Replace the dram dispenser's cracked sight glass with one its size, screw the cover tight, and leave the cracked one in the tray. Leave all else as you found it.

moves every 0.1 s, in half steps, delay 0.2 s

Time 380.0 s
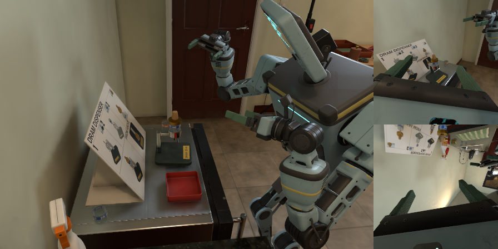C533 R518588531452507412586526455110e562659588 L541605430427507568566535566110e595675378

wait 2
L498502502498500498500e499494490
L493506507497500492500e496484478
L489510509495498488500e495474464
L485516507493496485500e496464452
L480522504492494481500e497454440
L474528496492490477500e500442432
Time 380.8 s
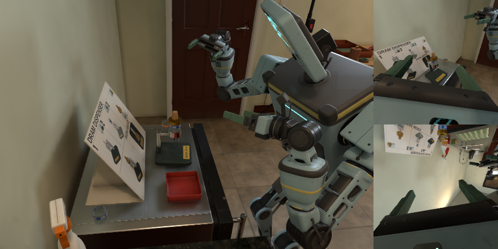C533 R518588531452507412586526455110e562659588 L540606432428512568568533566110e595672374

L469534485492484473500e506432427
L465538469492478471500e514424425
L462542451492472471500e522420424
L460542433493464470500e528416427
L463540415498458472500e538416433
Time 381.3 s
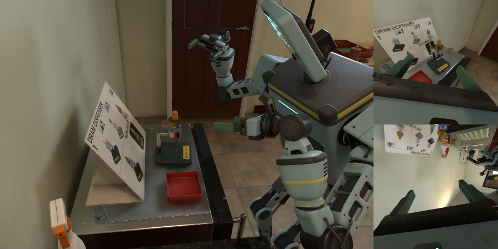C533 R518588531452507412586526455110e562659588 L531616427425537554564521574110e597651351

L465536399502456476500e549420438
L472530388504454480500e556426445
L480522385505454484500e554434455
L488514387507454487500e551442466
L495512394507458491500e552454472
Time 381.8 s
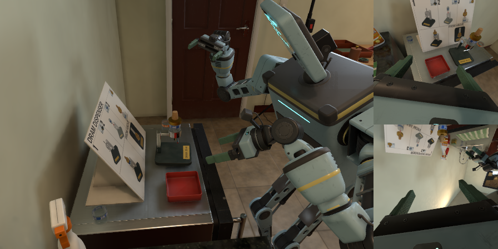C533 R518588531452507412586526455110e562659588 L522625404420554526536509593110e607633337

L500506408508466495500e548464478
L502504428506474498500e537474485
L504504451504482498500e523482492
L502500474502490498500e510488497
hold
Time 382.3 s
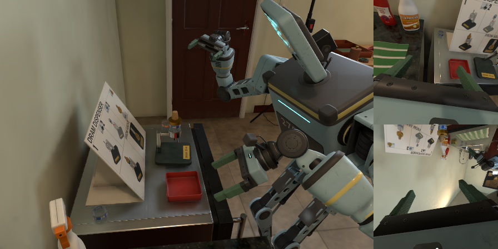C533 R518588531452507412586526455110e562659588 L521628377420560501502501600110e621622330

L500502498500498500500
hold
hold
B500500498
B502502488
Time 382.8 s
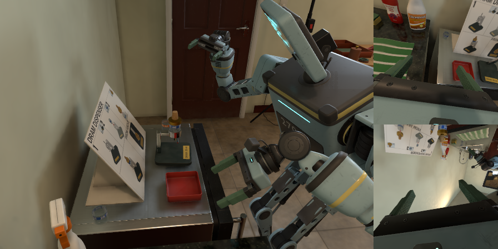C533 R518588531452507412586526455110e562659588 L521628374420560497496500600110e622620330

B506504471
B509506455
B511507443
B512508437
B512508437
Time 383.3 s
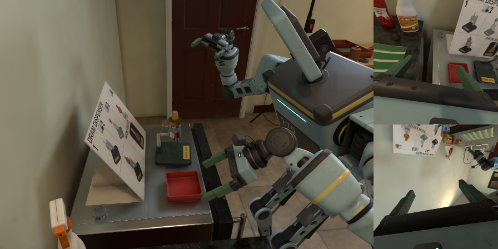C533 R521588538445507417582526448110e570659591 L512628381420560504505500600110e609620329

B511507443
B509506453
L501498502 B506504467
B503502485
hold
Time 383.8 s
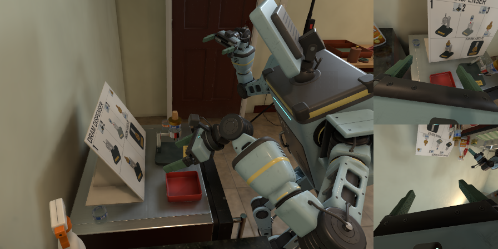C533 R533588557428507431568526432110e593659598 L490628406423560521526500596110e573620334

hold
hold
hold
R488506483498496490500
R476514465495494478500
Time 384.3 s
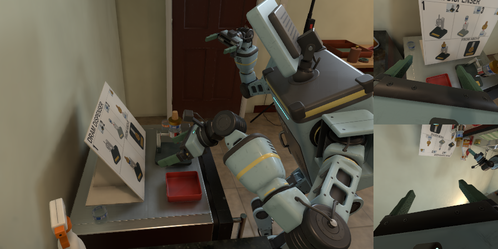C533 R535588559426507433567526430110e595659598 L488628409423560523529500596110e569620335

R466518452493492470500
R462518444493488468500
R461520441492488466500
R461520441493488464500
R463518440493488464500
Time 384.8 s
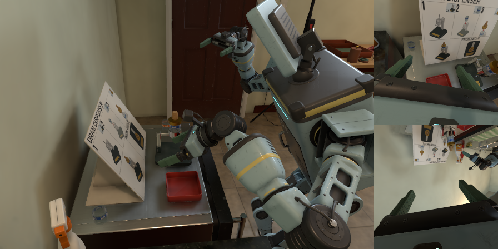C533 R528592549434518427575508434110e596651603 L488628409423560523529500596110e569620335

R465518441492488466500
R470516452492492473500
R473512464495494478500e477456503
R477510468495494478500e449496488
R472512460494492476500e426518476
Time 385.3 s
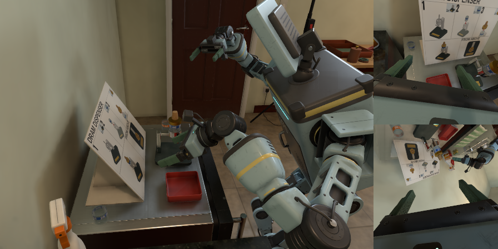C533 R518597533450532420579479442110e595629610 L488628409423560523529500596110e569620335

R467516449493490470500e410522463
R463518442492488466500
R463516440492488466500
R464518442494490466500
R464516442494490466500
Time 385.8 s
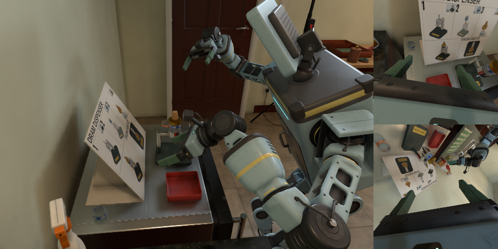C533 R510601521467538414575455451110e575632602 L488628409423560523529500596110e569620335

R465518441495492465500
R465520439499496463500
R470520441510502467500
R477518449520510476500
R485518456527516482500
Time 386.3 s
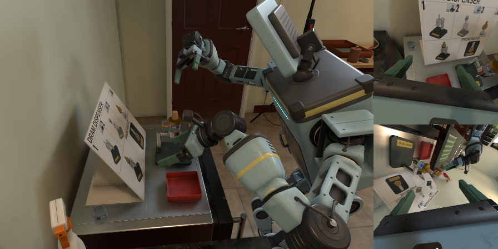C533 R500606504488542410558430459110e555633587 L488628409424560523529500596110e569620335

R490518463528518485500
R490516467529518487500
R491516469531518486500
R493516468531518486500
R494516467531516486500
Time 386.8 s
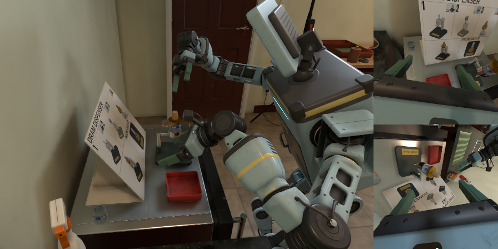C533 R495611492486565425538433436110e545623577 L488628409423560523529500596110e569620335

R495516469531516486500e474450455
R495516469531518486500e476452451
R495514469531518486500e478456444
R494514467529516487500
R494516467531518486500
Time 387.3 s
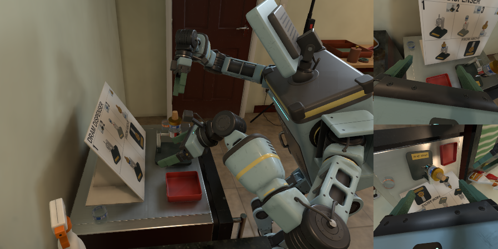C533 R494616484486586450517452414110e537611565 L488628409424560523529500596110e568620335

R495514469531518486500
R495512469529516487500e488456429 Le498500501
R497512469529516487500e496446427 Le500498500
R499512472529516487500e501448428
R498516475526514489500e503460431
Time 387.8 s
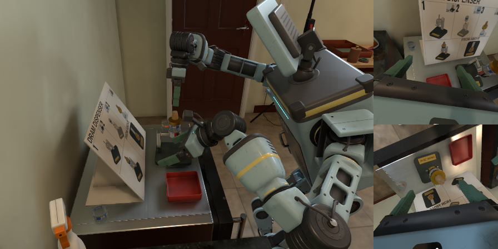C533 R492620475492597479497478402110e532600546 L488628409423560523529500596110e569620335

R498528481518510492500e504478455
R500536489510506498500e503488481
R498534496504502498500e499498494
hold
R500502500500500500500
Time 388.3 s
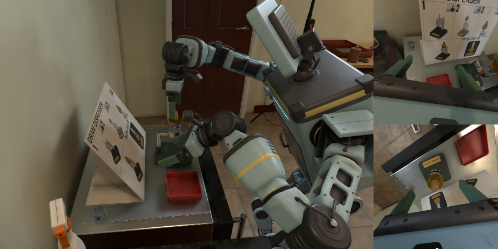C533 R492627469500600500485500401110e533591531 L488628409424560523529500596110e569620334

hold
R500500500500500500460
R501514502500500500460
R502538504500500500460
R500550504500500500474
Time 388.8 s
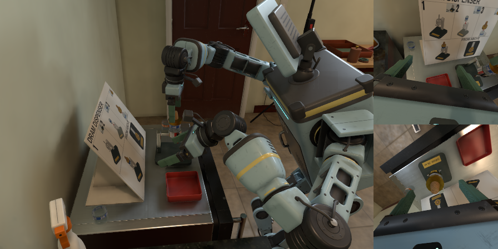C533 R492628469500600500485500401109e533591531 L488628409423560523529500596110e569620334

R499544503
R500526500
hold
hold
R500500500500500500460
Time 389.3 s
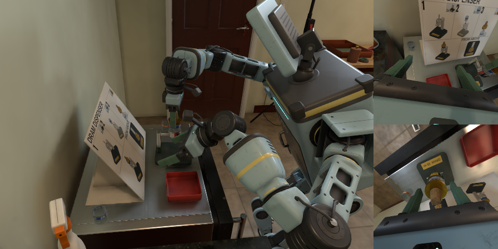C533 R492638470500600500485500401068e532596534 L488628409424560523529500596110e569620334

R500500500500500500460
R500500500500500500460
R500500500500500500490
R500500500500500500490
R500500500500500500490
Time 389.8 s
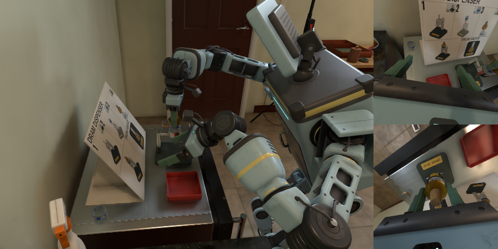C533 R492638469500600500485500401050e532596534 L488628409423560523529500596110e569620334

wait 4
R500500500500456500500
R500500500498410501500
R500500500498394501500
R500500500498394501500
R499500498498394501500
R499500498497394499500
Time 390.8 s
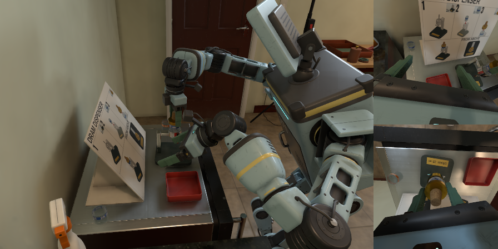C533 R492638470500600501547501412050e531597534 L488628409424560523529500596110e569620334

R499500498497394499500
R501500497497394499500
R501500497497394499500
R501500497497394499500
R503500497499394498500
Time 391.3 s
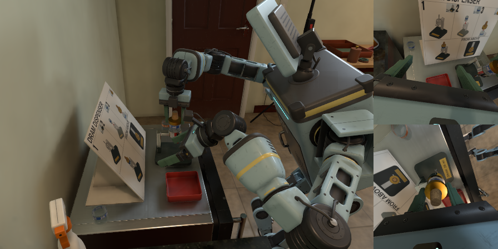C533 R491638470499600501600501493050e531599534 L487628409424560523529500596110e569620334

R503500497499394498500
R504500498499394498500
R504500498499394498500
R504498498499394498500
R505498498499392498500
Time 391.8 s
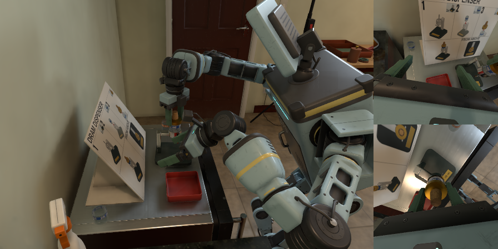C533 R491638470499600500559500581050e531601534 L487628409424560523529500596110e569620334

R505496498499392498500
R504496500499394498500e500498500
R504494500499394498500
R504494500499402498500
R505494502499438498500
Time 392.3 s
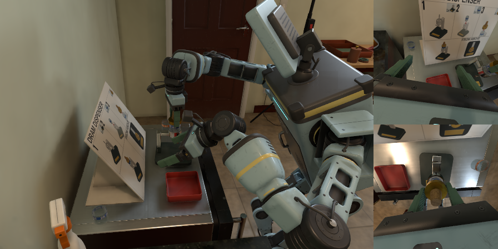C533 R491638469499600500462499593050e530602533 L487628409424560523529500596110e569620334

hold
hold
R505494502499500498500
hold
R505494502499500498512
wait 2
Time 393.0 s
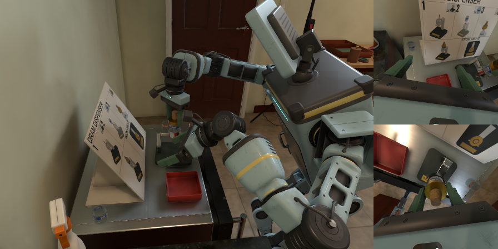C533 R491638469499600500431499572050e530602533 L487628409424560523529500596110e568620335

hold
R498502501500508500500
R498502501500544500500e501492502
R500502500500584500500e503474503
R500502500500600500500
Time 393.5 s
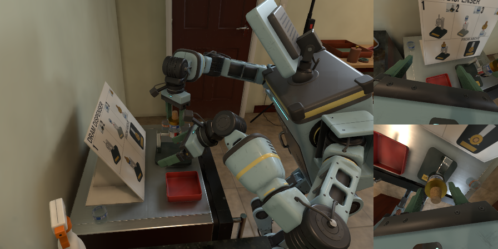C533 R492637470500600500436500577062e531601534 L487628409424560523529500596110e568620335

R500502500500602500500
R498504501499602498500
R497500499500602500500
R500500500502602499500
R502500499502602499500e501490497
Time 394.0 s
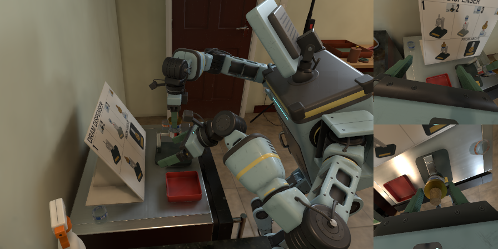C533 R491638470500600500525500597062e531598534 L488628409424560523529500596110e568620335

R500500500500604500500
R500502500500604500500
R500504500502602499500
R500498500500602500500e503488501
R500498500500602500500
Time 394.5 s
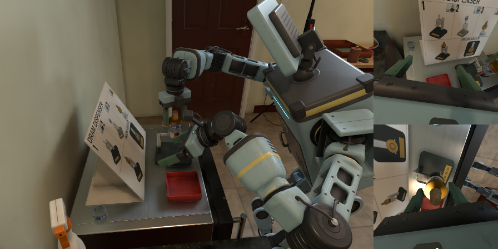C533 R492638470500600500591500542062e532597534 L488628409424560523529500596110e569619334

R500498500500602500500
R499498498500602500500
R500502500502602499500
R500502500502602499500e505482498
R500500500502602499500
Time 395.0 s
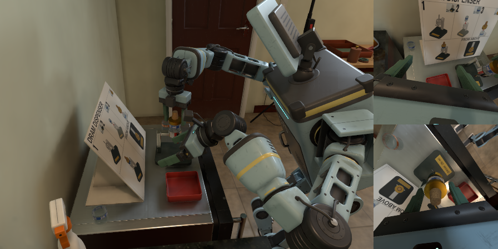C533 R491638469500600500585500448062e532594534 L488628409423560523529500596110e569620334

R500498500502602499500
R500498500501602502500
R500500500501602502500
R500500500500604500500
R500500500500604500500
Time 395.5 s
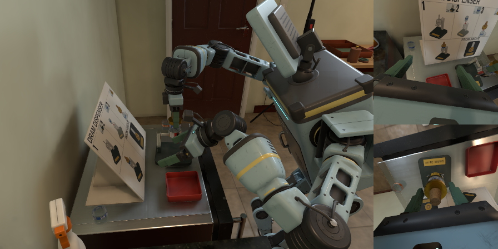C533 R491638469500600500505500400062e533590534 L488628409423560523529500596110e569620335

R500500500502602499500
R500500500502602499500
R500500500500602500500
R500500500500602500500
R500500500502596499500
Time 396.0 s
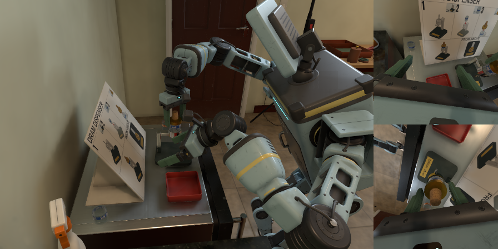C533 R491638470500600500419500441062e534587533 L488628409423560523529500596110e569620335

R502500499500558500500
R500500500500520500500
hold
R500500500500498500460
R502500499500498500460
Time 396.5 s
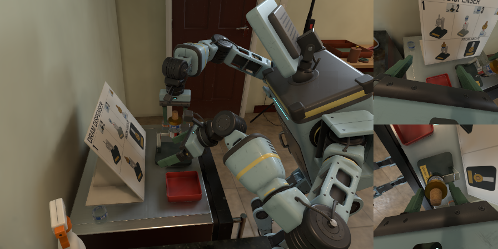C533 R491638470500600500400500503062e535585533 L488628409423560523529500596110e569620335

R500500500500500500460
R500500500500500500490
R500500500500500500490
R500500500500500500490
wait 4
R500500500500456500500
R500500500499414498500e499506503
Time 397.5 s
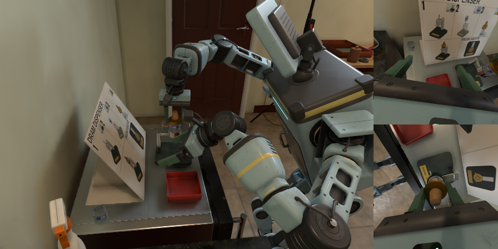C533 R491638470500600500400500502050e535585533 L488628409423560523529500596110e569620335

R500500500499400498500
R500500500500400500500
R500500500500398500500
R500500500497398499500
R500500500497398499500
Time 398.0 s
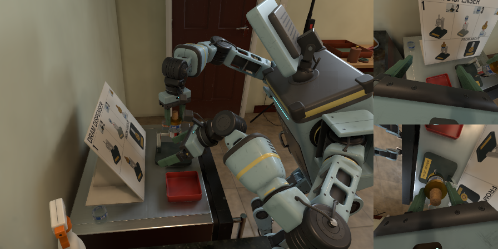C533 R491638470500600500422500437050e534587533 L488628409423560523529500596110e569620334

R500500500498398501500
R500500500498400501500
R500498500498400501500
R500498500497398499500
R500498500497398499500
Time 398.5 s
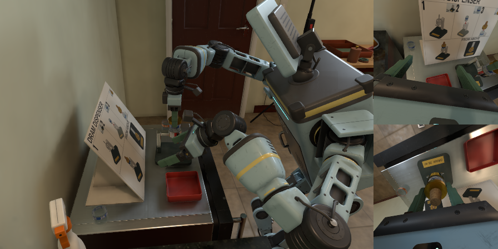C533 R491638470500600501509501400050e533591533 L488628409424560523529500596110e569620334

R500498500497398499500
R500500500497398499500e500504504
R500500500497398499500
R500500500499400498500
R500498500499400498500
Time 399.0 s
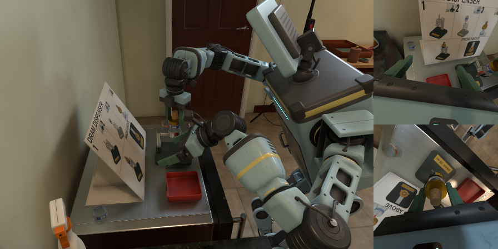C533 R491638470499600501587501451050e532594534 L488628409423560523529500596110e569620334

R500498500499398498500
R500498500499398498500
R500498500499398498500
R500498500499398498500
R500498500499398498500
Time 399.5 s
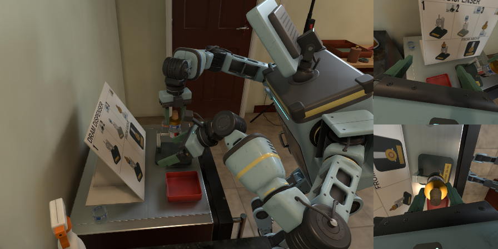C533 R491638470499600500590501544050e532596534 L488628409423560523529500596110e569620334

R500498500500400500500
R500496500500400500500
R500496500500398500500
R500494500500398500500e500494500
R500494500500398500500
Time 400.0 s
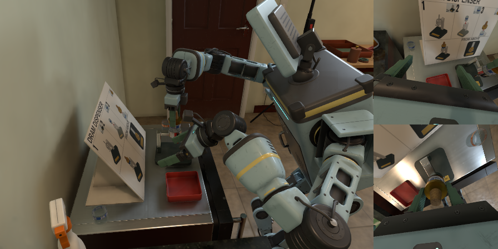C533 R491638470500600500505500600050e531599534 L488628409424560523529500596110e569620334

R500492500498406501500
R500492500498442501500
R500492500500480500500
hold
hold
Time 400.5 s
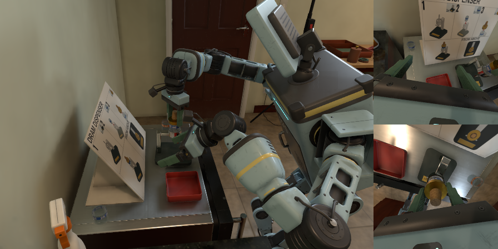C533 R491638470500600500436500577050e531599534 L487628409424560523529500596110e569620334

R500492500500500500512
hold
hold
hold
R500504500499506498500
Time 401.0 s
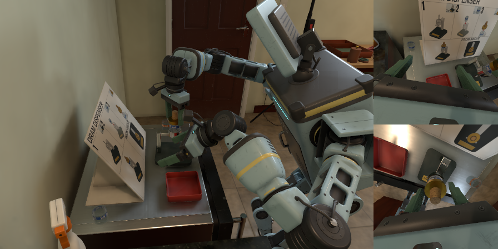C533 R491637470499600500435499576062e531599533 L488628409423560523529500596110e569620334

R500504500500544500500
R501504502500584500500
R500504500500598500500
R500504500502602499500
R500502500502602499500
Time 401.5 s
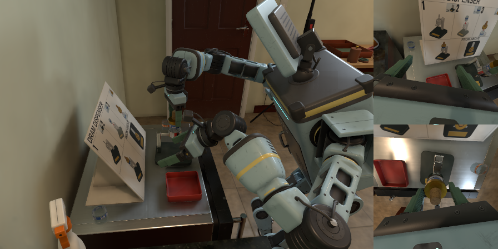C533 R491637470500600500472500596062e531599534 L488628409424560523529500596110e569620334

R500500500500602500500
R500500500500602500500
R500500500500602500500
R500500500500604500500e503488503
R500500500502604499500
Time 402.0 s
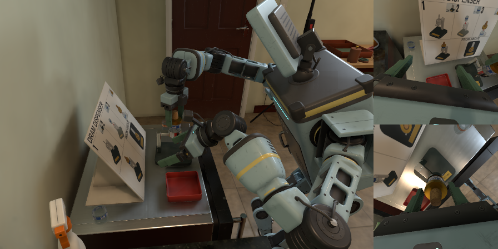C533 R491638470500600500564500577062e531598534 L488628409423560523529500596110e569620334

R500500500502602499500
R500500500500602500500
R500500500500602500500
R500500500500602500500
R502498499502602499500
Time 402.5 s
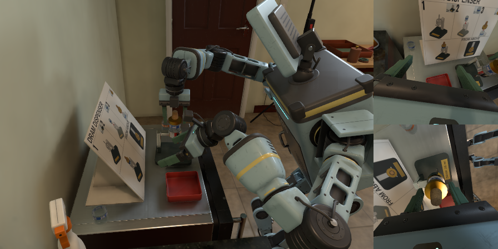C533 R491638470500600500599500489062e532595534 L488628409423560523529500596110e569620334

R500500500502602499500e503486497
R500500500503602501500
R500498500501602502500
R500500500500602500500
R500500500500604500500
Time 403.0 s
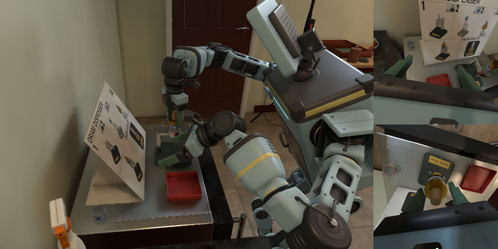C533 R491638470500600501546501411062e533592534 L488628409423560523529500596110e569620334

R500500500500604500500
R500500500500602500500e505480496
R500500500502602499500
R500500500502602499500
R500500500500602500500
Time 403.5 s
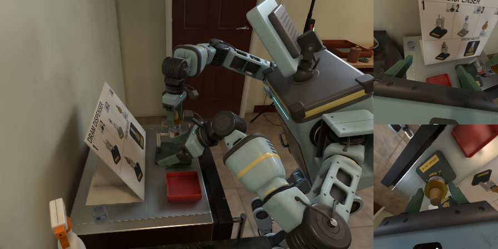C533 R491638470500600500452500413062e534589534 L488628409424560523529500596110e569620334

R500500500500602500500
R500500500500602500500
R502500499502596499500
R500498500502558499500
R500500500500520500500
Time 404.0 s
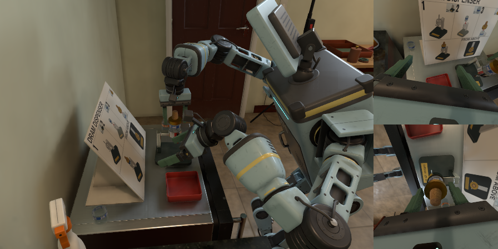C533 R491638470500600500400500491062e535585533 L488628409423560523529500596110e569620334

hold
R500500500500500500460
R500500500500498500460
R500500500500498500460
R500500500500500500460
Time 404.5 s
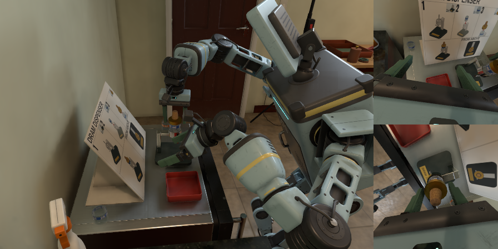C533 R491638470500600500400500509054e535584533 L488628409423560523529500596110e569620334

R500500500500500500490
R500500500500500500490
R500500500500500500490
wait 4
R500500500500456500500
R500500500500412500500
R500500500498398501500
R500500500497398499500
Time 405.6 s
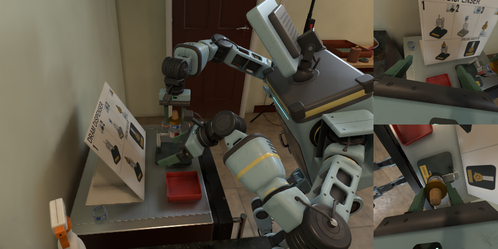C533 R491638470500600500400500495050e535585533 L488628409423560523529500596110e569620334

R500500500498398501500
R500500500498398501500
R500500500498398501500
R500500500498398501500e499504503
R500500500498398501500
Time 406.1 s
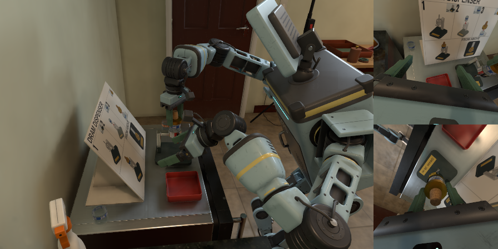C533 R491638470500600500449500414050e534589533 L488628409424560523529500596110e569620334

R500500500497398499500
R500500500497396499500
R500500500497396499500
R500500500497398499500
R500500500497398499500
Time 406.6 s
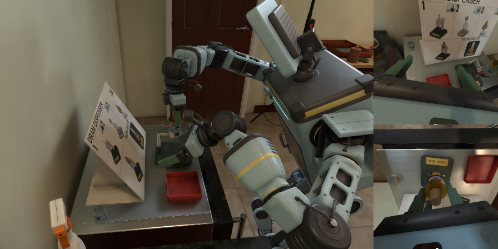C533 R491638470500600501543501410050e533592533 L488628409423560523529500596110e569620334

R500500500497398499500
R500500500499398498500
R500500500499398498500
R500500500499398498500
R500500500499398498500
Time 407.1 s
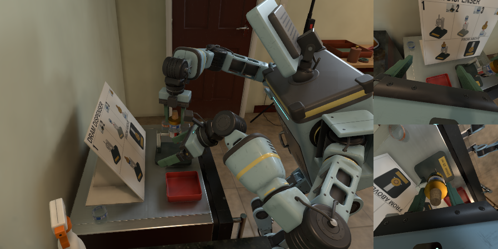C533 R491638470499600500600501495050e532596534 L488628409423560523529500596110e569620334

R500500500499396498500e499502498
R500500500499396498500
R500500500499398498500
R500498500500398500500
R500498500500398500500
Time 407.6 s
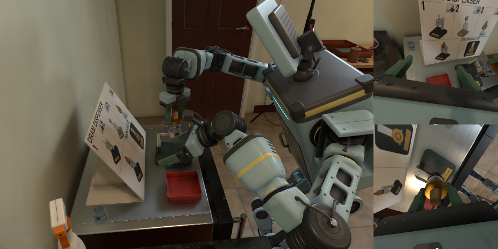C533 R491638469499600500567501574050e531597534 L488628409423560523529500596110e569620334

R500496500500398500500
R500494500500398500500
R500494500500396500500
R500492500498404501500
R500492500498442501500
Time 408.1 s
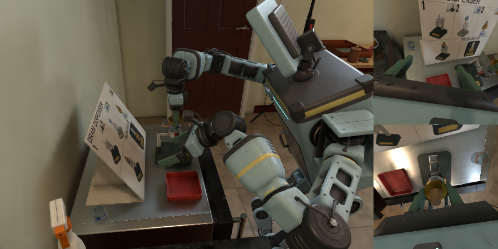C533 R491638470500600500476500597050e531599534 L487628409424560523529500596110e569620334

R500492500500480500500
hold
hold
R500492500500500500512
hold
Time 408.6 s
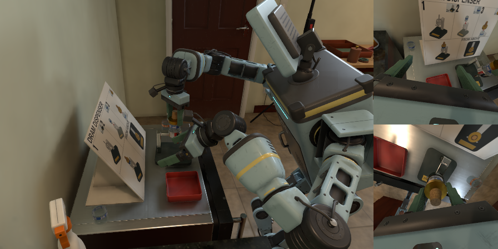C533 R491638470500600501435499576050e531600533 L487628409423560523529500596110e569620334

hold
hold
R500504500499508498500
R500504500500544500500
R500504500500582500500
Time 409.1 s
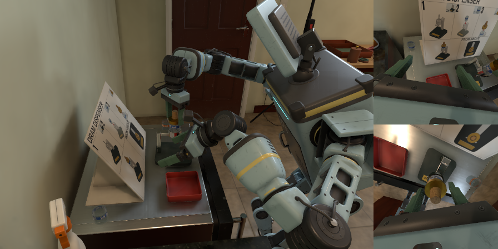C533 R491636470500600500436500577062e531599533 L488628409423560523529500596110e569620334

R500504500500598500500e502490504
R500504500502602499500
R500502500502602499500
R500502500500602500500
R500500500500604500500
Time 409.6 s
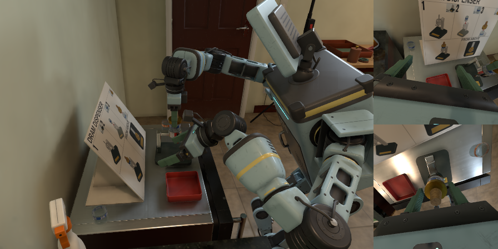C533 R491637469500600500511500599062e531598533 L488628409423560523529500596110e569620334

R501500502500604500500
R500500500500602500500
R500500500502602499500
R500500500502602499500
R500500500500602500500e503486501
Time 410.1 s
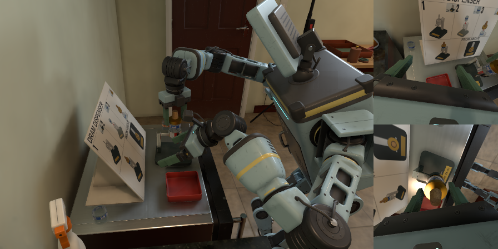C533 R491638470500600500589500546062e531597534 L488628409423560523529500596110e569620334

R500500500501602502500
R500498500500602500500
R500500500500602500500
R500500500502604499500
R500500500502602499500
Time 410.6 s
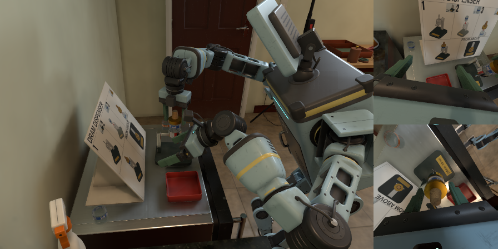C533 R491637470500600500588500452062e532594534 L488628409423560523529500596110e569620334

R500500500500602500500
R500500500500602500500
R500500500502602499500e505484498
R500500500502602499500
R500500500500602500500
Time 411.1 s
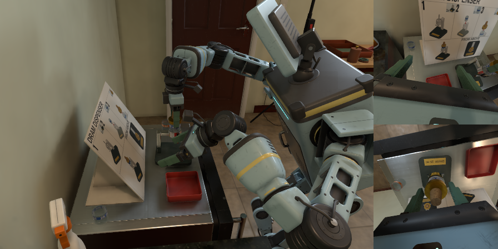C533 R491638470500600500509500400062e533592534 L488628409423560523529500596110e569620334

R500500500500602500500
R500498500502604499500
R500500500502604499500
R500500500502602499500
R502500499502602499500e509478496
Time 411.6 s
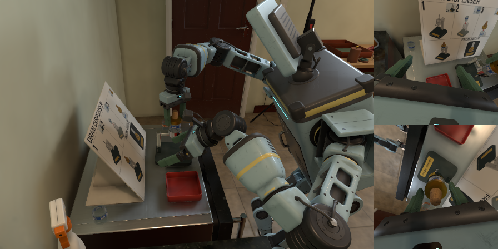C533 R491637470500600500422500438062e534588533 L488628409423560523529500596110e569620334

R500500500501594502500
R500500500500558500500
R500500500500520500500
hold
R500500500500500500460
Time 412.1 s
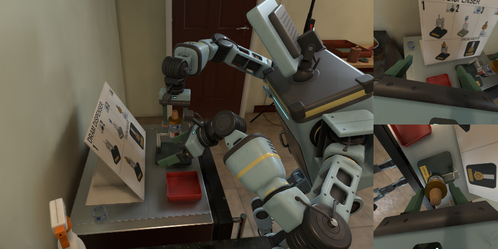C533 R491637470500600500400500508062e535584533 L488628409423560523529500596110e569620334

R500500500500500500460
R500500500500500500460
R500500500500498500490
R500500500500498500490
R500500500500500500490
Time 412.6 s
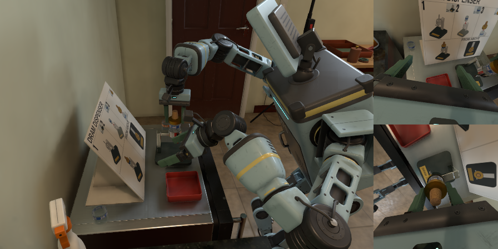C533 R491638470500600500400500508050e536584533 L488628409423560523529500596110e569620334

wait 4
R500500500500456500500
R500500500500414500500
R500500500500400500500
R500500500497398499500
R500500500497398499500
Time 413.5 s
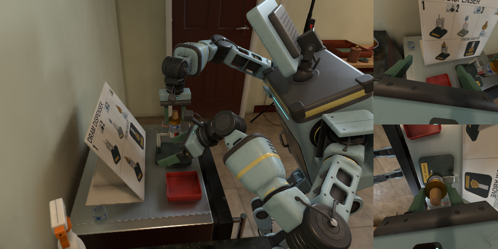C533 R491638470500600500403500476050e535586533 L488628409423560523529500596110e569620334

R500500500500398500500
R500500500498396501500
R500500500498396501500
R500500500498398501500
R500500500498398501500
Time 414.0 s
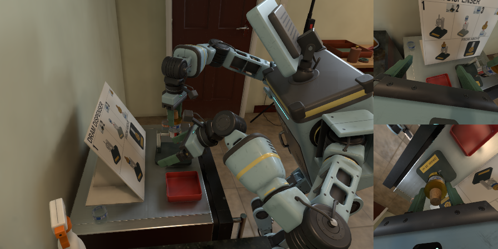C533 R491637470500600500466500406050e533590533 L488628409423560523529500596110e569620334

R500500500497398499500
R500500500497398499500
R500500500497398499500e498504501
R500500500497398499500
R500500500497398499500
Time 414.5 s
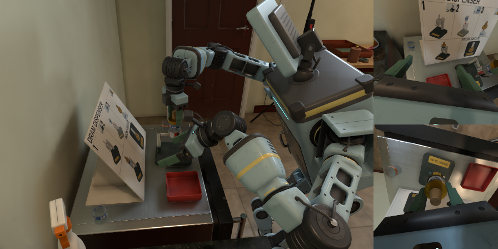C533 R491637470499600501559501419050e532593534 L488628409423560523529500596110e569620334

R500500500499398498500
R500500500499396498500
R500500500499396498500
R500500500499398498500
R500500500499398498500
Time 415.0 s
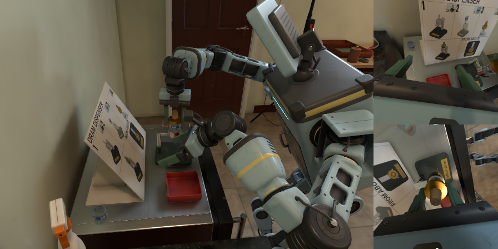C533 R491637470499600500600501505050e532595534 L488628409423560523529500596110e569620334

R500500500499398498500
R500500500499398498500
R500498500500398500500
R500498500500398500500
R500496500500396500500e500498500
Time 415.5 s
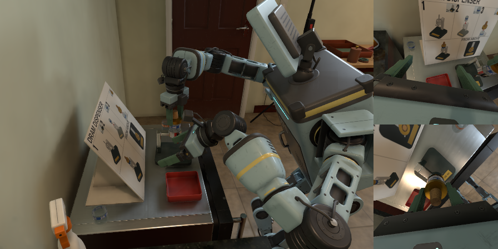C533 R491637469500600500552500585050e531598534 L488628409423560523529500596110e569620334

R500496500500396500500
R500494500498398501500
R500494500498406501500
R500494500500442500500
R500494500500480500500
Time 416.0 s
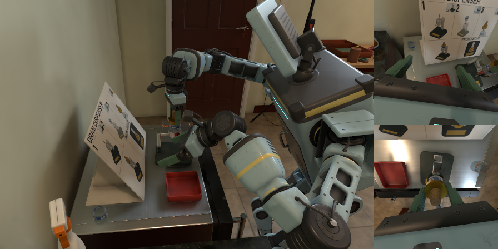C533 R491637470500600500458500591050e531599533 L488628409424560523529500596110e569620334

hold
hold
R500494500500500500512
hold
hold
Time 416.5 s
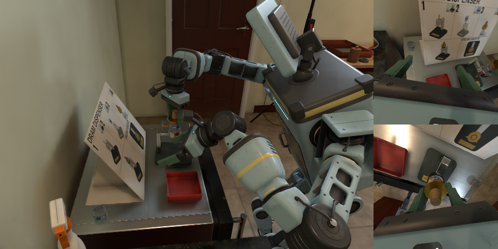C533 R491637470500600501436499577050e531600533 L487628409423560523529500596110e569620334

hold
R500502500499522498500
R500504500500564500500
R500504500500594500500
R500504500500602500500
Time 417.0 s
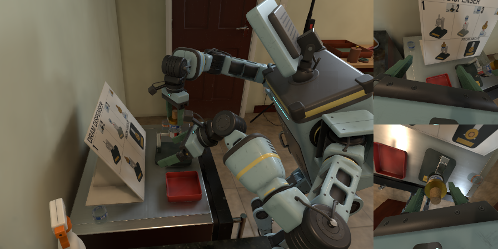C533 R491636470500600500447500585062e531599533 L488628409424560523529500596110e569620334

R500502500502602499500
R500502500502602499500e501490502
R500500500500602500500
R500500500500602500500
R501502502500604500500
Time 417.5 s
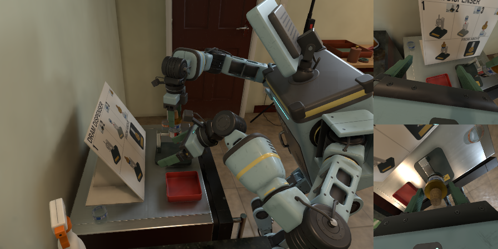C533 R491637469500600500540500592062e531598533 L488628409423560523529500596110e569620334

R500500500500604500500
R500498500502602499500
R500500500502602499500e504486498
R500500500500602500500
R500498500501602502500
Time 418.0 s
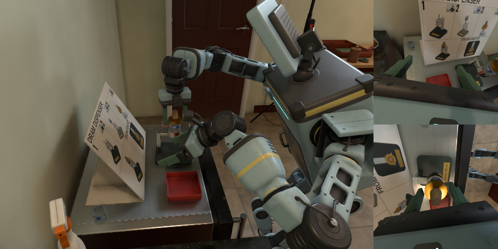C533 R491637470500600500598500518062e532596534 L488628409423560523529500596110e569620334

R500500500500602500500
R500500500500602500500
R500500500502602499500
R500500500502602499500
R500500500500604500500
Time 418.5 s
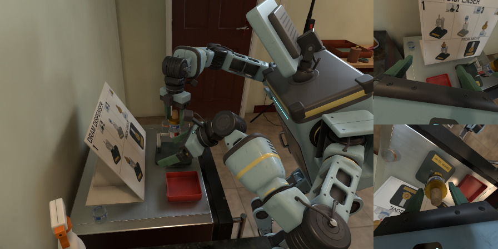C533 R491637470500600500569500428062e532594534 L488628409423560523529500596110e569620334

R500500500500604500500
R500500500502602499500e505484498
R500500500502602499500
R500500500500602500500
R500500500500602500500
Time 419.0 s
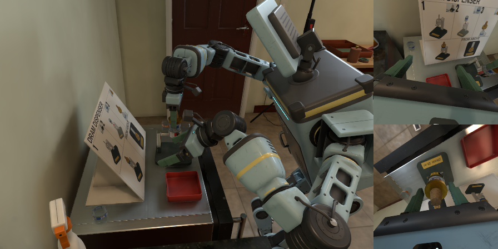C533 R491637470500600500478500402062e533591534 L488628409423560523529500596110e569620334

R500498500502602499500
R500500500502602499500
R499500498500602500500
R502500499500602500500e507478495
R500500500502580499500
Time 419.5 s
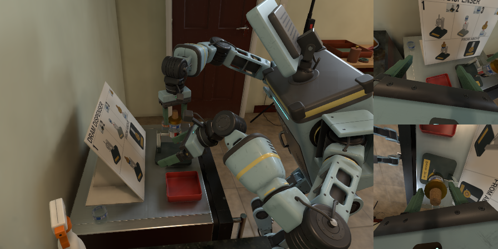C533 R491637470500600500407500464062e534587533 L488628409424560523529500596110e569620334

R500500500502538499500
hold
hold
R500500500500498500460
R500500500500500500460
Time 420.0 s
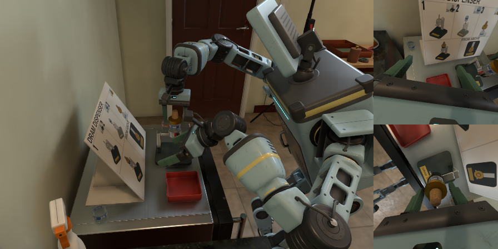C533 R491637470500600500400500509062e535584532 L488628409424560523529500596110e569620334

R500500500500500500460
R500500500500500500490
R500500500500500500490
R500500500500500500490
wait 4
R500500500498456501500
R500500500498412501500
R500500500498398501500
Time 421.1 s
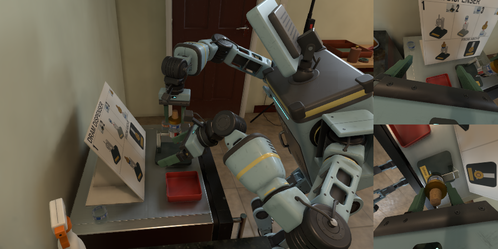C533 R491637470500600500400500509050e535584532 L488628409423560523529500596110e569620334

R500500500498398501500
R500500500498398501500
R500500500498396501500
R500500500498396501500
R500500500498398501500
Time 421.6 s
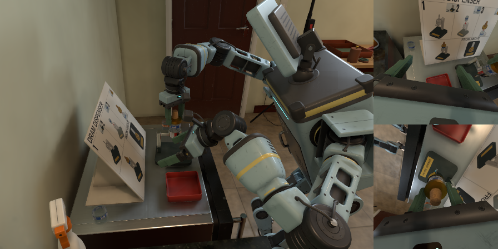C533 R491637470500600501432501426050e534588533 L488628409424560523529500596110e569620334

R500500500497398499500
R500500500497396499500
R500500500496396500500
R500500500496398500500
R500500500497398499500e499504503
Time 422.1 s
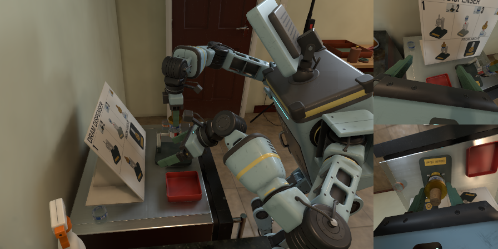C533 R491637470500600501524501403050e533592533 L488628409423560523529500596110e569620334

R500500500499398498500
R500500500499398498500
R500500500498396496500
R500500500498396496500
R500500500499398498500
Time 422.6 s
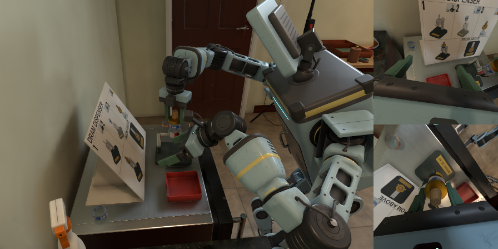C533 R491637470499600501594501466050e532594534 L488628409423560523529500596110e569620334

R500500500499398498500
R500500500499396498500
R500500500499396498500
R500498500500398500500
R500498500500398500500
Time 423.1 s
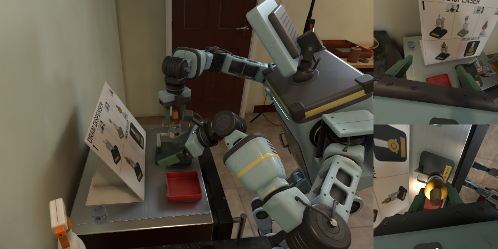C533 R491637470500600500580500560050e531597534 L488628409423560523529500596110e569620334

R500498500500396500500e500498500
R500496500500396500500
R500496500500398500500
R500498500498398501500
R500496500498404501500
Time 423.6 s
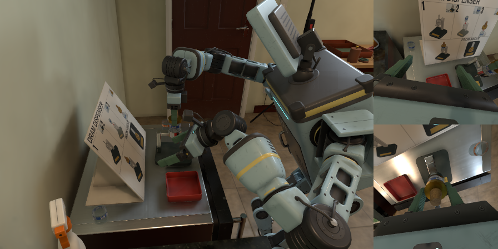C533 R491637470500600500494500600050e531598533 L488628409423560523529500596110e569620334

R501498502500440500500
hold
R500500500
R500500500500500500500
hold
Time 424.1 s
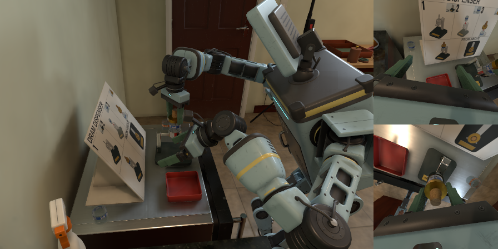C533 R491636470500600500434500575050e531599533 L488628409424560523529500596110e569620334

R500498500
R500494500
R500490500
R500484500
R500480500 L501500506500500500468
R500474500 L506504533500504500500
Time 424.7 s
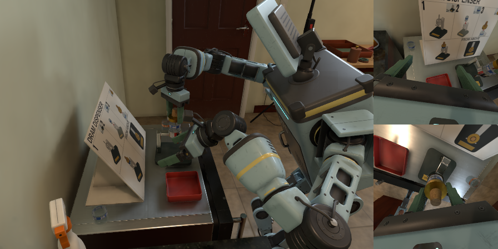C533 R491635470500600500434500575050e531599533 L488628409423560523529500596110e569620334

R500468500 L510508563500506500500
R500458509502500504500 L514512586500508500500
R500454520501500508500e512462517 L516514600500510500500
R499464548500500520500e518458560 L518516606500510500500
R498480575500500530500e523472597 L518514606500510500500
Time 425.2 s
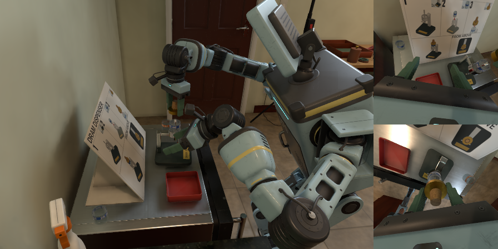C533 R491626471498600501434498575050e532594532 L490630424425560527534500594078e561621340

R498488590500500535500 L516514606500510500500
R500488590500500535500 L515514605500510500500
R499488588502500534500 L516512596500510500500e457502571
R499488588503500536500 L515512583500510500500e466498563
R499488588501500537500 L512508567500508500500
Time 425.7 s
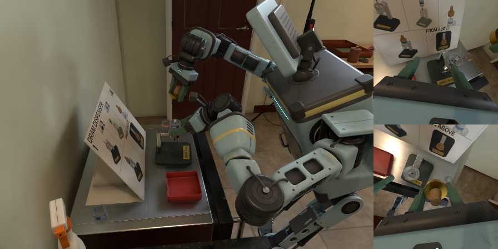C533 R491620495465594501438477575050e541589562 L494634456428560535543500590078e543624363

R500488590500500535500 L509506551
R500486590502500534500 L503502527500502500500
R501486587502500534500 L501502508
R501486578501500532500
R502488569501502528500
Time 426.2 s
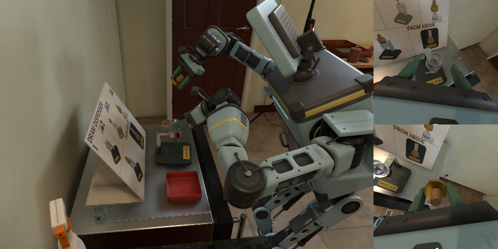C533 R491617517438579501448458575050e553592582 L496636467430560537547500588078e539624372

R502490554502502523500
R500492539501500517500
R501496522501500508500
hold
hold
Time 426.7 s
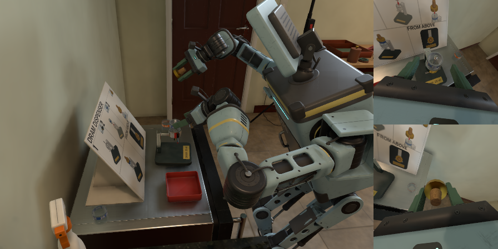C533 R491615532423563502459447575050e567599597 L496636467430560537547500588078e539624372

hold
L487512506500500500492
L476526510
R498500501 L474530511500500500492
L476524510500500500494
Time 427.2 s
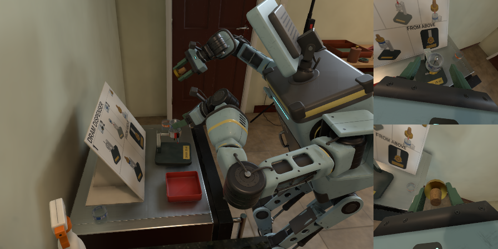C533 R491615532422563503459447574050e567600597 L494638468430560537547500588070e539625373

L481518511
L484514509
L491508504
hold
L500500500
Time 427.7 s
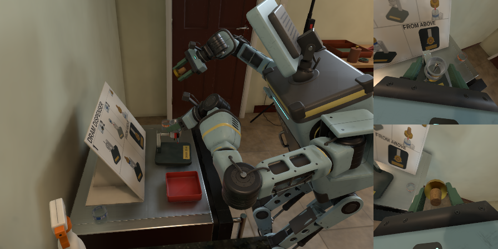C533 R491615532422563503459447575050e567600597 L489643470430561537547500588064e538628375

L500500500500500500492
hold
hold
L500500500500500500492
hold
L500500500500500500492
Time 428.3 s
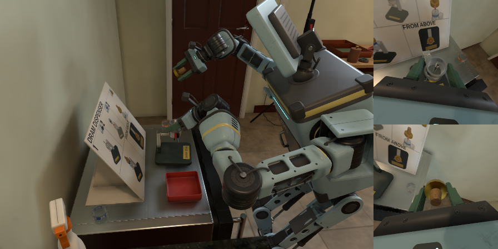C533 R491615532422563503459447575050e567600597 L489644470430561537547500588050e538628376

hold
L500500500500500500492
hold
hold
hold
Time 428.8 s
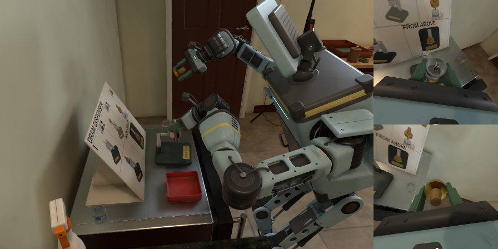C533 R491615532422563503459447575050e567600597 L489644470430561537547500588043e538628376

hold
L500480500
L500458500
L500436500e493460505
L502422495e496450500
L508432468500498500500e505460476
Re503494503 L513454435e519478444
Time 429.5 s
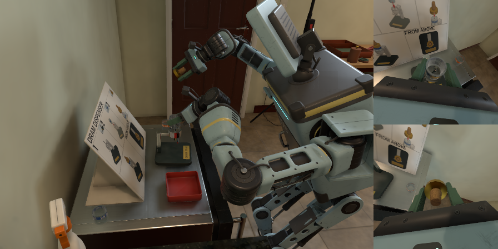C533 R491615532422563503459447575050e567600597 L489635470430560537547500588043e537624376

L516484412500498500500e532498425
L519508404500496500500e543514413
R500502500500500500500 L519536409e551526417
L516552417500498500500e557532420
L514566428500498500500e558536429
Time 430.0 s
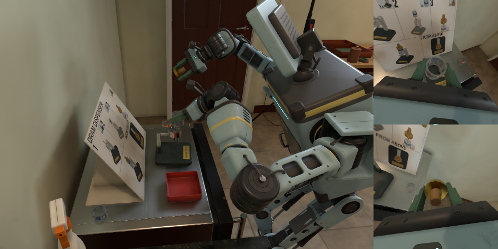C533 R491615532422563503459447575050e568599597 L493627450429560536545500589043e547621357

R502500499 L513578435500498500500
L510582443500498500500
L511584449
L510580454500498500500
L508572459e547520468
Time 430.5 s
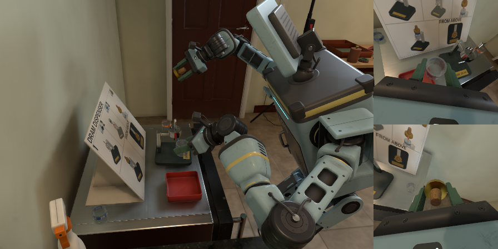C533 R491615532422563502459447575050e568599598 L496645433428560535543500590043e560630343

L506558469
L505542476
L502522486499498498500
hold
hold
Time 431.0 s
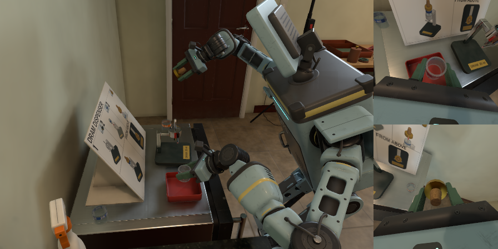C533 R491615532422563502459447575050e568599598 L499663423428560534543500590043e572636335

hold
L497520499
L497540497
L497542499
L497534499
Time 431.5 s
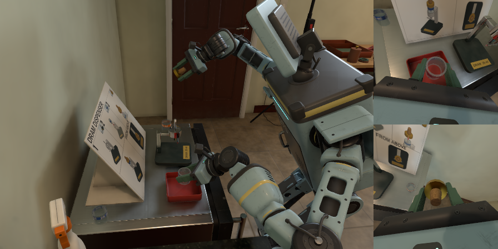C533 R491615532422563502459447575050e568599597 L498665422428561533542500591043e573637335

L497526499
L500520500
hold
L500504500
hold
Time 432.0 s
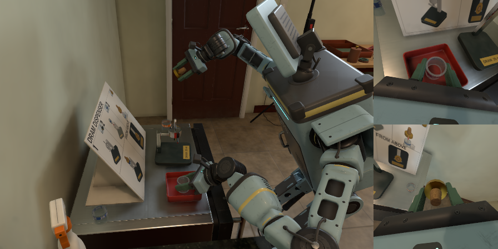C533 R491615532422563502459447575050e568599597 L498674422428561533542500591043e574641335

hold
L500504500502500499518
hold
hold
hold
L504480498
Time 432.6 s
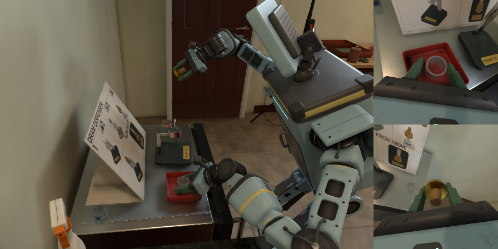C533 R491615532422563502459447575050e568599597 L498675422428561534542500591061e574641335

L511448495e500470489
L504430483e504456483
L483430466e511454480
L458446449501500502500
L435472437
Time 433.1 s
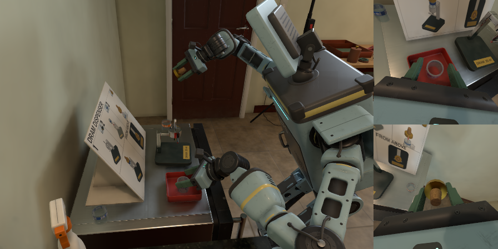C533 R491615532422563502459447575050e568599597 L499665420428560534542500591061e575636333

L423490429501500502500
L420494428
L420496428501500502500
L419498431502502504500e487490506
L415504437e477494512
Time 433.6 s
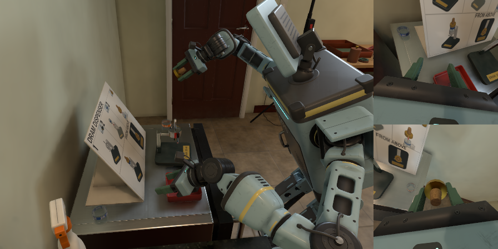C533 R491615532422563502459447575050e568599598 L482657403427559534542500591061e577630330

L410514445500500504500e464504522
L412524458
L416530469501500502500
L428530481501500502500
L445530489
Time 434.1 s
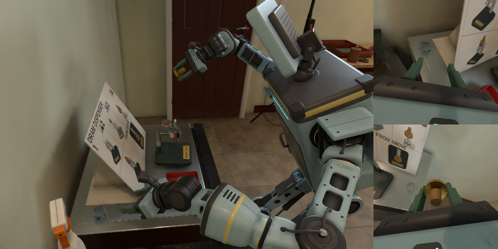C533 R491615532422563503459447575050e568599597 L456661386426557536543500590061e566631338

L465522496
hold
L498502501
hold
L501502502501500502500
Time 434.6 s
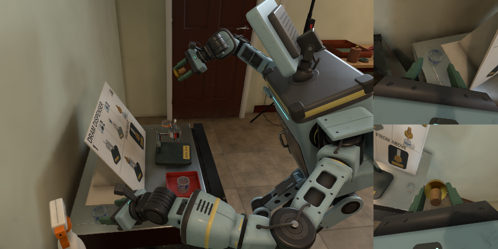C533 R491615532422563502459447575050e568599597 L445666383426556536543500590061e561633343

hold
L500500500
L489506505
L471520513
L459532520
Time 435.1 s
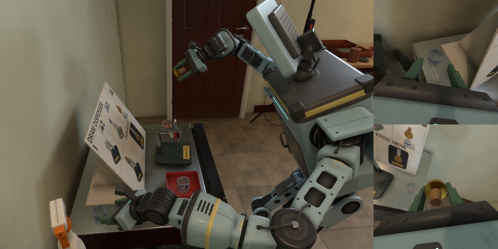C533 R491615532422563502459447575050e568599597 L445666384425556536543500590061e561634343

R498500501 L459532520
L464526518
L471520513
L482514508
L493506503
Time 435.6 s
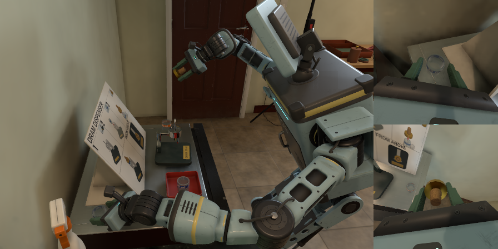C533 R491615532422563503459447575050e568599597 L436673388425556536544500590061e553637353

hold
hold
L500500500500500500492
L500500500
L500500500500500500492
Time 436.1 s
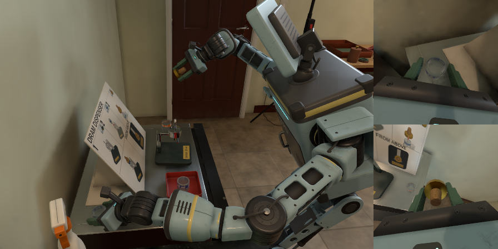C533 R491615532422563502459447575050e568599597 L433675389425556536543500590055e550638357

hold
L500500500500500500492
hold
L500500500500500500492
hold
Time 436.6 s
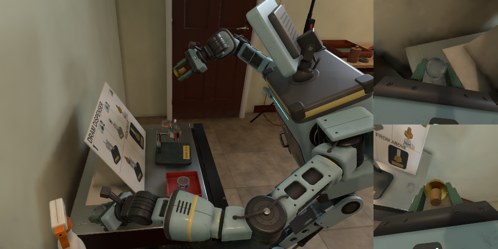C533 R491615532422563502459447575050e568599597 L433675389425556536543500590043e550638357

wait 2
L510472498
L525446491
L551440482
L576450480
L586448486
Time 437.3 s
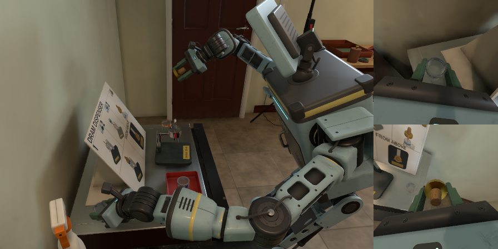C533 R491615532422563502459447575050e568599598 L436669388425556536543500590043e553635352

L584446502
L575446531e541468460
L564448555499502498500
L550452574
L540456585
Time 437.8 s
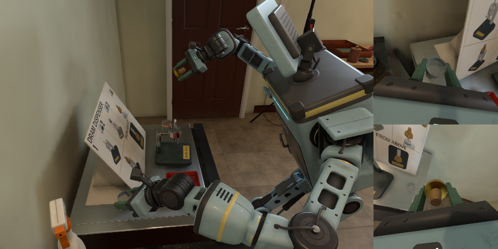C533 R491615532422563502459447575050e568599598 L457654388425555536543500590043e568628336

L535460590500502500500
L533460590
L530460589502502499500
L530460589e462484532
L530460589500502500500e458480538
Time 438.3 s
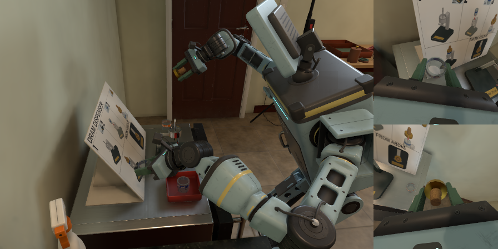C533 R491615532422563503459447575050e568599597 L469641413426556536544500590043e562625340

L532462588e456482543
L532462588500502500500e456484548
L531460591e455480552
L531462591500502500500e454476559
L533464590
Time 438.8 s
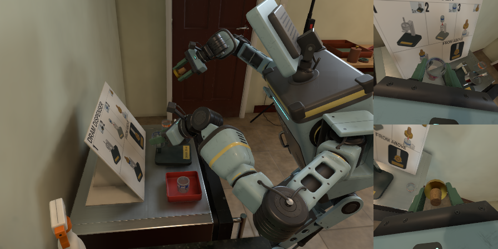C533 R491615532422563503460447575050e568599597 L478630438426556538545500589043e550619352

L533472590500502500500
L531480591
L527504582
L525528568500502500500e479504551
L514550537
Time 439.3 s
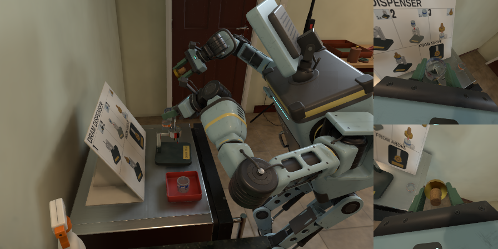C533 R491615532422563503459447575050e568599597 L485623461427556539547500589043e541615367

L506562513
L501560502
L500546500
L500526500
hold
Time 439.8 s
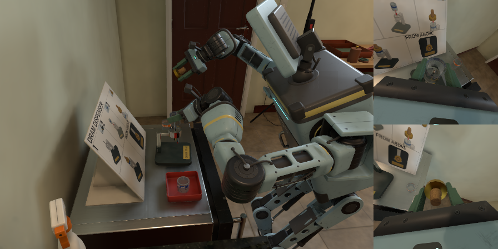C533 R491615532422563502459447575050e568599597 L489636470427556539547500588043e538621374

hold
L500504500
L500508500
L500510500
L500510500
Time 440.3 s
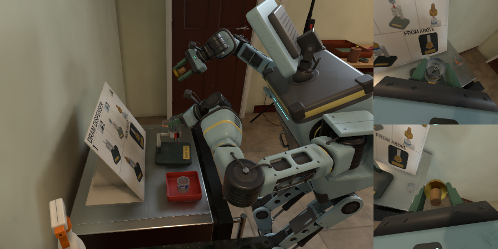C533 R491615532422563502459447575050e568599597 L489639471427556539547500588043e538624374

L500508500
hold
hold
hold
L498504501
L498508501
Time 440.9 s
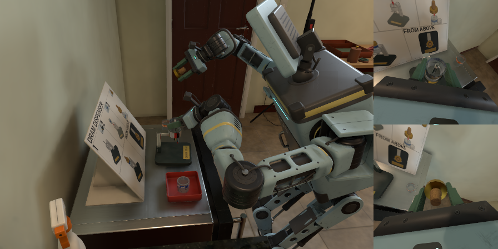C533 R491615532422563502459447575050e568599597 L489641471427556539547500588043e538625374

L500512500
L500512500
hold
hold
L500504500499500498521
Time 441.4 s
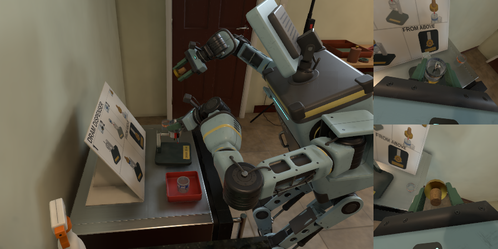C533 R491615532422563502459447575050e568599597 L488643471427555539547500588043e539627374

hold
hold
hold
R501500497 L505496498e501490497
R501502482497506493500 L525478487
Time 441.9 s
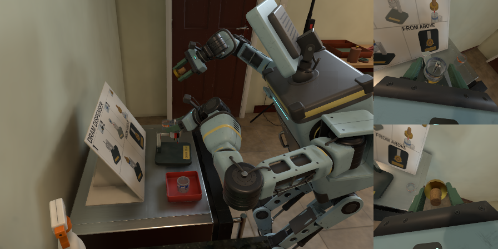C533 R491615532422563502459447575050e568599597 L488644471427556539547500588064e539627374

R499506463494512485500 L544460470500498500500
R498510446491516480500 L545454443499492498500
R499510437491520474500 L533456420499488498500
R500512435490520472500 L512464403498482496500e532472434
R502510434489520474500 L495472393498476495500e536472434
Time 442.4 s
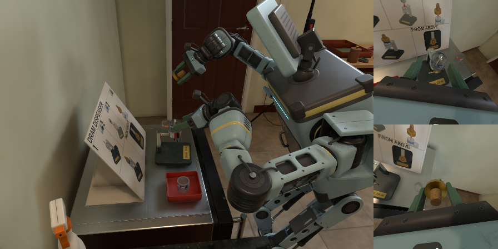C533 R491616524431572506461456581050e560596591 L497635462426556536544500590064e541622368

R502510434489520474500 L489476391498474495500e540478437
R500510435491520474500 L489474391498476495500
R500512435491520474500 L490478397498478495500
R502510434489520474500 L491478410498480495500
R502510434488520473500 L493484429498482496500
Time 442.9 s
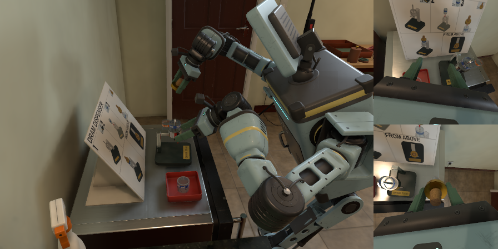C533 R491619505454588510469474592050e545590571 L496628432423560519524500597064e551616350

R502510434488520473500 L495488448499488498500
R502510434489520474500e478490429 L496494471499494498500
R501508432489520474500e487478431
R502506434489520474500e486488429 L500500500
R500510436490520476500e485502430
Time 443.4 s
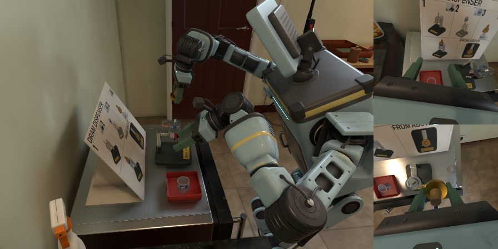C533 R492622485483598506485492599050e536587548 L495624418423563510513500599064e559614342

R498524442491516480500e486518443
R499536452494512485500
R499542468497506493500 L500500500
R500538480
R500522491
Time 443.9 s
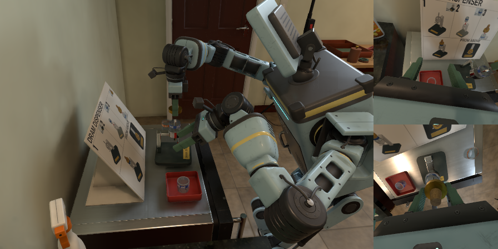C533 R491629471500600500498500600050e533590535 L495625418423563510513500599064e559615342

hold
R500500500
hold
R498500501500498500500
R498504501500484500500
R500508500500470500500
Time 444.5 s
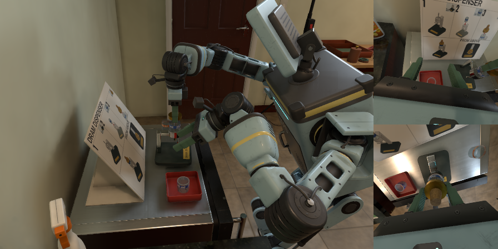C533 R491633469500600500498500600050e532593533 L495625418423563510513500599064e559614342

R500508500500466500500
R500508500500464500500
R500508500500464500500
R498506501500464500500
R500504500500464500500
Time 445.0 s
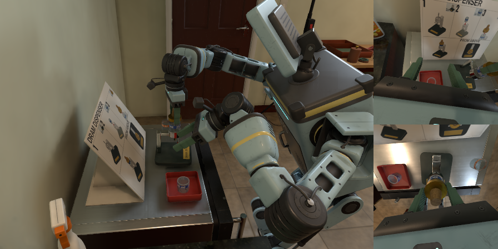C533 R491635469500600500469500595050e532595533 L495625418423563510513500599064e559614342

R500506500500464500500
R500510500500464500500
R500510500500468500500
R498506501500480500500
hold
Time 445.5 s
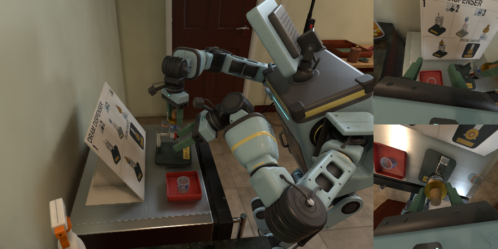C533 R491637469500600500439500579050e531597533 L495625418423563510513500599064e559614342

hold
R501504502500538500500
R501506502502582499500
R501506502502602499500e502490499
R500506500502604499500
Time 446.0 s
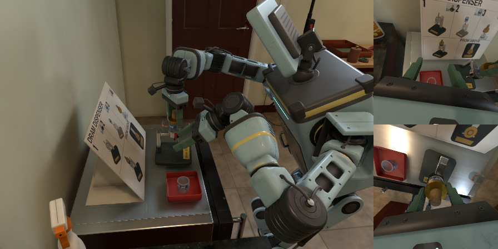C533 R491637469500600500453500588050e531597534 L495625418423563510513500599064e559614342

R500506500502604499500
R500504500502606499500
R500504500502606499500
R500506500502604499500e504486500
R500506500502604499500 Le502492499
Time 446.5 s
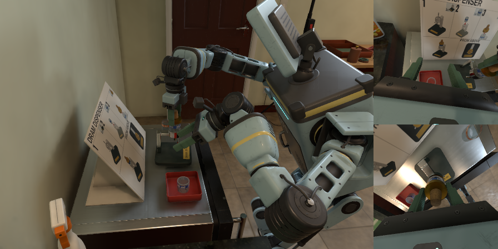C533 R491637470500600500547501588050e532595534 L495625418423563510513500599064e559614342

R500506500502606499500
R499506498502606499500
R499506498501606497500
R499506498501604497500
R499504498501604497500
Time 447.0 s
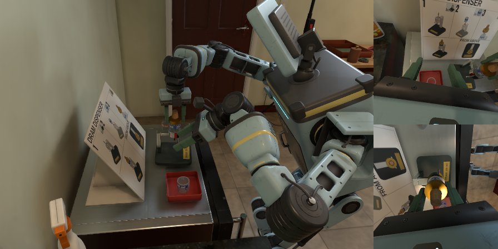C533 R491637470499600500600501510050e533591534 L495624418423563510513500599064e559614342

R499504498501606497500
R497504499501606497500
R497504499501606497500
R497504499499606498500
R497506499500604500500e504484494
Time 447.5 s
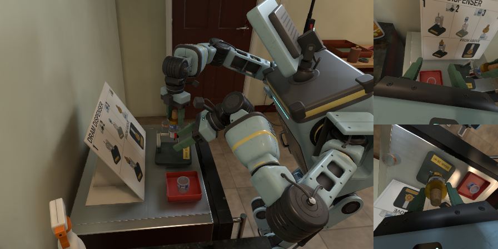C533 R492637470499600500563501423050e534589534 L495624418423563510513500599064e559614342

R497506499500604500500
R497506499500606500500
R496506500502606499500
R496506500502606499500
R496506500502606499500e508484494
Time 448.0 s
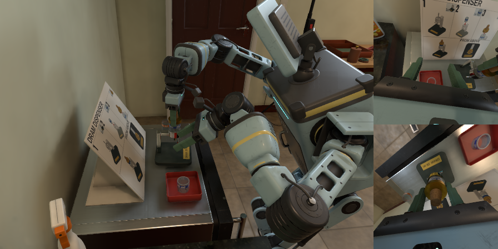C533 R492637470500600500470500404050e535585533 L495624418423563510513500599064e559613342

R496506502502604499500
R498506501502604499500
R498506501502606499500
R498506501502598499500
R498506501502562499500
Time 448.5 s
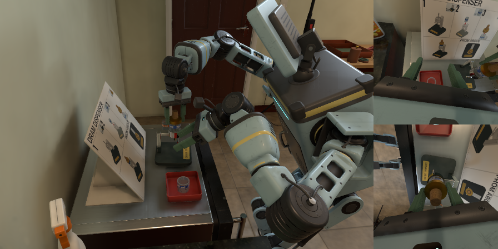C533 R491637469500600499404500472050e537581532 L495624418423563510513500599064e559614342

hold
hold
hold
R498506501502502499512
hold
hold
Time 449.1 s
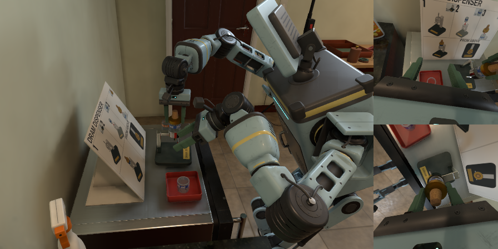C533 R491637469499600499400499508050e538578531 L495624418423563510513500599064e559614342

R500500500
R503498501500476500500
R502498499500434500500
R500498500500408500500e495510504
R500498500500400500500
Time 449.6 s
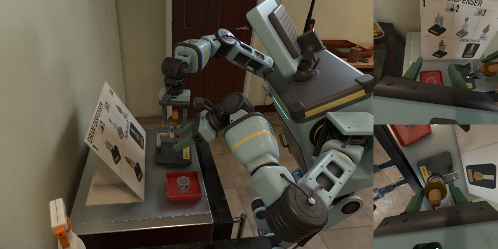C533 R491638470500600500400500501062e538579531 L495624418423563510513500599064e559614342

R501498502499398498500
R501500502499396498500
R500500500498396501500
R500500500498398501500
R500500500500398500500
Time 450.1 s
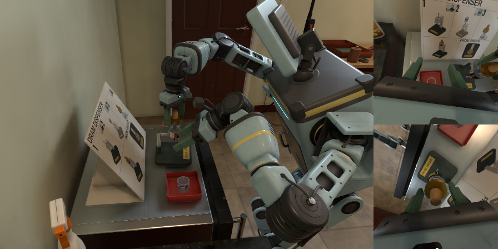C533 R491637470500600500440500420062e536583532 L495625418423563510513500599064e559613342

R500500500500398500500e499508503
R499500498498398501500
R500500500498398501500
R500500500500398500500
R500500500500398500500
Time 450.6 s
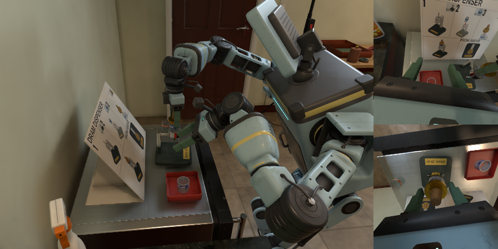C533 R491637470500600500533500406062e534587533 L495625418423563510513500599064e559614342

R500500500498398501500
R500502500500398500500
R498500501500398500500
R500500500499398498500e497508499
R501500502499398498500
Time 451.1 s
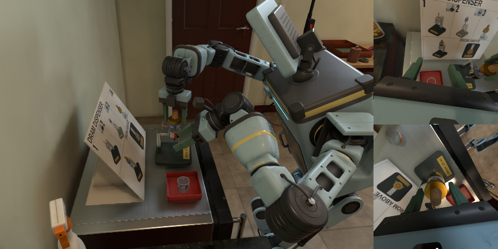C533 R491637470500600500597500475062e533591534 L495624418423563510513500599064e559614342

R500500500498396501500
R500502500498396501500
R500500500500398500500
R500500500500398500500
R499500498500398500500e500506500
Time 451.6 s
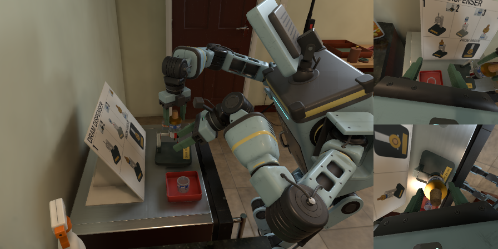C533 R491637470500600500574500567062e532594534 L495625418423563510513500599064e559614342

R500500500500398500500
R500500500500398500500
R500500500500398500500
R500500500498398501500
R500500500499420498500
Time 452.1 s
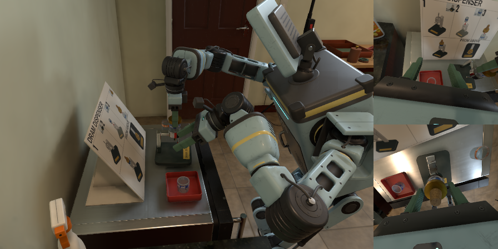C533 R491637470500600500486500599062e532596534 L495625418423563510513500599064e559614342

R500500500500462500500
R500500500
R500500500500500500500
R500500500500500500460
R500500500500500500460
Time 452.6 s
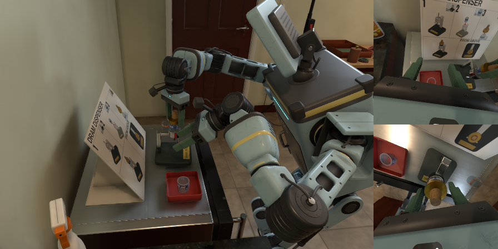C533 R491637470500600500435500576062e531598534 L495625418423563510513500599064e559614342

R500500500500502500460
R500500500500502500490
R500500500500500500490
R500500500500500500490
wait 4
R500500500500544500500e502492499
R500500500502588499500
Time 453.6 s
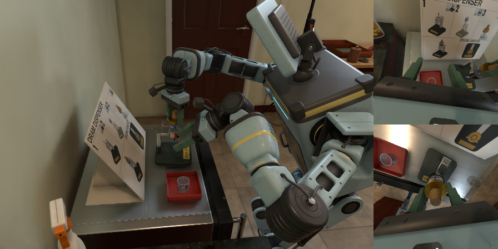C533 R491637469500600500436500577050e531598534 L495625418423563510513500599064e559614342

R500500500502602499500
R500500500500602500500
R500500500500602500500
R500500500502602499500e505488502
R500500500502602499500
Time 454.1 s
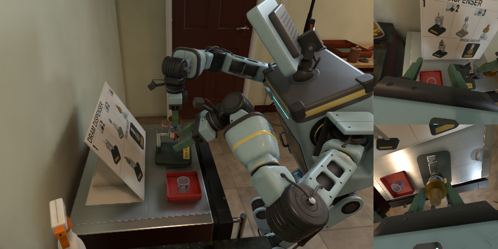C533 R491637470500600500502500600050e532596534 L495625418423563510513500599064e559613342

R500500500502604499500
R500500500502604499500
R500500500502602499500
R500500500502602499500e505482498
R500500500502604499500
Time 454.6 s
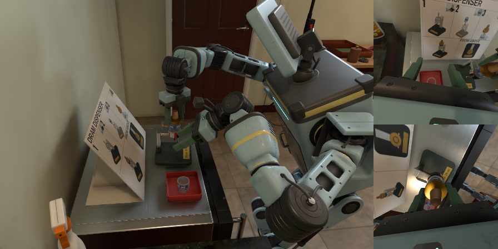C533 R491637470500600499585501553050e532594534 L495624418423563510513500599064e559614342

R500500500503604497500
R500500500501602497500
R500500500501602497500
R500500500501604497500
R500500500499604498500
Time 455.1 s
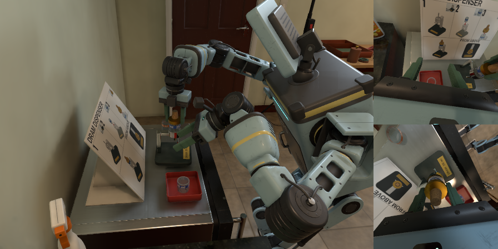C533 R491637470499600500591501459050e533590534 L495624418423563510513500599064e559614342

R500502500500602500500
R500502500500602500500e505482496
R500502500500604500500
R500502500500604500500
R500502500502602499500
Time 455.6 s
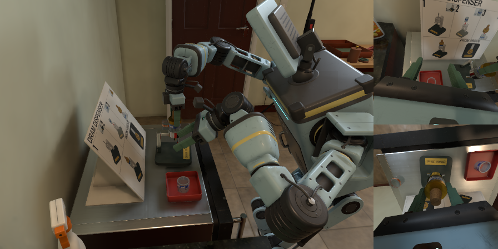C533 R491637470499600500507500400050e535586533 L495624418423563510513500599064e559613342

R500502500502602499500
R500502500502602499500
R500502500502602499500
R500502500502604499500e509480492
R500502500502604499500
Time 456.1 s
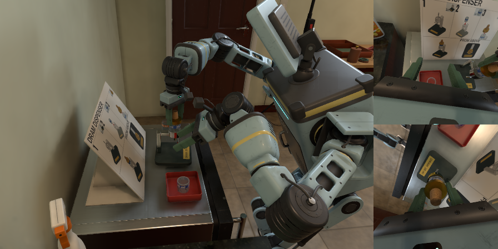C533 R491637470499600500427500432050e536583532 L495625418423563510513500599064e559614342

R500502500501596497500
R500502500501558497500
R500502500501520497500
hold
hold
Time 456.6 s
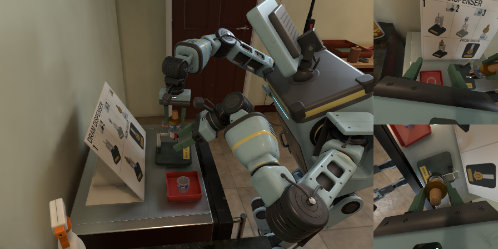C533 R491638470499600500400499509050e538578531 L495625418423563510513500599064e559614342

R500502500499498498512
hold
hold
R500498500502500499500
R500498500500494500500
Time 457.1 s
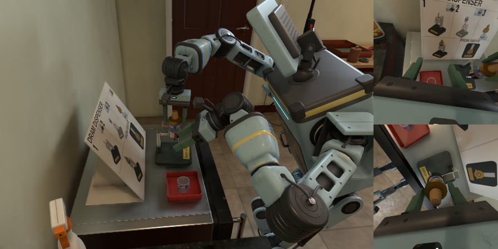C533 R491638470500600500401500511062e538579531 L495625418423563510513500599064e559614342

R500498500500456500500
R500500500500416500500
R500500500500400500500
R500502500498398501500
R501500502498398501500e495512509
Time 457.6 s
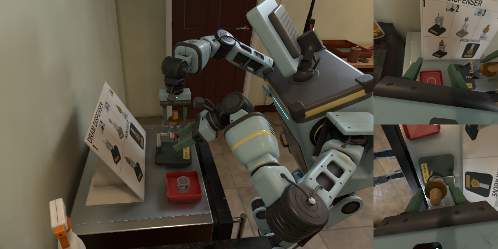C533 R491638470500600500403500478062e537580531 L495625418423563510513500599064e559614342

R501500502500398500500
R500500500500398500500
R499500498500398500500
R500500500500398500500
R500500500500398500500
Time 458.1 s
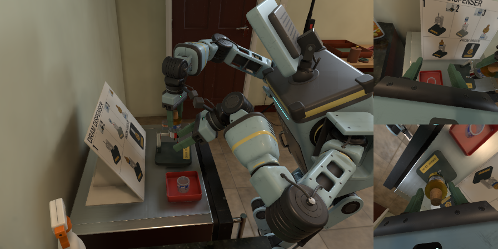C533 R491638470500600500464500407062e535585533 L495625418423563510513500599064e559614342

R500502500497398499500
R500500500497398499500e496508502
R498500501498398501500
R500500500498398501500
R500502500500398500500
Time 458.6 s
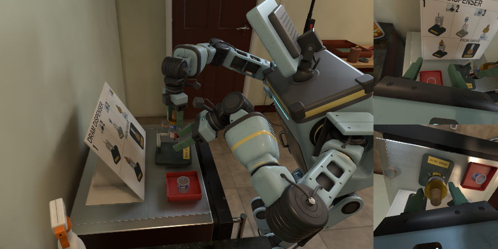C533 R491638470500600500557500418062e534589533 L495625418423563510513500599064e559614342

R500500500500398500500
R500500500500398500500
R500500500498396501500
R500500500498396501500
R500500500500398500500e501504502
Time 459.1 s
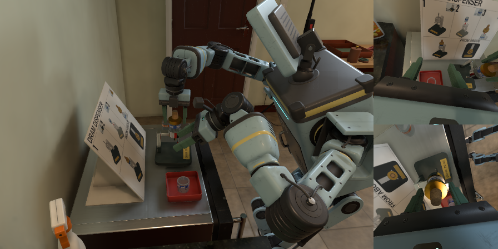C533 R491638470500600500600500502062e533592534 L495625418423563510513500599064e559614342

R500498500500398500500
R500500500500398500500
R500500500500398500500
R500500500500398500500
R500500500499398498500
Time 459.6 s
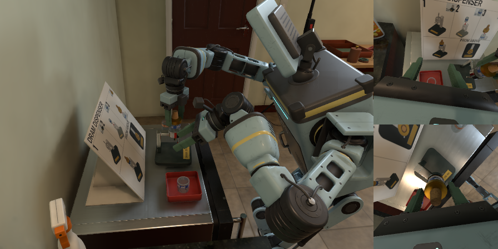C533 R491638470500600500554500584062e532595534 L495625418423563510513500599064e559614342

R500502500499398498500
R500500500498398501500
R500500500498404501500e501498502
R500500500500440500500
hold
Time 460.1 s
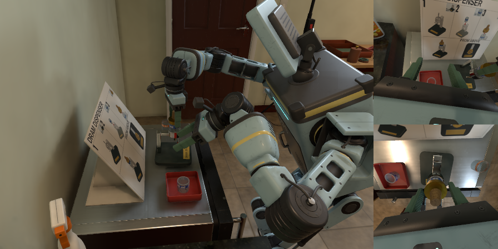C533 R491638470500600500460500592062e531598534 L495625418423563510513500599064e559614342

R500502500500498500500
R500500500500500500460
R500500500500500500460
R500500500500500500460
R498500501500502500490
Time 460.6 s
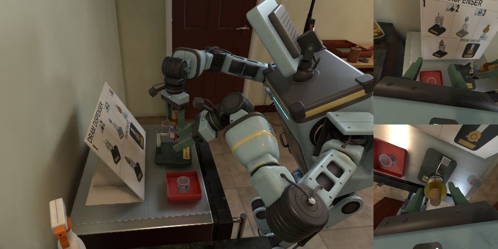C533 R491638470500600500437500577050e531597534 L495625418423563510513500599064e559614342

R498500501500502500490
R500500500500500500490
hold
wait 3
R498500501500544500500
R498500501500588500500
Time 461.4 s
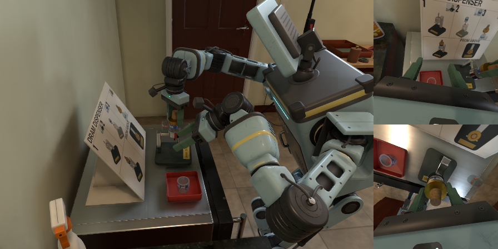C533 R491638470500600500437500578050e531597534 L495625418423563510513500599064e559613342

R498500501502602499500
R500500500502602499500
R500500500503602501500
R500500500503602501500
R498500501503602501500
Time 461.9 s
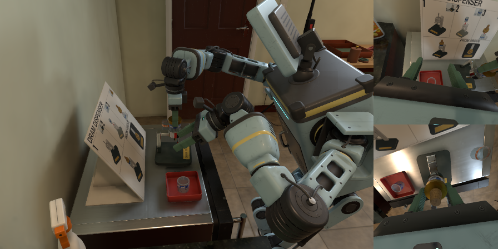C533 R491638470500600500504500600050e532596534 L495625418423563510513500599064e559613342

R498500501502604499500
R500500500502604499500e503486497
R500500500502602499500
R500500500504602498500
R500500500504602498500
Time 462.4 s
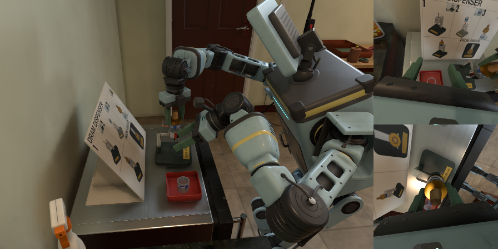C533 R491638470500600499585501552050e532594534 L495625418423563510513500599064e559614342

R500500500501604497500
R500500500501604497500e505484496
R500500500501602497500
R500500500501602497500
R500500500499602498500
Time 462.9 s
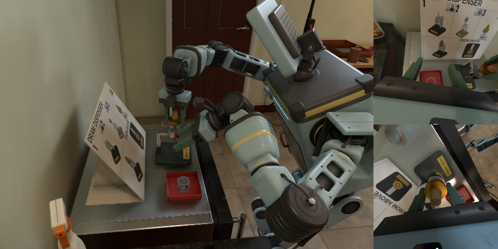C533 R491638470499600500591501458050e533590534 L495624418423563510513500599064e559614342

R500500500500602500500
R500500500500604500500
R500500500500604500500
R500500500502602499500e508480494
R500500500502602499500
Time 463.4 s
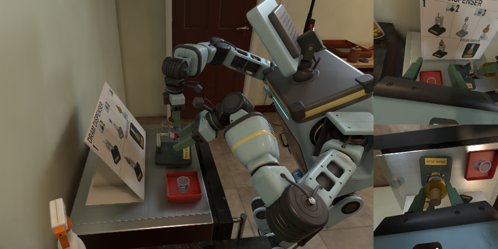C533 R491638470500600500515500401050e534587533 L495625418423563510513500599064e559613342

R500500500502602499500
R500500500502602499500
R500500500502602499500
R500500500502602499500
R500500500502604499500
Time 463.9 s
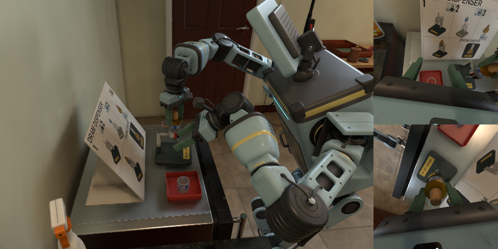C533 R491638470500600500426499432050e536583532 L495624418423563510513500599064e559614342

R500500500502596499500
R500500500501558497500
R500500500501520497500
hold
hold
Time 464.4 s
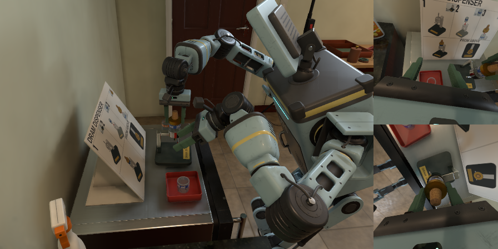C533 R491638470499600500400499510050e538579531 L495625418423563510513500599064e559614342

R500500500501500497512
hold
hold
hold
R502500499500492500500
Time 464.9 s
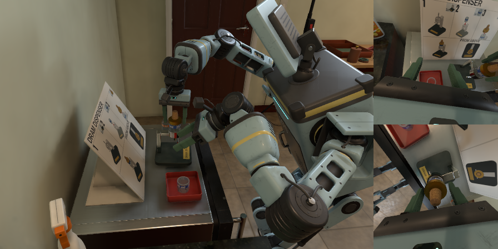C533 R491638470500600500401500511062e538579531 L495625418423563510513500599064e559614342

R500500500500456500500e501500502
R500500500498418501500
R500500500498402501500
R501502502500398500500
R498500501500398500500
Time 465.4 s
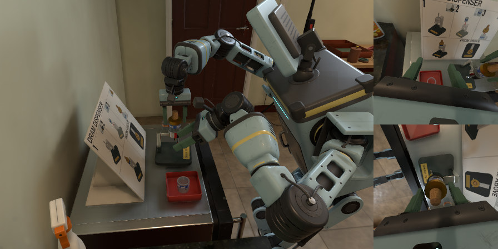C533 R491638469500600500402500479062e537580531 L495624418423563510513500599064e559613342

R500500500500398500500
R500500500498398501500
R500502500498396501500
R500500500500396500500
R500500500500398500500
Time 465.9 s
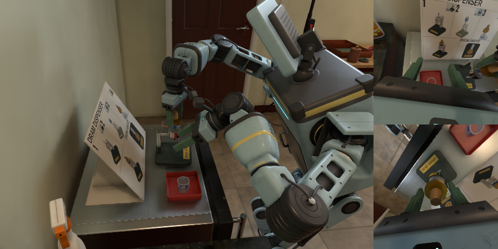C533 R491638470500600500463500407062e535585533 L495625418423563510513500599064e559613342

R500500500500398500500e497506499
R500500500500398500500
R500500500498398501500
R500500500497398499500
R498500501500398500500
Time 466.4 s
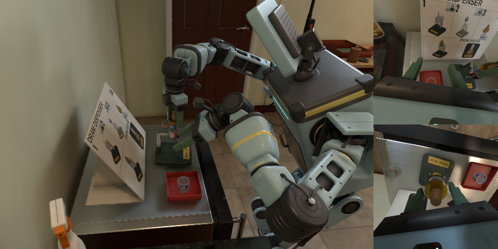C533 R491638470500600500565500424062e534590534 L495625418423563510513500599064e559614342

R500500500500398500500
R502500499500398500500
R500500500498398501500
R498500501498398501500
R498500501500398500500e498502496
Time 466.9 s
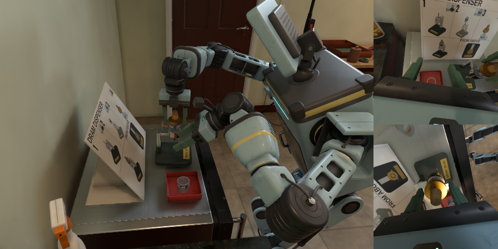C533 R492638470500600500599500511062e532593534 L495625418423563510513500599064e559614342

R500500500500398500500
R502500499500396500500
R500500500500396500500
R500500500499398498500
R500500500499398498500
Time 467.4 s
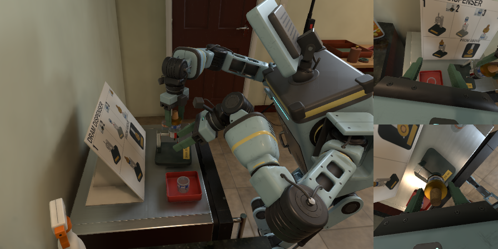C533 R491638470500600500545500589062e532595534 L495625418423563510513500599064e559614342

R500500500498398501500
R500500500498398501500
R500502500500404500500
R500500500500442500500
R500500500500480500500
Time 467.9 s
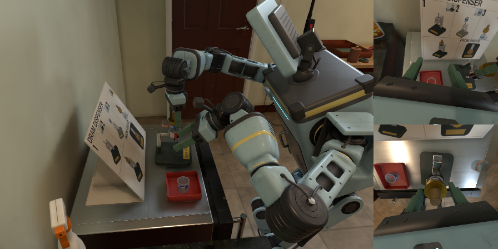C533 R491638470500600500460500592062e531598534 L495625418423563510513500599064e559614342

hold
R500500500500500500460
R500500500500502500460
R500500500500502500460
R498500501500500500490
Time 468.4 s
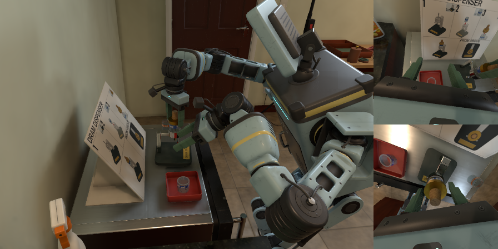C533 R491638470500600500437500578058e531599534 L495625418423563510513500599064e559614342

R498500501500500500490
R498500501500500500490
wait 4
R498500501500544500500e501490502
R498500501503588501500
R498500501502602499500
R498500501503602501500
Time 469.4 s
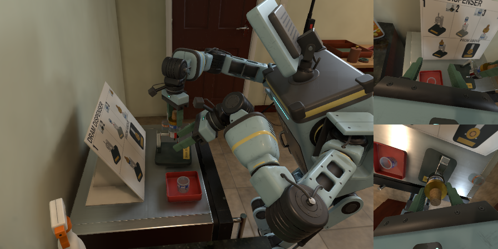C533 R491638470500600500448500586050e531598534 L495624418423563510513500599064e559613342

R498500501503602501500
R500500500503604501500
R500500500503604501500e505486502
R500500500502602499500
R500500500502602499500
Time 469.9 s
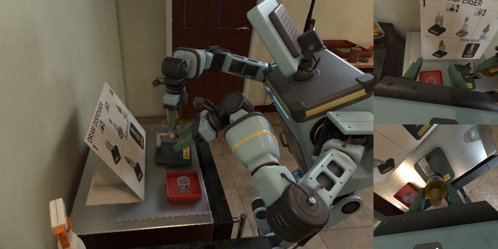C533 R491638470500600500542500591050e532596534 L495625418423563510513500599064e559613342

R500500500502602499500
R500500500502602499500
R500500500504602498500
R500500500503604497500e506482493
R500500500501604497500
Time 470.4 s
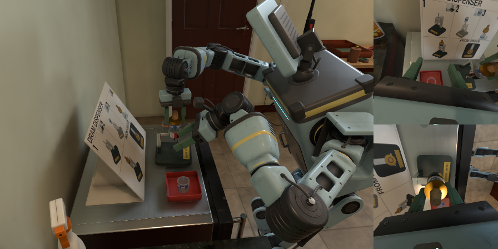C533 R491638470499600499599501516050e532593534 L495624418423563510513500599064e559614342

R500500500501602497500
R500500500501602497500
R500500500500602500500
R500500500500602500500
R500500500500602500500
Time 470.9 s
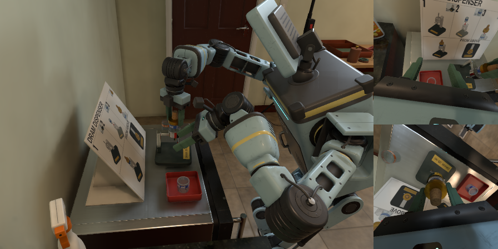C533 R491638470500600500568500426049e534589533 L495625418423563510513500599064e559614342

R500500500500604500500
R500500500502604499500
R500500500502602499500e508478494
R500500500502602499500
R500500500502602499500
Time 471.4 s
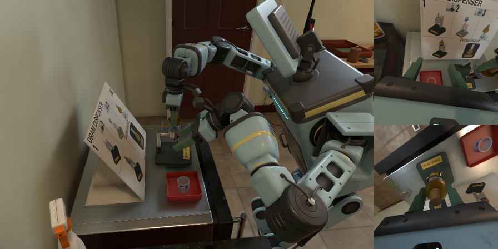C533 R491638470500600500476500403049e535587533 L495625418423563510513500599064e559614342

R500500500502602499500
R500500500502602499500
R500500500504602498500
R500500500504596498500
R500500500502560499500
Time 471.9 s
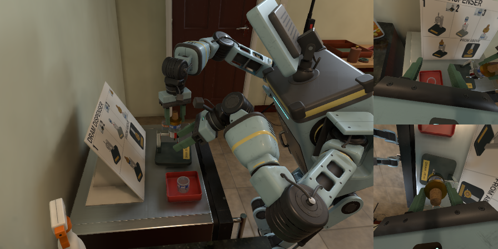C533 R491638470499600499406499466049e537582532 L495625418423563510513500599064e559613342

hold
R500500500499502498500
hold
R500500500499500498513
hold
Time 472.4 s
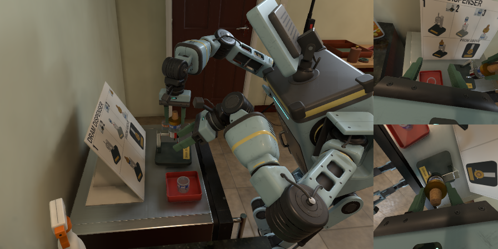C533 R491638470499600500401499511049e537579531 L495625418423563510513500599064e559613342

hold
hold
R500500500500492500500
R500500500500456500500
R500500500500418500500
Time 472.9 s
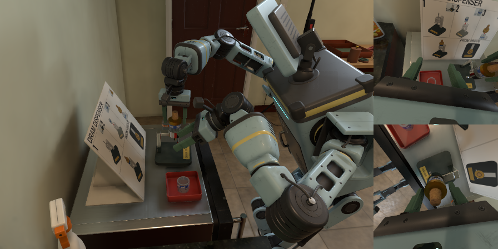C533 R491638470500600500401500510062e537580531 L495625418423563510513500599064e559613342

R500500500500402500500
R500500500500398500500
R501502502500398500500e495512504
R500500500498398501500
R500500500498398501500
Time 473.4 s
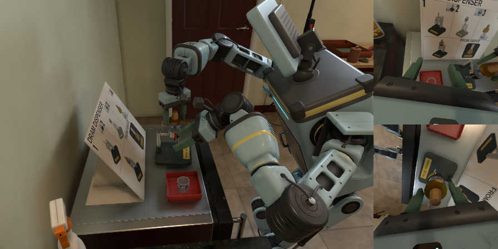C533 R491638470500600500424500435062e536583532 L495625418423563510513500599064e559613342

R500500500500398500500
R500500500500396500500
R500500500500396500500
R500500500498398501500
R500500500498398501500e496508502
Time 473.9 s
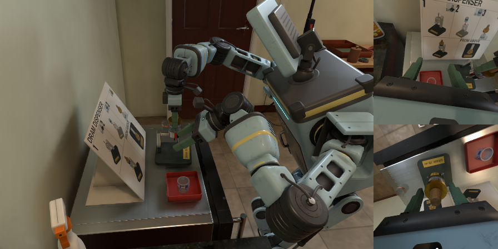C533 R491638470500600500512500401062e534587533 L495625418423563510513500599064e559614342

R500500500500398500500
R500500500500398500500
R500500500500398500500
R498500501499398498500
R498500501499398498500
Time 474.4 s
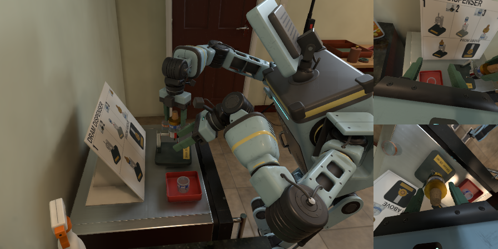C533 R491638470500600500589500455062e533591534 L495625418423563510513500599064e559614342

R500500500498398501500
R502500499498398501500e499504503
R500500500500404500500
R500500500500440500500
hold
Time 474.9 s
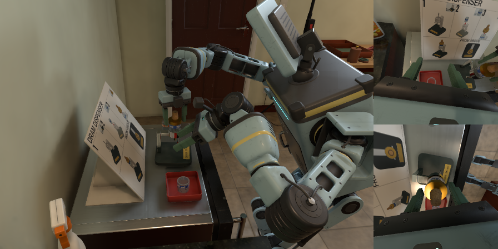C533 R491638470500600500588500548062e532594534 L495625418423563510513500599064e559614342

R500500500500498500500
R500500500500500500460
R500500500500500500460
R500500500500500500460
R500500500500502500490
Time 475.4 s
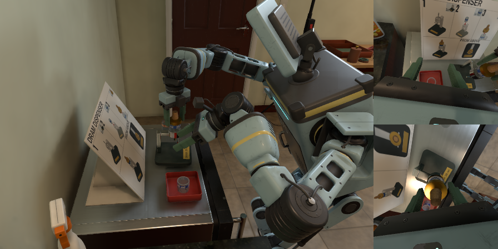C533 R491638470500600500578500563052e532594534 L495625418423563510513500599064e559614342

R500500500500502500490
R500500500500500500490
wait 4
R501500502500542500500
R501500502500584500500
R501500502500596500500
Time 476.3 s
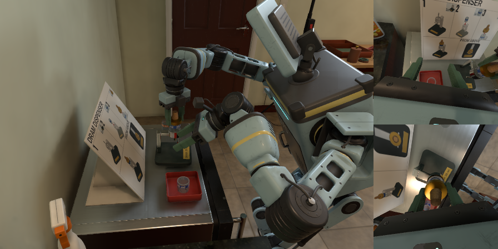C533 R491638470500600500578500562049e532594534 L495625418423563510513500599064e559614342

R501500502502598499500
R501500502502598499500
R501500502502598499500e506482499
R501500502502600499500
R501500502502600499500
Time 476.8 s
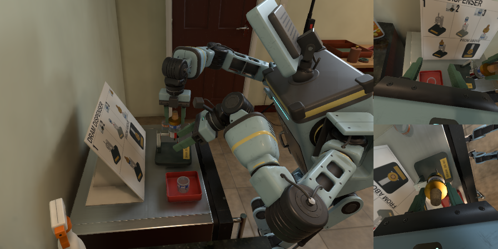C533 R491638470500600500598500480049e533593534 L495625418423563510513500599064e559614342

R501500502502598499500
R501500502502598499500
R501500502500598500500
R501500502500598500500
R501500502502598499500
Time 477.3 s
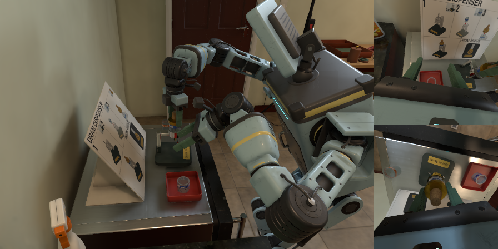C533 R491638470500600500542500409049e534589534 L495625418423563510513500599064e559614342

R501500502502598499500e507482495
R501500502502598499500
R501502502502598499500
R501502502502592499500
R501502502502584499500
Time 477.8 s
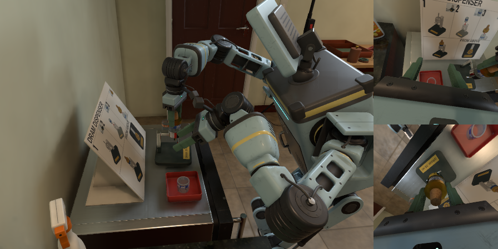C533 R491638470500600500451500413049e535585533 L495624418423563510513500599064e559614342

R501502502502570499500
R501502502502558499500
R501500502502544499500
R501500502502530499500
R501500502501518497500
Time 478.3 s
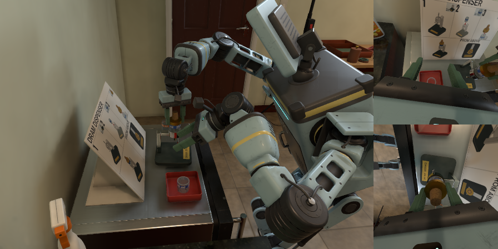C533 R491638470499600500404499472047e536582532 L495625418423563510513500599064e559614342

Re505492496
hold
hold
R501500502500510500500
R503500501502516499500
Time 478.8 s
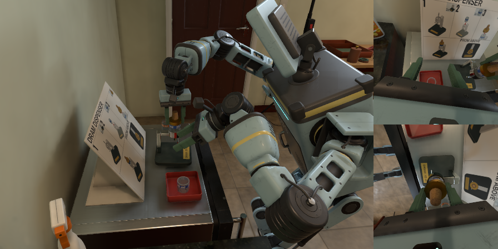C533 R491638470499600500402499481047e537581532 L495625418423563510513500599064e559614342

R501500502502516499490
R501500502500514500500
hold
hold
R503500501500506500500
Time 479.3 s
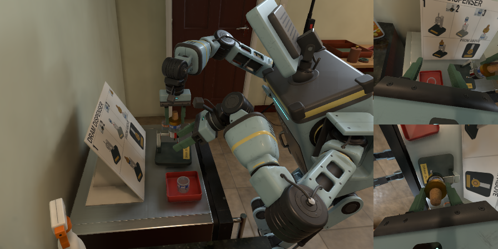C533 R491638470499600500401499490047e537580532 L495625418423563510513500599064e559614342

hold
hold
R501500502500504500525
hold
hold
hold
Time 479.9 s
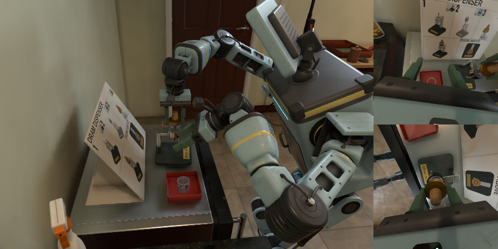C533 R491638470500600500400500492054e537580532 L495625418423563510513500599064e559614342

R499496498
R500470500
R501440502
R500420509500500504500
R500420520500500511500
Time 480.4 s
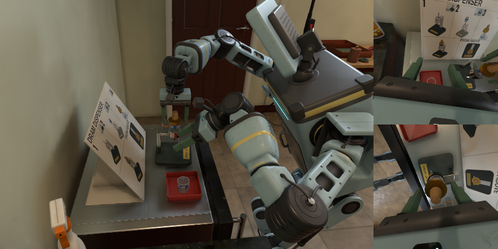C533 R491636470500600500400500493072e538579531 L495625418423563510513500599064e559614342

R497446543501500522500
R497478563502500530500
R496492571502500534500
R496492570501500537500
R497494569503500536500e533496586
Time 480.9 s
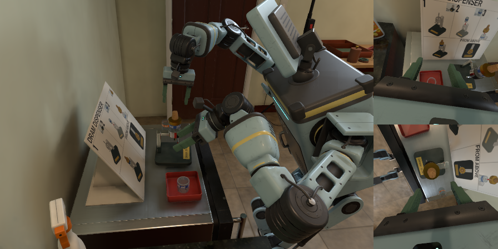C533 R491620481481598501402481493072e546568546 L495625418423563510513500599064e559614342

R499492568502500534500e523518588
R497492569500500535500e522534589
R496492570500500535500e523542586
R497492569502500534500e524550584
R497490569502500534500e523558577
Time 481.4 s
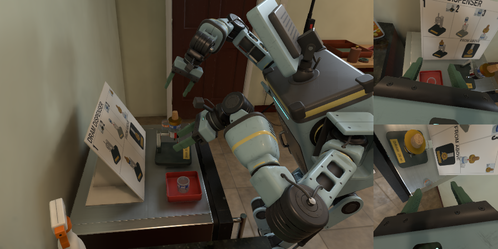C533 R490618498452587501413452492072e553571566 L495625418423563510513500599064e559614342

R497492563501502532500e525554568
R498492555501502528500e524548555
R501492541501500522500e520542541
R500496530500500515500
R499500518501500508500
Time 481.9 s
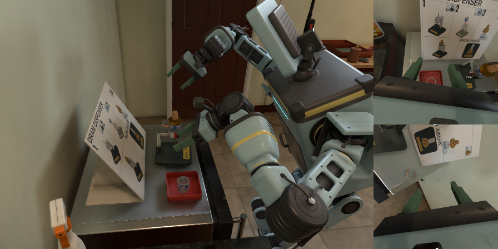C533 R490615516427568502432427492072e559585585 L495624418423563510513500599064e559613342

hold
R500500500
hold
hold
hold
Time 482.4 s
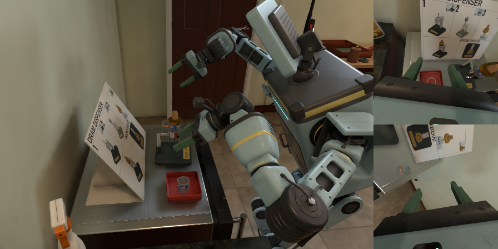C533 R490615520422563502437423492072e562589590 L495624418423563510513500599064e559614342

hold
hold
hold
hold
hold
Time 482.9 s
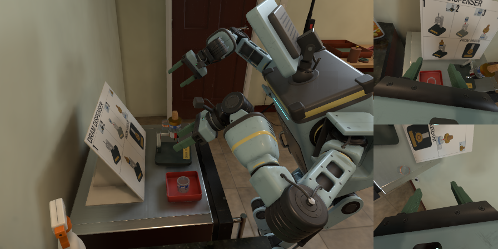C533 R490615520422563502437423492072e562589590 L495625418423563510513500599064e559614342

hold
hold
hold
hold
hold
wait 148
done
